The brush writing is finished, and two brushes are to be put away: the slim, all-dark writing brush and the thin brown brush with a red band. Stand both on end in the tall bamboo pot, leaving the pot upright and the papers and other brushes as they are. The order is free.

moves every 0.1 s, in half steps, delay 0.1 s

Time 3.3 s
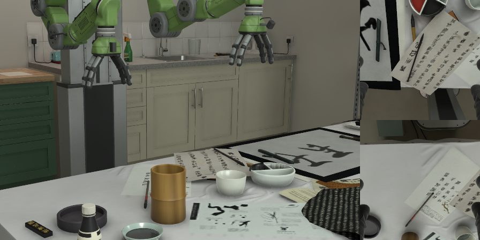C512 R438558674500600500580500560126t518426647i518574647m482574647r482426647e391523729 L558540687500600500420500440126t518574647i518426647m482426647r482574647e509497743

R498500502 L498498502
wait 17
R500498498
R508500480500502500500t500506500i500494500m500494500r500506500
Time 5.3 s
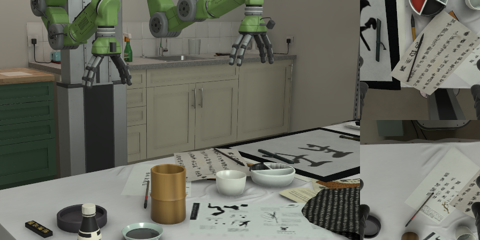C512 R438558674500600500580500560126t518426647i518574647m482574647r482426647e391523729 L558540687500600500420500440126t518574647i518426647m482426647r482574647e509497743

R521502461500506500500t500512500i500489500m500489500r500511500
R533504441500510500500t500511500i500489500m500489500r500511500
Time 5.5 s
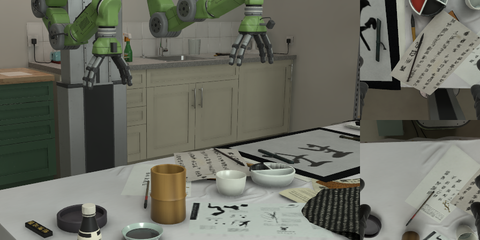C512 R439558671500600500581500559124t518430647i518570647m482570647r482430647e393523728 L558540687500600500420500440126t518574647i518426647m482426647r482574647e509497743

R540506425498514500500t500509499i500490499m500489499r500511499
R545506416498518498500t500506500i500489500m500489500r500511500
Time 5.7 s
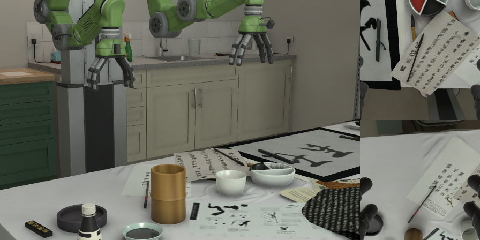C512 R442558666500600501583500556111t518437647i518564647m482564647r482436647e397523722 L558540687500600500420500440126t518574647i518426647m482426647r482574647e509497743

R546506412498522498500t500505500i500489500m500489500r500511500
R548506409498524498500t500506500i500488500m500488500r500512500e556502420
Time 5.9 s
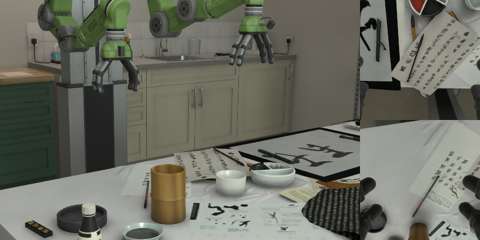C512 R448560655500600501587500549098t518442647i518556647m482556647r482444647e403524714 L558540686500600500420500440126t518574647i518426647m482426647r482574647e509497743

R548506409496526499500t500507500i500489498m500489498r500511498e550490423
R548506411496528499500t500508500i500489494m500489494r500511494e549484425
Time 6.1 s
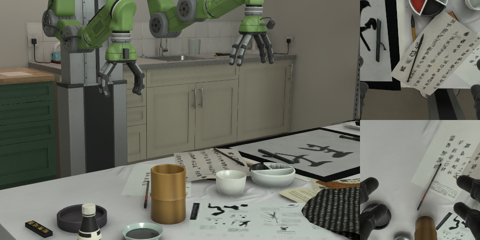C512 R454561645499600501591500541087t518445647i518549647m482549647r482451647e409524705 L558540686500600500420500440126t518574647i518426647m482426647r482574647e509497743

R548506409496530499500t500508500i500488488m500488487r500512487
R548506409495530497500t500508498i500487486m500488486r500512486
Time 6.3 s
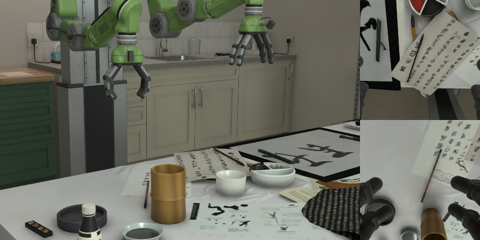C512 R459562635499600501595501531075t518450647i518541643m482541643r482459643e415521697 L558540686500600500420500440126t518574647i518426647m482426647r482574647e509497743

R548506409495532497500t500509494i500489490m500489490r500511490
R544508414495532497500t500509490i500490494m500489495r500511495
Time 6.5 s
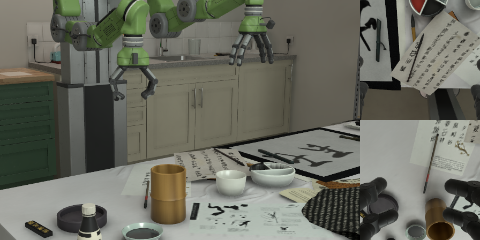C512 R464563625499600501598501520060t518456646i518532634m482532633r482468633e421521688 L558540687500600500420500440126t518574647i518426647m482426647r482574647e509497743

R540508421495530497500t500510488i500491499m500490499r500510499
R533512439498520498500t500511489i500494499m500494499r500506499
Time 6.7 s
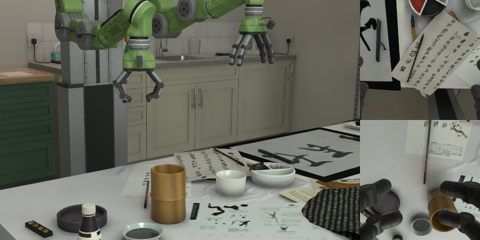C512 R469564616499600501600501509049t518462639i518527631m482527631r482473631e426519680 L558540686500600500420500440126t518574647i518426647m482426647r482574647e509497743

R524512455496510499500t500509494i500495500m500495500r500505500
R512508477t500508497i500495500m500496500r500504500
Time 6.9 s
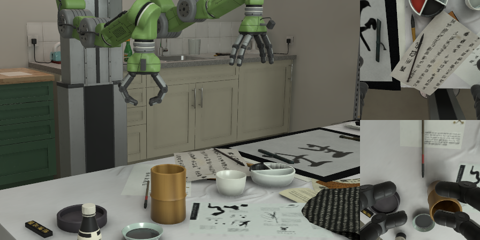C512 R473565609499600501600501502037t518470632i518523631m482523631r482477631e430517674 L558540686500600500420500440126t518574647i518426647m482426647r482574647e509497743

R501502494t500507499
Rt500506500
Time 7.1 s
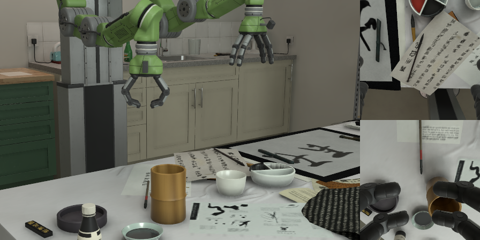C512 R474566607499600500600501501030t518474631i518520631m482520631r482480631e431516671 L558540686500600500420500440126t518574647i518426647m482426647r482574647e509497743

Rt500505500r500501500
R498498502500500498500t500504500
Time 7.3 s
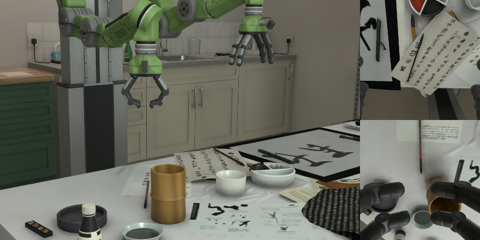C512 R473566607499600499600501502025t518478631i518519631m482519631r482481631e431516671 L558540687500600500420500440126t518574647i518426647m482426647r482574647e509497743

Rt500500499i500497499m500497499r500503499
R498502502t500501500i500499500m500499500r500501500 L498502500
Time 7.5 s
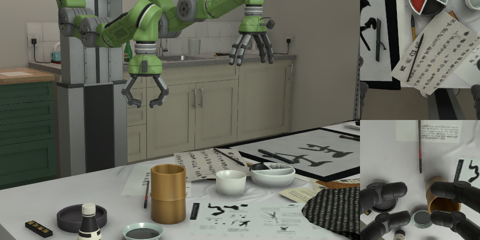C512 R474566607500600499600500501022t518480631i518519631m482519631r482481631e431516672 L558540687500600500420500440126t518574647i518426647m482426647r482574647e509497743

R498510502t500501500i500501500e502504498 L498508502e504510497
R498518502i500501500m500501500r500499500e504514497 L498518502e504520497
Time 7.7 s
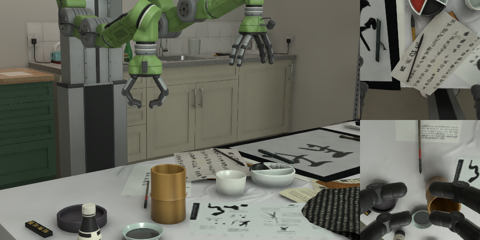C512 R474566607500600499600500502021t518480630i518517630m482518630r482482630e431517672 L558540686500600500420500440126t518574647i518426647m482426647r482574647e509497743

R498528502e504528497 L498530502e504530497
R498538502e504536497 L498538502e502540498
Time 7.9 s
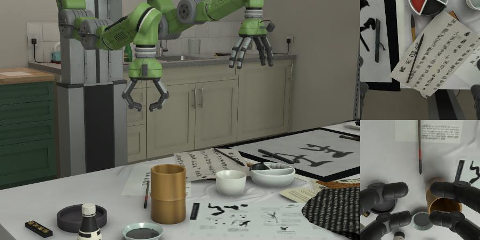C512 R474569607500600499600500502021t518481630i518518631m482518630r482482630e431518672 L558543686500600500420500440126t518574647i518426647m482426647r482574647e509499743

R498548502e502542498 L498546502e502546498
R498548502e502544498 L498550502e502548498
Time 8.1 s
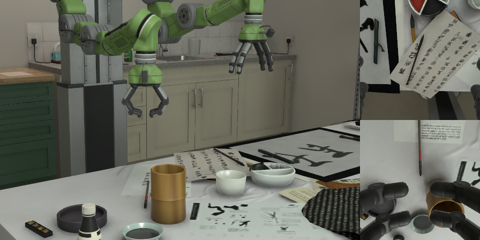C512 R474574607500600499600500502021t518481630i518518630m482518630r482482630e431522672 L558548686500600500420500440126t518574647i518426647m482426647r482574647e509503743

R498546502e502544498 L498548502e502546498
R498544502e504542497 L498544502e502546498
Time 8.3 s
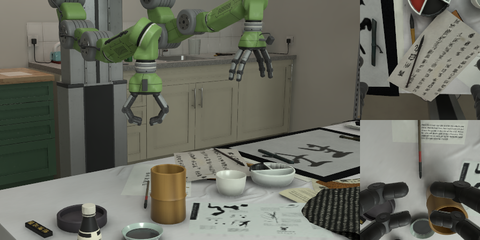C512 R474580607500600499600500502021t518481630i518518630m482518630r482482630e431527672 L558554686500600500420500440126t518574647i518426647m482426647r482574647e509509743

R498542502e504542497 L498542502e504546497
R498540502e504544497 L498540502e503544495
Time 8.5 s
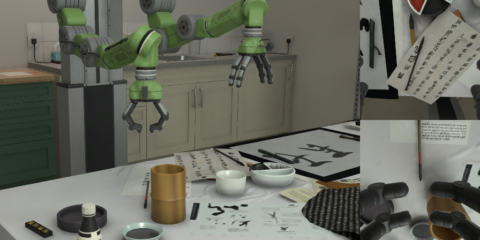C512 R474585607500600499600500501021t518481630i518518630m482518630r482482630e431532672 L558559686500600500420500440126t518574647i518426647m482426647r482574647e509514744

R498540502e504544497 L498540502e504544497
R498546502e502544498 L498546502e502546498
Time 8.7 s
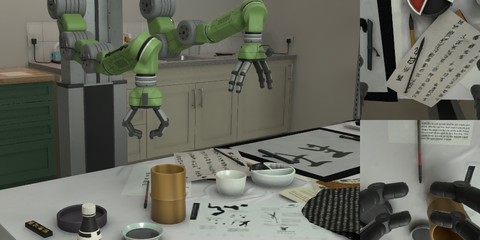C512 R474589607500600499600500502021t518481630i518518630m482518630r482482630e431537672 L558563686500600500420500440126t518574647i518426647m482426647r482574647e509518743

R498542502e502542498 L498544502e502544498
R498540502e502540498 L498540502e502542498
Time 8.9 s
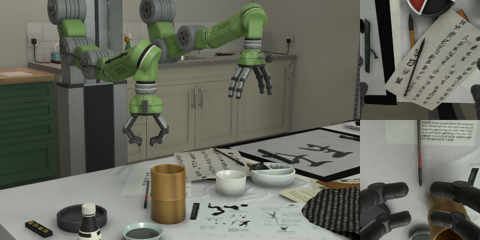C512 R474595607500600499600500501021t518481630i518518630m482518630r482482630e431542672 L558568686500600500420500440126t518574647i518426647m482426647r482574647e509523743

R498540502e502540498 L498538502e502542498
R496542503e502540498 L498542502e502544498
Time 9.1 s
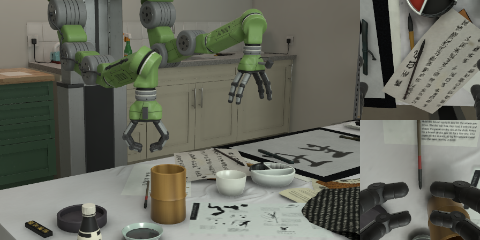C512 R474599607500600499600500502021t518481630i518518630m482518630r482482630e431547672 L558573686500600500420500440126t518574647i518426647m482426647r482574647e509528743

R498540502e502540498 L498540502e502542498
R498538502e503538495 L498538502e502540498
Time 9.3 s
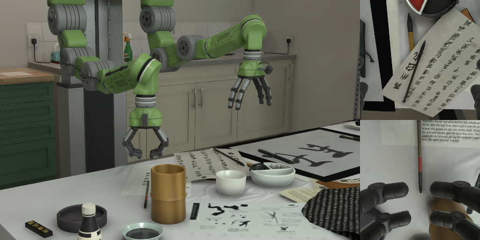C512 R474604607500600499600500501021t518481630i518518630m482518630r482482630e431551672 L558577687500600500420500440126t518574647i518426647m482426647r482574647e509533743

R498536502e503538495 L498536500e501538496
R498538502e502538498 L498540500e501540496
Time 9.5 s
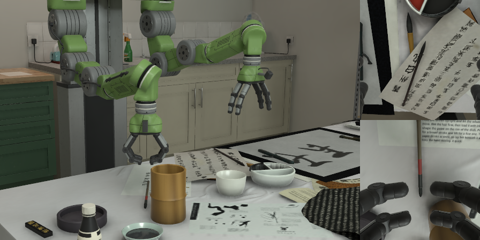C512 R474608607500600499600500502021t518481630i518518630m482518630r482482630e431556672 L558582687500600500420500440126t518574647i518426647m482426647r482574647e509537744

R498536500e504536497 L498538502e502540498
R498536502e504536497 L498536502e502540498
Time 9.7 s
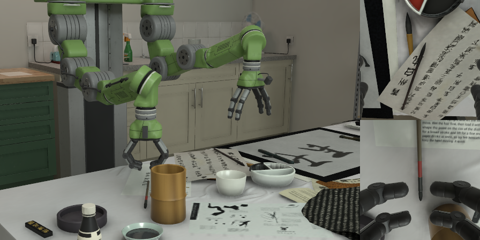C512 R474612607500600499600500501021t518481630i518518630m482518630r482482630e431560672 L558586686500600500420500440126t518574647i518426647m482426647r482574647e509541743

R498534502e504536497 L498534502e502538498
R498530502e504534497 L498528502e504532497
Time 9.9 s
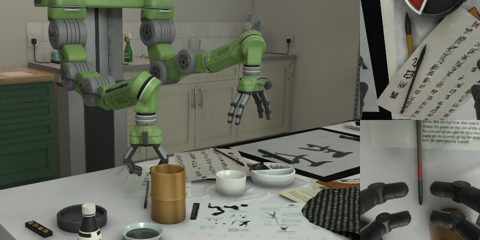C512 R474616607500600499600500501021t518481630i518518630m482518630r482482630e431564672 L558590686500600500420500440126t518574647i518426647m482426647r482574647e509545743

R498518502e503526495 L498520502e504524497
R498508502e503512495 Le504512497
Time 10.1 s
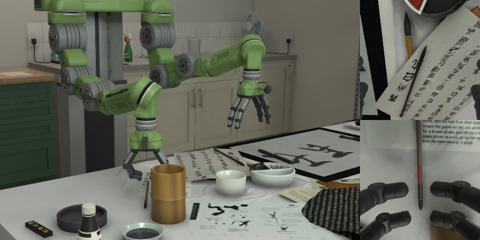C512 R474619607500600499600500502021t518481630i518518630m482518630r482482630e431568672 L558593686500600500420500440126t518574647i518426647m482426647r482574647e509549743

hold
hold
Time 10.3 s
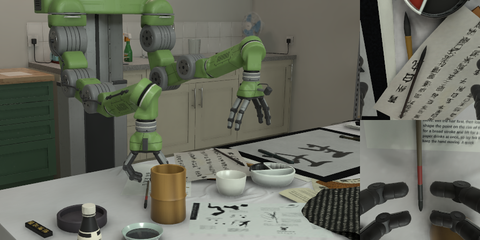C512 R474620607500600499600500502021t518481630i518518630m482518630r482482630e431570672 L558594686500600500420500440126t518574647i518426647m482426647r482574647e509551743

hold
hold
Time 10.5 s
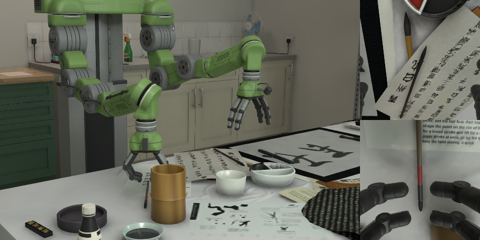C512 R474620607500600499600500502021t518481630i518518630m482518630r482482630e431570672 L558593687500600500420500440126t518574647i518426647m482426647r482574647e509550743

R500524500
R500546500
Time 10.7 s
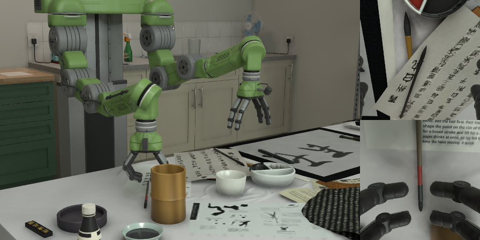C512 R474620607500600499600500502021t518481630i518518630m482518630r482482630e431570672 L558594687500600500420500440126t518574647i518426647m482426647r482574647e509551743

R500554502500498500500
R498548502
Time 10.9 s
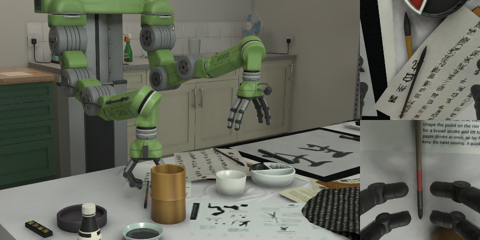C512 R474626607500600500600500502021t518481630i518518630m482518630r482482630e431572672 L558594686500600500420500440126t518574647i518426647m482426647r482574647e509551743

R498540502
R498532502
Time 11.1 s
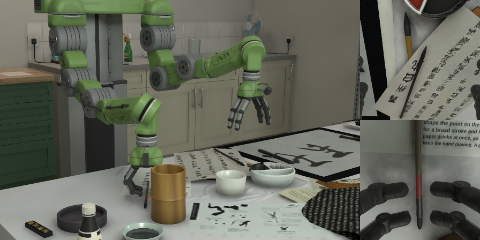C512 R474632607500600500600500502021t518481630i518518630m482518630r482482630e431574672 L558594686500600500420500440126t518574647i518426647m482426647r482574647e509551743

R498522500
R498516502
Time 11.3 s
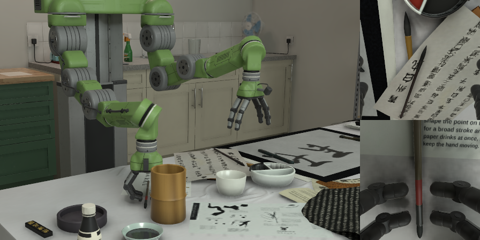C512 R474635607500600500600500502021t518481630i518518630m482518630r482482630e431575672 L558594686500600500420500440126t518574647i518426647m482426647r482574647e509551743

hold
hold
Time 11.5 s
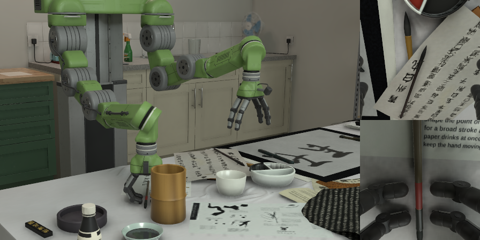C512 R474636607500600499600500502021t518481630i518518630m482518630r482482630e431575672 L558594686500600500420500440126t518574647i518426647m482426647r482574647e509551743

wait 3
R496500503
Rt500501501i500501501
hold
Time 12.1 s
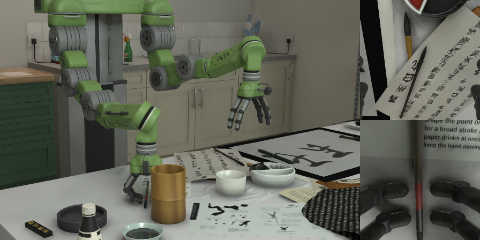C512 R474636607500600499600500502021t518481630i518518630m482518630r482482630e430576672 L558594686500600500420500440126t518574647i518426647m482426647r482574647e509551743

hold
R498504502
R498506502
R498508502t500499500
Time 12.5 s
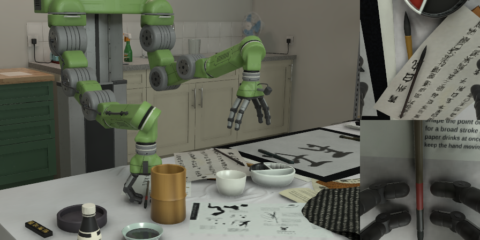C512 R474636607500600499600500502020t518482631i518519631m482518630r482482630e430576672 L558594687500600500420500440126t518574647i518426647m482426647r482574647e509551743

hold
R498506502
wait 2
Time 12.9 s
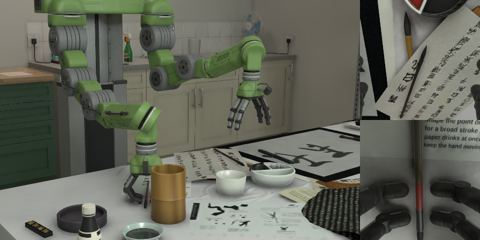C512 R474636607500600499600500502021t518482630i518518630m482518630r482482630e430576672 L558594687500600500420500440126t518574647i518426647m482426647r482574647e509551743

R498504502
R498500502t500502501i500498501m500498500r500502500
Rt500505501i500496501m500496501r500505501
Ri500495500
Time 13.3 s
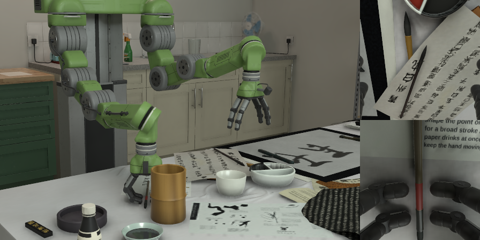C512 R474636607500600499600500502020t518482630i518518630m482518630r482482630e430576672 L558594687500600500420500440126t518574647i518426647m482426647r482574647e509551743

Rt500504500i500495500m500495500r500505500
Rt500503500i500495500m500495500r500505500
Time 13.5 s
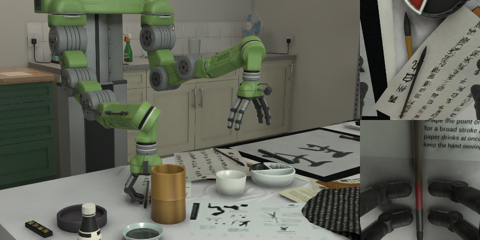C512 R474636607500600499600500502014t518485631i518515631m482516631r482485631e430576672 L558594686500600500420500440126t518574647i518426647m482426647r482574647e509551743

Rt500503500i500495500m500495500r500505500
Rt500503500i500495500m500495500r500505500
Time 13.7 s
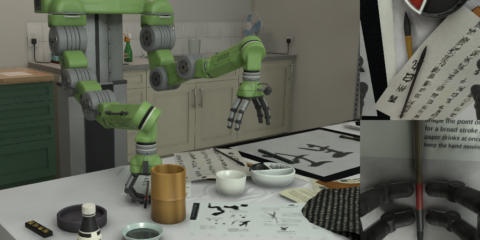C512 R474636607500600499600500502010t518487631i518513630m482513631r482487631e430576672 L558594687500600500420500440126t518574647i518426647m482426647r482574647e509551743

Rt500503500i500495500m500495500r500501500
Rt500501500i500499500m500500499
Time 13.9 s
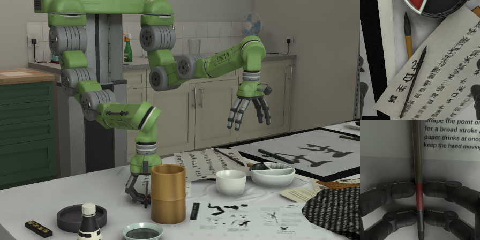C512 R474636607500600499600500502005t518489631i518510631m482511631r482489631e430576672 L558594687500600500420500440126t518574647i518426647m482426647r482574647e509551743

Rt500502498i500496497m500495497r500506497
Rt500504496i500492494m500491494r500511493
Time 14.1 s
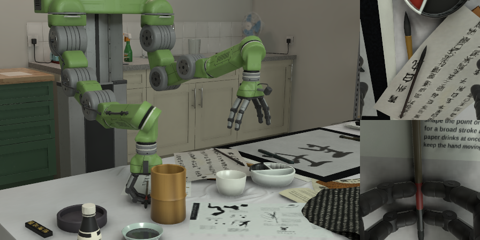C512 R474636607500600499600500502004t518489631i518509631m482510631r482489631e430576672 L558594687500600500420500440126t518574647i518426647m482426647r482574647e509551743

Rt500507495i500488492m500487492r500514491
R498498502t500506496i500489494m500488493r500512493 L497502505t500497500i500503500m500503500r500497500
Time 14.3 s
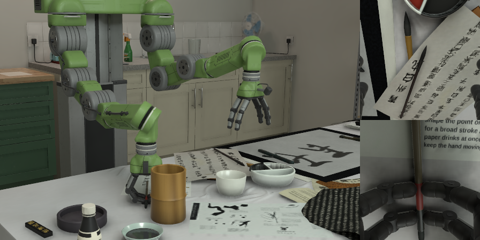C512 R474636607500600499600500502003t518490630i518509630m482510630r482490630e430576672 L558594686500600500420500440126t518574647i518426647m482426647r482574647e509551743

R498488502i500490495 L491516516500504500500t500492500i500509500m500509500r500491500
R498474500498500498500 L483534530500510500500t500488500i500512500m500512500r500488500
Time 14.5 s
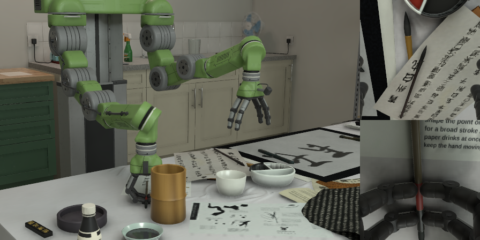C512 R474636607500600499600500502001t518491629i518508629m482509630r482491630e430576672 L558594687500600500420500440126t518573647i518427647m482427647r482573647e509551743

R498452498491500498500 L475552541498518498500t500489500i500511500m500511500r500489500
R498434498483500495500 L471562550498524498500t500492500i500511500m500511500r500489500
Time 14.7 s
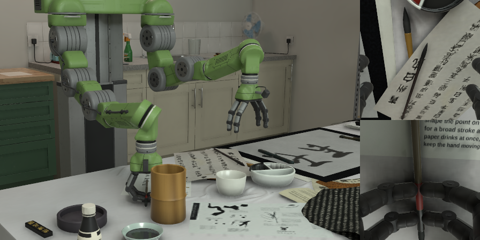C512 R474634607500600499600500502001t518490629i518508630m482509630r482491630e430576673 L557598689500600500418500443115t518566647i518435647m482435647r482565647e507554746

R499416494474500491500 L468568553498528500500t500494500i500511500m500511500r500489500
R501404485469500490500e492504514 L469568551500528500500t500495500i500511500m500511500r500489500e468558543
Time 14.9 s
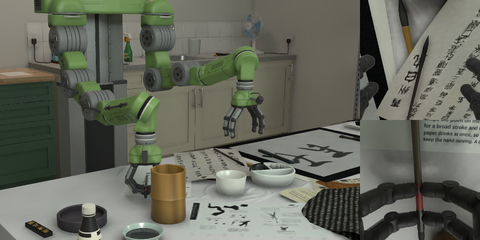C512 R474629607501600495600499502001t518490629i518508630m482509630r482491630e429576675 L554603693501600499414500448105t518561647i518439647m482439647r482561647e503559752

R506400478467498490500e493496518 L475560541500520500500t500495500i500511500m500511500r500489500e474556534
R509402474466496490500 L483548530500512500500t500493500i500511496m500511496r500489496
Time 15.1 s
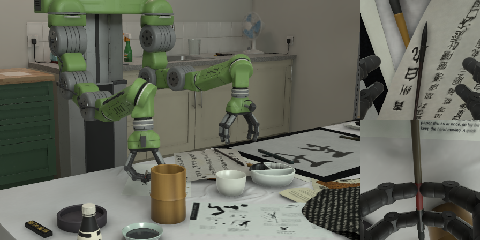C512 R474617605506598481600494503001t518490629i518508630m482509630r482491630e428577678 L550612700501600498408500460092t518556647i518448647m482448647r482552647e499565757

R513404471466492490500 L491526516t500492499i500511491m500511491r500489491
R514410469466488492500 Lt500491500i500512486m500512486r500488486
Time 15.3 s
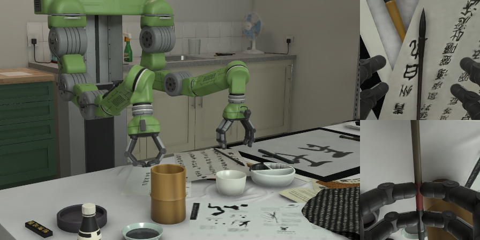C512 R475606602510594469599491505001t518490629i518508630m482509630r482491630e427577679 L548617703501600498406500465082t518553647i518455646m482455646r482545646e496570760

R516414466465486497500 L500498502500500500500t500491496i500512487m500512487r500488487
R519416464465486499500 Lt500491493i500511492m500511492r500489492
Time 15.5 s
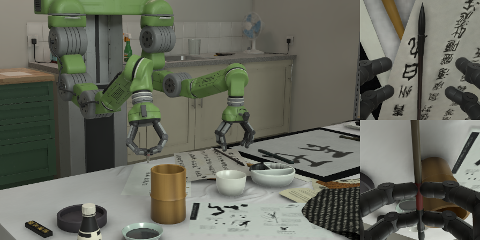C512 R477596598515589458599489511001t518490629i518508630m482509630r482491630e427576680 L548618704501600498406500465068t518547646i518463639m482463639r482537639e496571761

R523420461465486499500 Lt500491489i500511497m500511497r500489497
R526422458463486499500 Lt500488487i500510499m500510499r500490499
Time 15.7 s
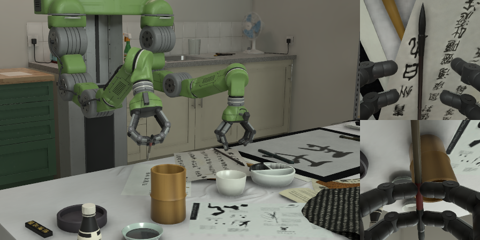C512 R479587593518583448598490517001t518490629i518508630m482509630r482491630e428575680 L548618704501600498406500465055t518541643i518470631m482470631r482530631e496571761

R530428453464486501500 Lt500490491i500505500m500505500r500495500
R533432451464486503500 Lt500492495i500505500m500505500r500495500
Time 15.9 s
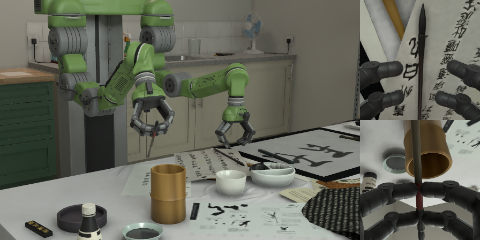C512 R482579588521576438597493524001t518490629i518508630m482509630r482491630e430574679 L548618704501600498406500465042t518534635i518476631m482476631r482524631e496571761

R537436448464486503500 L498500500t500494499
R542442445464486503500e511492492 Lt500495500e504510497
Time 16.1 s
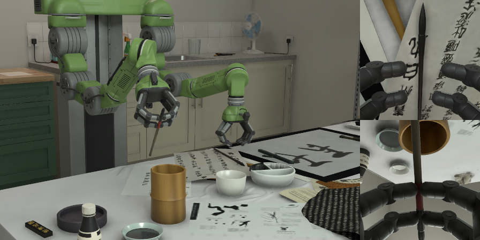C512 R485573584523570432596496528001t518490629i518508630m482509630r482491630e432572677 L548618704501600498406500465035t518529631i518478631m482478631r482522631e496571761

R547452440464488505500 Lt500493500
R553462437466490505500 L498498502t500497499i500502499m500502499r500498499
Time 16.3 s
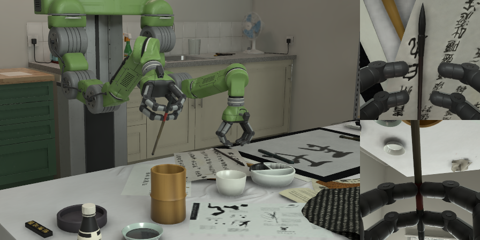C512 R490565576526558423594503534001t518490629i518508630m482509630r482491630e434570675 L548618704501600498406500465028t518525631i518481631m482481631r482519631e496571760

R550478441472492503500 Lt500496498i500506497m500506497r500494497
R542492453478494502500 Lt500499500i500501500m500501500r500499500
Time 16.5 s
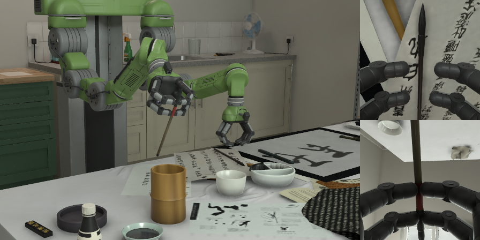C512 R496560569528549417592510537001t518490629i518508630m482509630r482491630e437567673 L548618704501600498406500465024t518521631i518481631m482481631r482519631e496572760

R524498475486496501500 Lt500497500i500503499m500503499r500497499
Lt500499501i500497502m500497502r500503502
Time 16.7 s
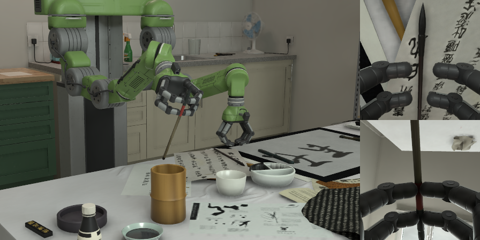C512 R501559563529543414592514538001t518490629i518508630m482509630r482491630e439565671 L548618704501600498406500465019t518520629i518484629m482484629r482516629e496572761

hold
hold
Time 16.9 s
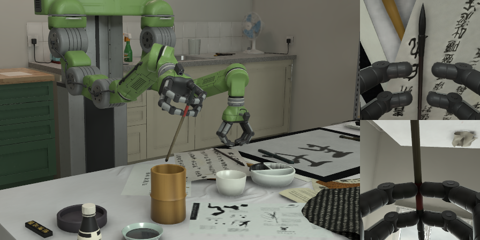C512 R502559562529541414591515538001t518490629i518508630m482509630r482491630e439565671 L548618704501600498406500465018t518519630i518484630m482484630r482516630e496572761

R498500500
hold
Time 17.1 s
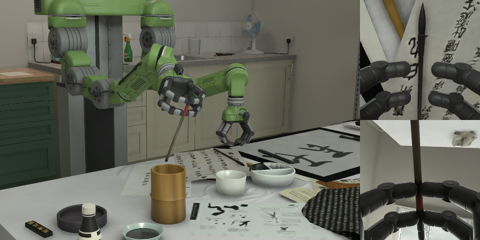C512 R502559562530541414591515538001t518490629i518508630m482509630r482491630e439566671 L548618704501600498406500465021t518519630i518482631m482482631r482518631e496572761

R498500500504500499500 L498512500
R496498501514504497500 L498536500
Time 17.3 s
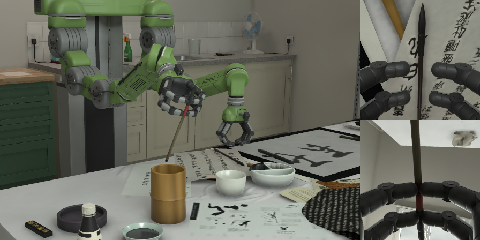C512 R502559562530541414591515538001t518490629i518508630m482509630r482491630e439566671 L548618704501600498406500465021t518519630i518482631m482482631r482518631e496572761

R494516503515504495500t500505497i500489493 L498550502
R491550508 L498550502
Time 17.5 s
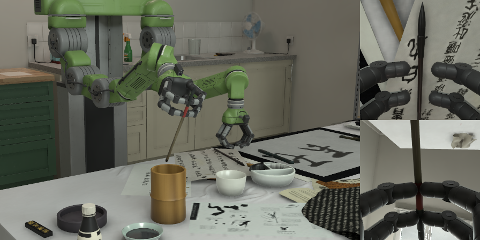C512 R502559562529544415592512538001t518490629i518508630m482509630r482491630e440564670 L548622704500600498406500465021t518519630i518482631m482482631r482518631e496574761

R488582511504500499500 L498542502
R486588513 L498536500
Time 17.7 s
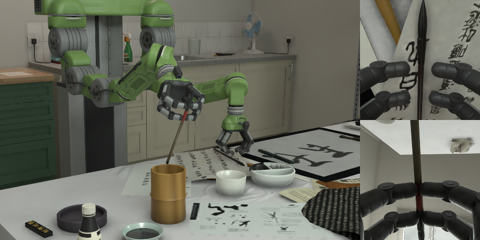C512 R501564563529547417592510537001t518490629i518508630m482509630r482491630e439566670 L548628704500600498406500465021t518519630i518482631m482482631r482518631e496576761

R486586513 L498528500
R488578512 L498518502
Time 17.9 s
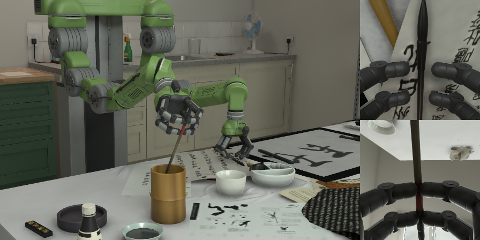C512 R500574564529548417592509538001t518490629i518508630m482509630r482491630e437571673 L548632704500600498406500465021t518519630i518482631m482482631r482518631e495578761

R490566512 L500510502
R492556510 L498510502
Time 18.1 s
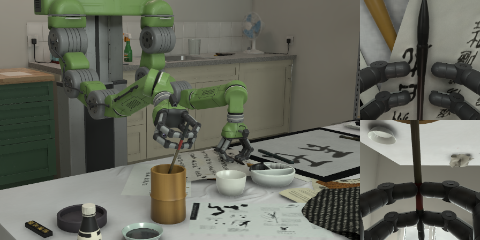C512 R499583565529548417592509538001t518490629i518508630m482509630r482491630e435576675 L548633704501600498406500465020t518519631i518482630m482482630r482518631e495579761

R495546507
R497534507 Lt500499500i500498501
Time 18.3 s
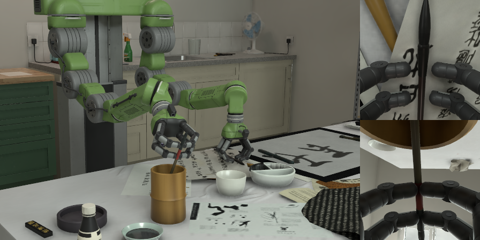C512 R498589566529547417592509538001t518490629i518508630m482509630r482491630e433579677 L548634704501600498406500465020t518519631i518483630m482483630r482519631e495579761

R499518504 Lm500498501r500500499
R498508502 Li500497502m500498502
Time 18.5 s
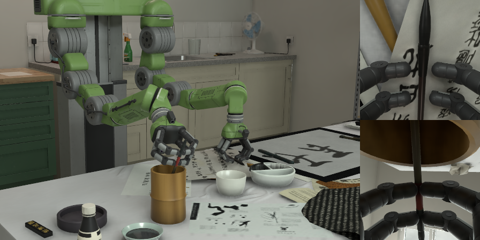C512 R497593566529547417592509538001t518490629i518508630m482509630r482491630e433581678 L548634704501600498406500465020t518519631i518483629m482483629r482519631e495580761

hold
Li500497503m500498503
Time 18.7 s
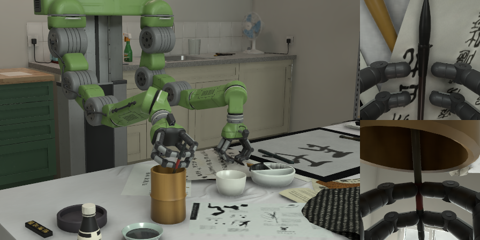C512 R497594566529547417592509538001t518490629i518508630m482509630r482491630e432582678 L548634704501600498406500465020t518518631i518483629m482482629r482519630e495580761

Lm500497503
hold
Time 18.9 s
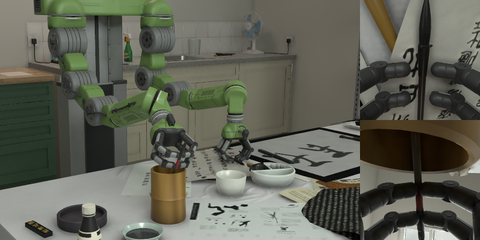C512 R497594566529547417592509538001t518490629i518508630m482509630r482491630e432582678 L548634704501600498406500465020t518518631i518482629m482482629r482519630e495580761

R500498502 Li500497503m500497503r500499501
R502498502
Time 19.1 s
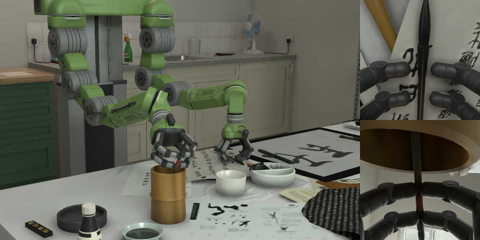C512 R497594566529547417592509538001t518490629i518508630m482509630r482491630e432582678 L548634704501600498406501465020t518518631i518482630m482482630r482519630e495580761

Li500496503
Li500496503m500497503
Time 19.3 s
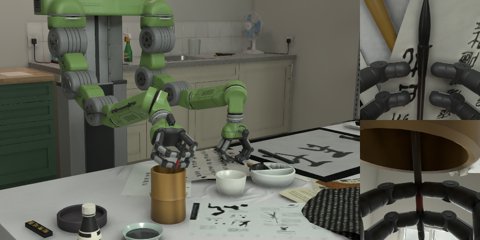C512 R497594567529547417592509538001t518490629i518508630m482509630r482491630e432582678 L548634704501600498406501465020t518518630i518482630m482482630r482518630e495580761

hold
Lt500501500
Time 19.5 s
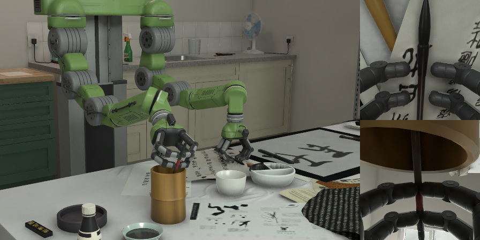C512 R497594567529547417592509538001t518490629i518508630m482509630r482491630e432582678 L548634704501600498406501465020t518518630i518482630m482482630r482518631e495580761

Li500496503m500497503
hold
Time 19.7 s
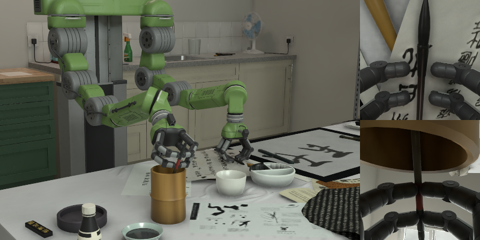C512 R497594567529547417592509538001t518490629i518508630m482509630r482491630e432582678 L548634704501600498406501465020t518518630i518482630m482482630r482518631e495580761

Li500496503
Li500496504r500501501
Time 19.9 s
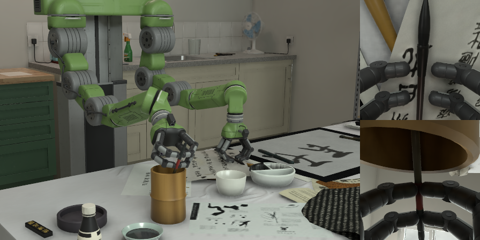C512 R497594567529547417592509538001t518490629i518508630m482509630r482491630e432582678 L548634704501600498406501465021t518519630i518482630m482482630r482518631e495580761

Lt500500501
Li500495504m500497503
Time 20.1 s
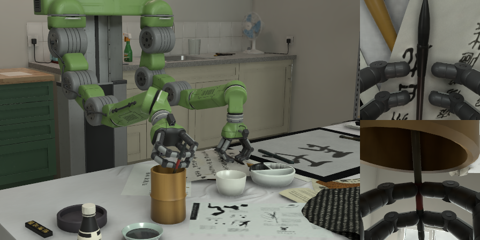C512 R497594567529547417592509538001t518490629i518508630m482509630r482491630e432582678 L548633704501600498406501465021t518519630i518482630m482482630r482518631e495579761

Lr500501500
hold
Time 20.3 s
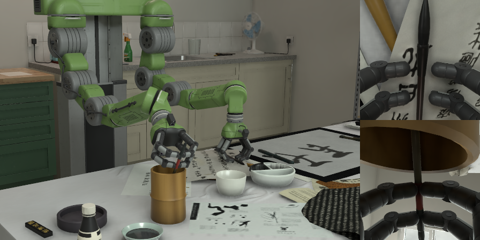C512 R497594567529547417592509538001t518490629i518508630m482509630r482491630e432582678 L548633704502600498406501465020t518519631i518482631m482482631r482518631e495579761

Lt500500499
hold
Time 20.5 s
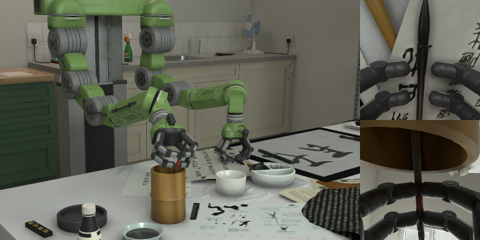C512 R497594567529547417592509538001t518490629i518508630m482509630r482491630e432582678 L548633704502600498406501465020t518519631i518482631m482482631r482518630e495579761

Lm500496503
L499504504
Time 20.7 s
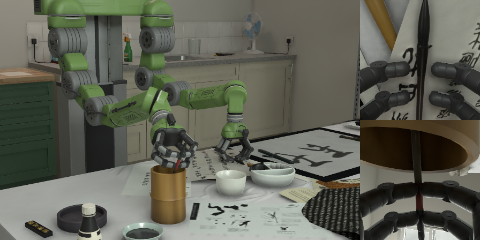C512 R497594567529547417592509538001t518490629i518508630m482509630r482491630e432582678 L548633704502600498406501465020t518518630i518482631m482482631r482518630e495579761

Rt500504498i500492495m500492496r500508496 L499500504t500497501i500501502m500502501r500497501
Rt500501500i500498499m500497499r500503499 L499500504t500495500i500505500m500506499r500495500
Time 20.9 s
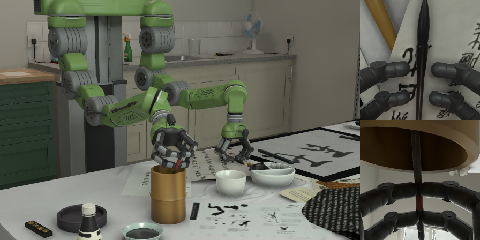C512 R497594566529547417592509538001t518490629i518508630m482509630r482491630e432582678 L548633704501600498406501465021t518518630i518482631m482481632r482518630e495579761

Rt500499500i500501500m500501500r500499500 Li500506499m500507499
Rt500498500 Lt500496500i500506499m500507499r500494500
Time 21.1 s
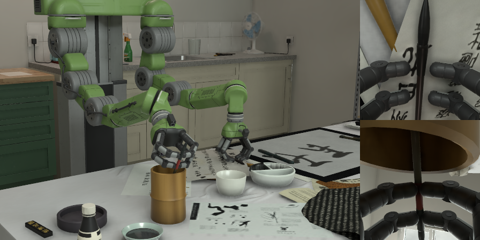C512 R498594566529547417592509538002t518490630i518508630m482509630r482490630e432582678 L548633704501600498406500465017t518516631i518483632m482483632r482516631e495579761

Ri500502500m500502500r500498500 Li500506499m500506499r500495500
Rt500497500i500503500m500503500r500497500 Lt500497500i500505500m500505500r500495500
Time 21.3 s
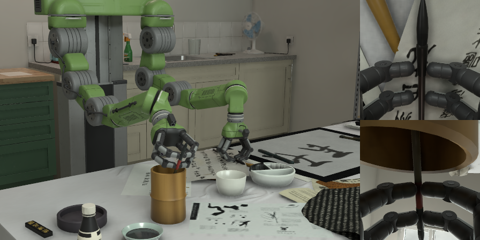C512 R498594566529547417592509538003t518489630i518509630m482510630r482490630e432582678 L548633704501600498406500465011t518514630i518487631m482487631r482513631e495579761

Rt500494500i500508500m500507500r500494500 Lt500497500i500505500m500505500r500495500
Rr500494500 Lt500500499i500501499m500501499r500498499
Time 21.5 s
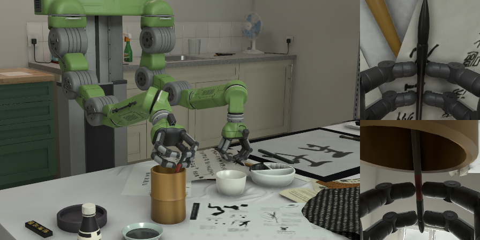C512 R498594567529547417592509538006t518488630i518510630m482511630r482489630e432582678 L548633704501600498406500465006t518512631i518490631m482490631r482511631e495579761

L498500500t500497497i500507496m500507496r500493496
Rt500499501i500503501 Lt500493495i500511493m500512493r500488493
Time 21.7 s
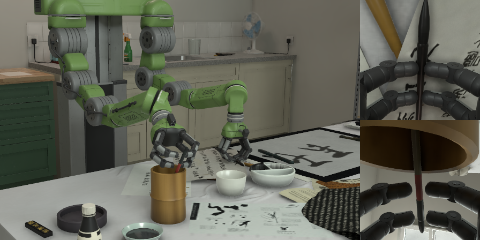C512 R498594566529547417592509538015t518484630i518515630m482515630r482485630e432582678 L548633704501600498406500465005t518512631i518490631m482490631r482510631e495579761

R497496505t500498501i500503501m500503501r500498501 L498496500t500494497i500509495m500510495r500490495
R491488514t500494501i500506501m500506501r500494501 L498486498
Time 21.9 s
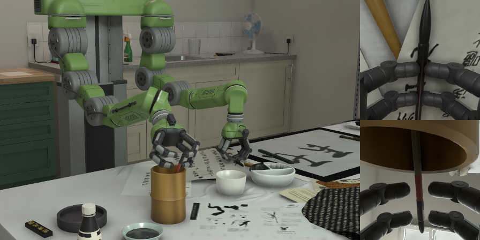C512 R498594566529547417592509538018t518483630i518517630m482517630r482483630e432582678 L548633704501600498406500465004t518511630i518492630m482491630r482509630e495579761

R483480528500502500500r500494500 L497472494t500494497i500510495m500510495r500490494
R471474540504504501500i500504500m500504500 L490456482t500493496i500511494m500511494r500489493
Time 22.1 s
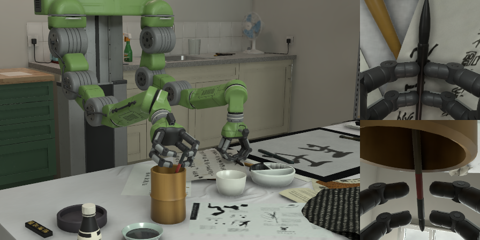C512 R497593568529547417592509538022t518481631i518519631m482519631r482481631e432582679 L548632704500600498406500465003t518511630i518492630m482491630r482509631e495579761

R459472549510506500500 L483442467500498500500r500488493
R444472556516510501500 L478430449498496498500t500492496i500512493m500512493
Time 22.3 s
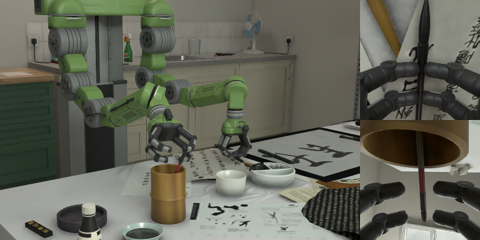C512 R494591572528548417593509537029t518477631i518522631m482522631r482478631e430584681 L547628702501600498406500465003t518511630i518492630m482491630r482509631e496577760

R430474558519512502500 L473426434491494498500
R420476558521514502500 L469426427484494493500
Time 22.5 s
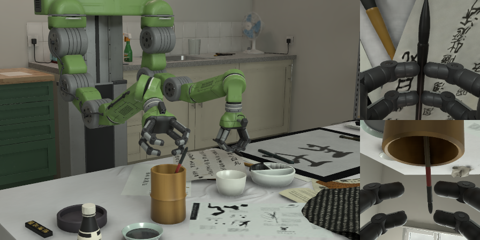C512 R489588578526553419594507534030t518477631i518523631m482523631r482477631e428585684 L545621697501600497407500464003t518511630i518492630m482492630r482509631e496573757

R415480555520514500500 L467428425477494488500t500492495i500513492r500487492
R413484554518512500500 L467430423471494487500
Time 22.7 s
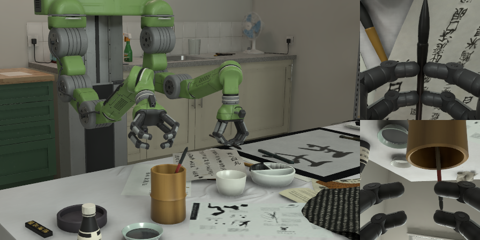C512 R480586584522559422595505530030t518477631i518523631m482523631r482477631e425586687 L542613688504600492408500462003t518511631i518491631m482492630r482509631e496571754

R410486552517510503500 L466432421469494488500
R410488550515510503500 L468436421469494488500
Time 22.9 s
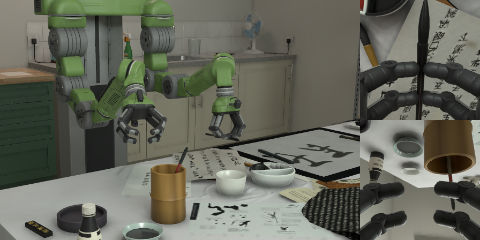C512 R471584590519563425596503527030t518477631i518523631m482523631r482477631e421587689 L539605679509598482409501460003t518511630i518491631m482492630r482509631e494571752

R409492546515510501500 L468438419469494488500
R407494545515510501500 L465438417467494488500
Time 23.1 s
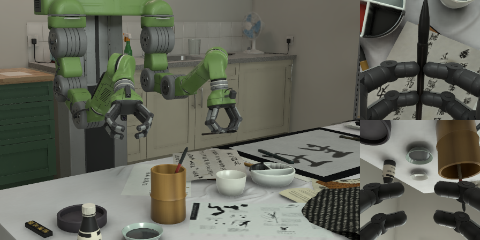C512 R461583596516567428597502524030t518477631i518523631m482523631r482477631e417588692 L535598670514595472410501457003t518511630i518491631m482492630r482509631e493571749

R405494545515510501500 L465440417467496488500
R405494545515508501500 L465442417467496488500
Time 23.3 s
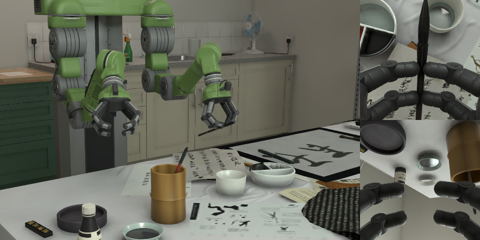C512 R452582600514570430598501521030t518477631i518523631m482523631r482477631e413588694 L532592661519591462411500455003t518511630i518491631m482492630r482509631e492572746

R407496545513508502500 L467442417467496486500
R410498542513508502500 L467442415465496486500
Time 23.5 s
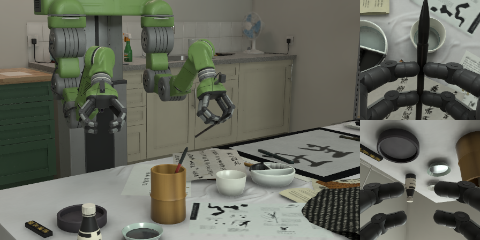C512 R442582605512574433598500518030t518477631i518523631m482523631r482477631e409589697 L528585651523585452411498454003t518510630i518491631m482492630r482509631e490572743

R416498539513508502500 L467444415465496488500
R427498533511506502500 L467448413465496488500
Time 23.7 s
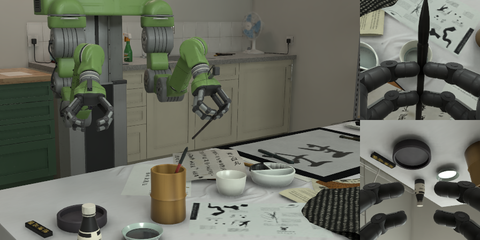C512 R434582609511575435599500516030t518477631i518523631m482523631r482477631e405589700 L526580644527579445412498453003t518510630i518492631m482492630r482509631e488572739

R444498525507504503500 L468450410465496486500
R468500514 L468452410465498486500
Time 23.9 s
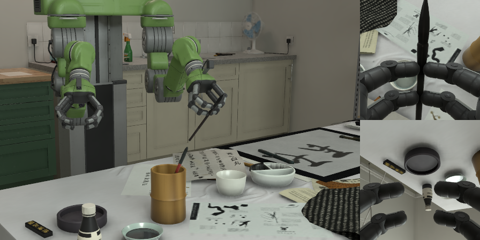C512 R424582613509578439599499514030t518477631i518523631m482523631r482477631e402588703 L521573632532569435413495452003t518510630i518492631m482492630r482509631e486572735

R489500504502502502500 L466454411465498488500
L466456411465498488500
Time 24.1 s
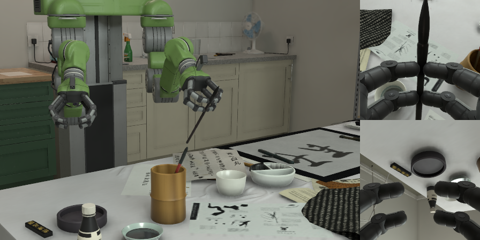C512 R420582615508579439599500513030t518477631i518523631m482523631r482477631e401588704 L518567622536559428413493451003t518510630i518492631m482492630r482509631e484572731

R500498502 L468458408465498488500
L468464406465498488500
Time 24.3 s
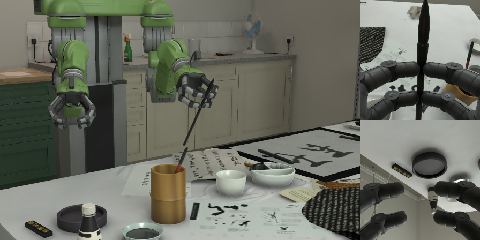C512 R420582615508580440599500513030t518477631i518523631m482523631r482477631e401588704 L515563614538551423413491451003t518510630i518492631m482492630r482509631e482571727

L467470405467500488500
L465476405469500488500
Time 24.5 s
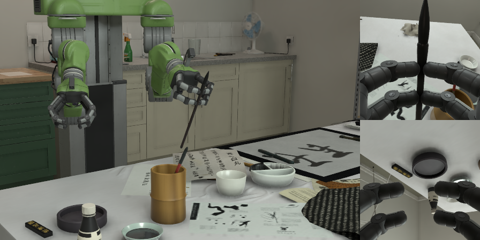C512 R420582615508580440599500513030t518477631i518523631m482523631r482477631e401588704 L511558601541537417413488452002t518510630i518492630m482492630r482509631e479569722

L468482408471500489500
L470492420476500490500
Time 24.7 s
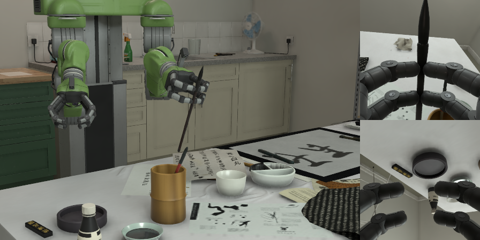C512 R420582615508580440599500513030t518477631i518523631m482523631r482477631e401588704 L508555593543529414413487452002t518510630i518492630m482492630r482509631e477566716

L478498439482502493500
L488500470491502496500
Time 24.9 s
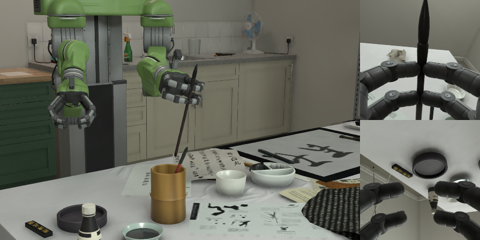C512 R420582615508580440599500513030t518477631i518523631m482523631r482477631e401588704 L504553580544517412413485453002t518510630i518492630m482492630r482509631e475562711

hold
hold
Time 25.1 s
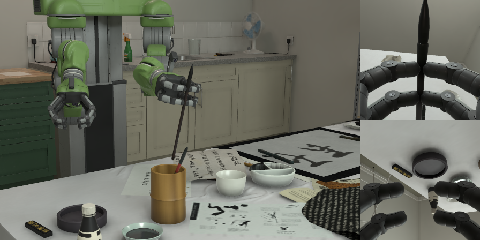C512 R420582615508580440599500513030t518477631i518523631m482523631r482477631e401588704 L502553576544513411412485454002t518510630i518492630m482492630r482509631e474559708

hold
hold
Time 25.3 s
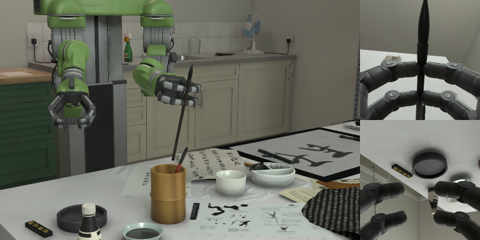C512 R420582615508580440599500513030t518477631i518523631m482523631r482477631e401588704 L502553576544513411412485455002t518510630i518492630m482492630r482509631e474559708

hold
L501500504
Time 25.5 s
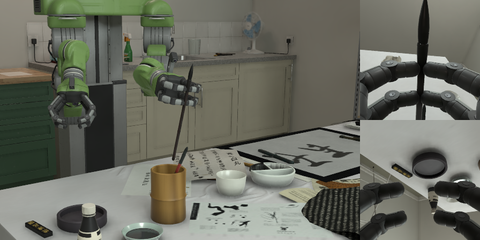C512 R420582615508580440599500513030t518477631i518523631m482523631r482477631e401588704 L502553576544513411412485455002t518510630i518492630m482492630r482509631e474559708

L501498506
hold
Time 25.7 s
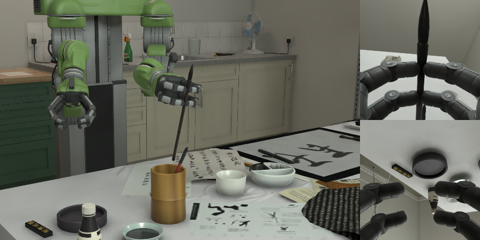C512 R420582615508580440599500513030t518477631i518523631m482523631r482477631e401588704 L502554576544513411412485455003t518510630i518492631m482492630r482509631e475559708

L503498506
hold
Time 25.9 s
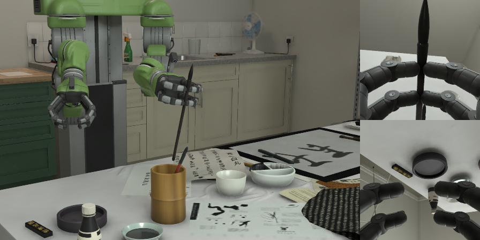C512 R420582615508580440599500513030t518477631i518523631m482523631r482477631e401588704 L502553576544513411412485455003t518510630i518492631m482492630r482509631e475560708

hold
L498516502
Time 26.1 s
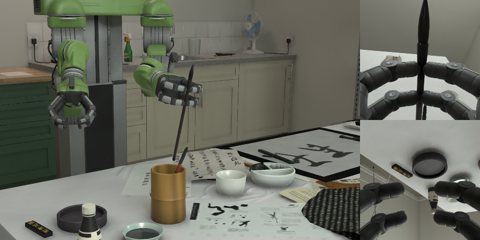C512 R420582615508580440599500513030t518477631i518523631m482523631r482477631e401588704 L502554576544513411412485455003t518510630i518492631m482492630r482509631e475560709

L496546503500500502500
L495572505501500504500
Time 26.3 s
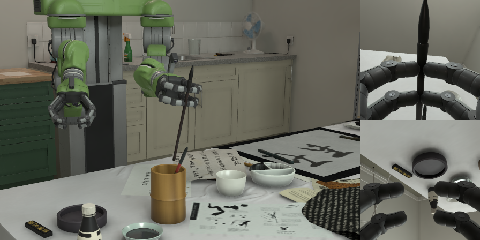C512 R420582615508580440599500513030t518477631i518523631m482523631r482477631e401588704 L502555576544513411412485455003t518510630i518492631m482492630r482509631e475560709

L493584507
L494588509
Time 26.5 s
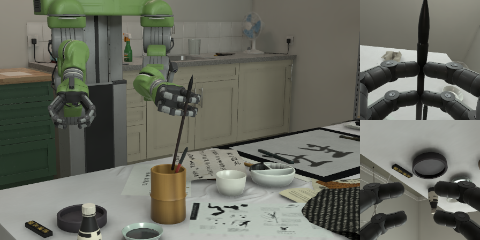C512 R420582615508580440599500513030t518477631i518523631m482523631r482477631e401588704 L502563576544514411412484455003t518510630i518492631m482492630r482509631e474563709

L494582509
L494572509
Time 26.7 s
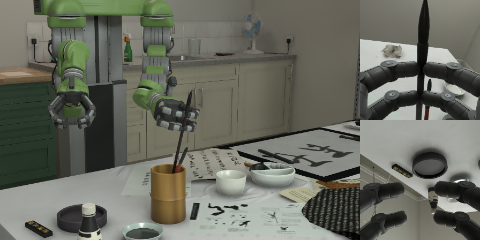C512 R420582615508580440599500513030t518477631i518523631m482523631r482477631e401588704 L501573577544514411412484454003t518510630i518492631m482492630r482509631e474567710

L496560511
L498546511
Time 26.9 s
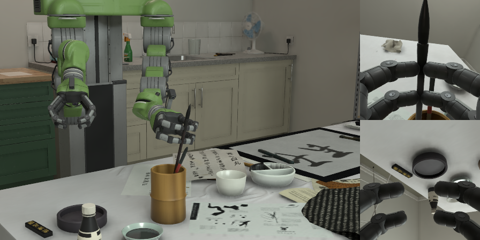C512 R420582615508580440599500513030t518477631i518523631m482523631r482477631e401588704 L500581578544514411412484455003t518510630i518492631m482492630r482509631e474569711

L498534509
L497518505
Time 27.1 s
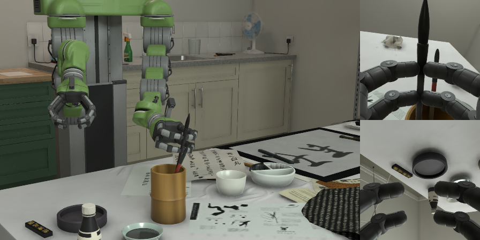C512 R420582615508580440599500513030t518477631i518523631m482523631r482477631e401588704 L500586578544514411412484455003t518510630i518492631m482492630r482509631e474571711

L499506504
hold
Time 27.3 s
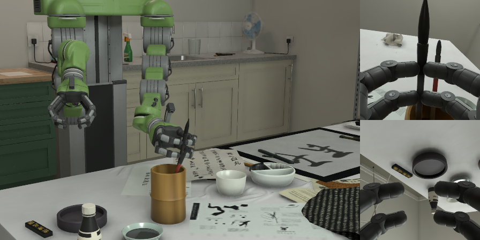C512 R420582615508580440599500513030t518477631i518523631m482523631r482477631e401588704 L500589579543514411412484455003t518510630i518492631m482492631r482509631e473571711

hold
hold
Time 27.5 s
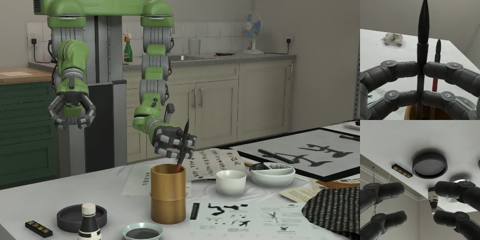C512 R420582615508580440599500513030t518477631i518523631m482523631r482477631e401588704 L500589579543514411412484455003t518510630i518492631m482492630r482509631e473571711

hold
L501496504
L501494504
hold
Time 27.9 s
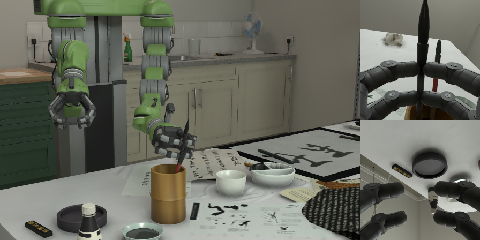C512 R420582615508580440599500513030t518477631i518523631m482523631r482477631e401588704 L500589579543514411412484455003t518510630i518492631m482492631r482509631e473571711

hold
Li500512492r500488493
Lt500496497i500506496m500506497r500494497
Lt500501500i500501500m500501500r500499500
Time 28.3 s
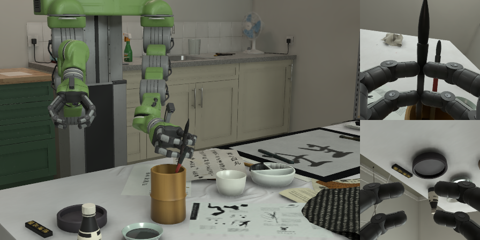C512 R420582615508580440599500513030t518477631i518523631m482523631r482477631e401588704 L500589579543514411412484455003t518510630i518492631m482492631r482509631e473571711

Li500499500m500499500r500501500
Lt500502500i500498500m500498500r500502500
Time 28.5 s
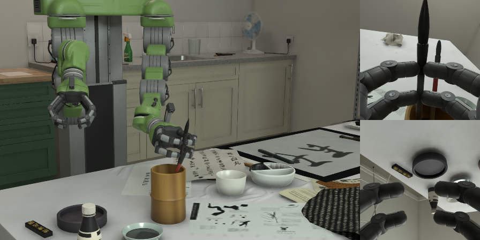C512 R420582615508580440599500513030t518477631i518523631m482523631r482477631e401588704 L500589579543514411412484455003t518511630i518492631m482491631r482509631e473571711

Lt500502500i500497500m500497500r500503500
Lt500504500i500496500m500496500r500504500
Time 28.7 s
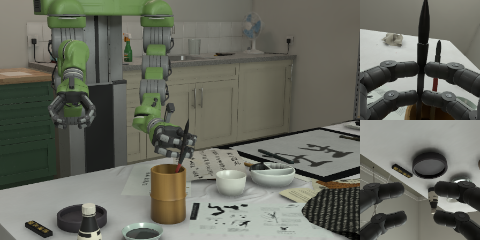C512 R420582615508580440599500513030t518477631i518523631m482523631r482477631e401588704 L500589579543514411412484455005t518512631i518491631m482491631r482510631e473571711

Lt500506500i500492500m500493500r500507500
Lt500504500
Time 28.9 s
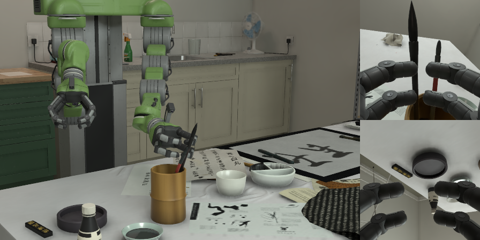C512 R420582615508580440599500513030t518477631i518523631m482523631r482477631e401588704 L500589579543514411412484455009t518514631i518489631m482489631r482512631e473571711

hold
Li500498500
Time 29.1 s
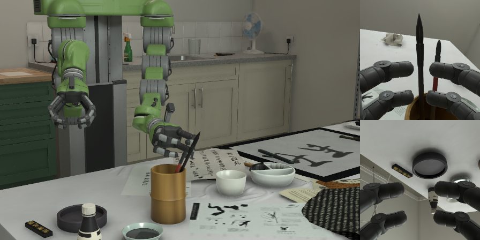C512 R420582615508580440599500513030t518477631i518523631m482523631r482477631e401588704 L500589579543514411412484455017t518517631i518484631m482485631r482516631e473571711

hold
Lt500499500i500501500r500499500
L497494515t500505500i500495500m500494500r500505500
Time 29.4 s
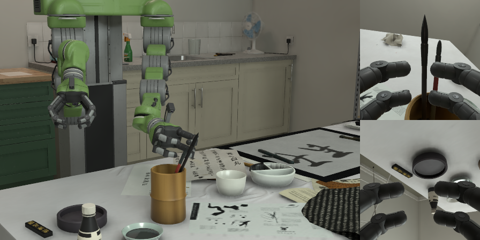C512 R420582615508580440599500513030t518477631i518523631m482523631r482477631e401588704 L500589579543514411412484455019t518518631i518482631m482483631r482518631e473571711

L488492531t500509500i500491499m500490499r500509499
L477486551t500509500i500491500
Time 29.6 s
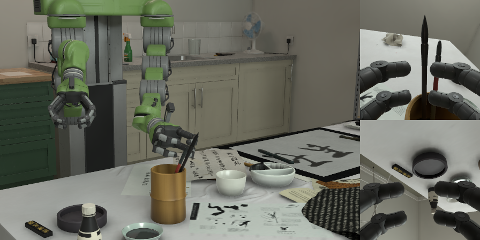C512 R420582615508580440599500513030t518477631i518523631m482523631r482477631e401588704 L500589579544514411412484455020t518518631i518482631m482482631r482518631e473572712

L470478567m500494500
L464472576r500503500
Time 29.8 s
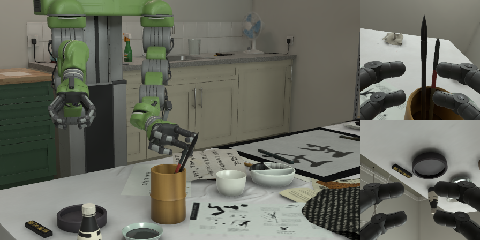C512 R420582615508580440599500513030t518477631i518523631m482523631r482477631e401588704 L497588584543514411412484455034t518525631i518476630m482475630r482524630e472578718

L461466581
L466464576
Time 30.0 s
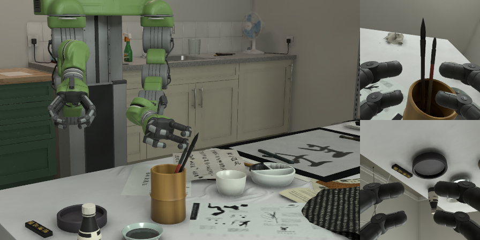C512 R420582615508580440599500513030t518477631i518523631m482523631r482477631e401588704 L493585592543514411412484455037t518527631i518473631m482473631r482526630e471584725

L471466563
L482474542
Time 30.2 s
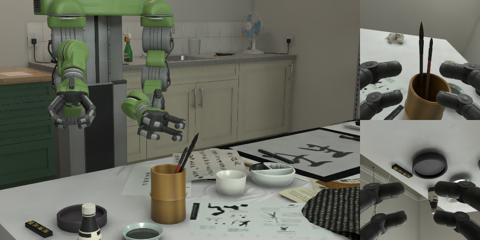C512 R420582615508580440599500513030t518477631i518523631m482523631r482477631e401588704 L489581600543514411412484455038t518527631i518473631m482473631r482527630e469588732

hold
hold
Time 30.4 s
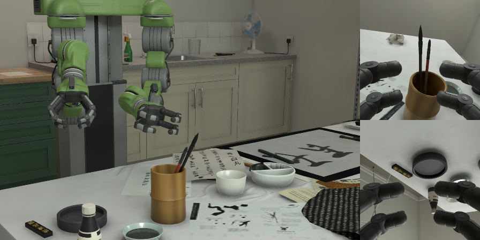C512 R420582615508580440599500513030t518477631i518523631m482523631r482477631e401588704 L487579605543514411412484455038t518527631i518473631m482473631r482527630e469590735

hold
hold
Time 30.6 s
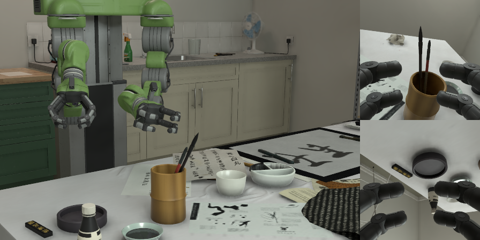C512 R420582615508580440599500513030t518477631i518523631m482523631r482477631e401588704 L487578605543514411412484455038t518527631i518473631m482473631r482527630e469590735

hold
hold
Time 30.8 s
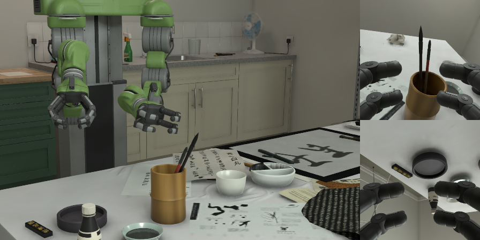C512 R420582615508580440599500513030t518477631i518523631m482523631r482477631e401588704 L487578605543514411412484455038t518527631i518473631m482473631r482527630e469590735

hold
hold
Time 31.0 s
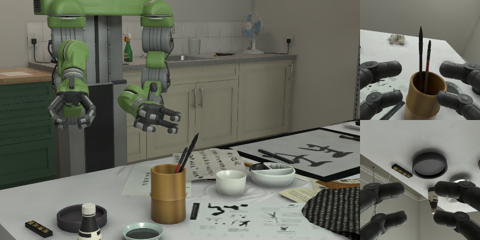C512 R420582615508580440599500513030t518477631i518523631m482523631r482477631e401588704 L487578605543514411412484455038t518527631i518473631m482473631r482527630e469590735

hold
hold
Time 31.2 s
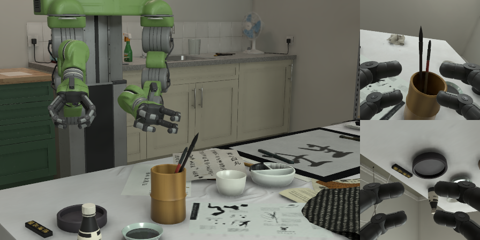C512 R420582615508580440599500513030t518477631i518523631m482523631r482477631e401588704 L487578605543514411412484455038t518527631i518473631m482473631r482527630e469590735

hold
hold
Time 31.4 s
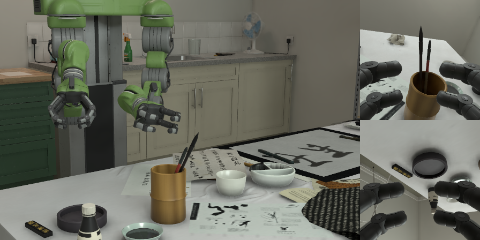C512 R420582615508580440599500513030t518477631i518523631m482523631r482477631e401588704 L487578605543514411412484455038t518527631i518473631m482473631r482527630e469590735

done
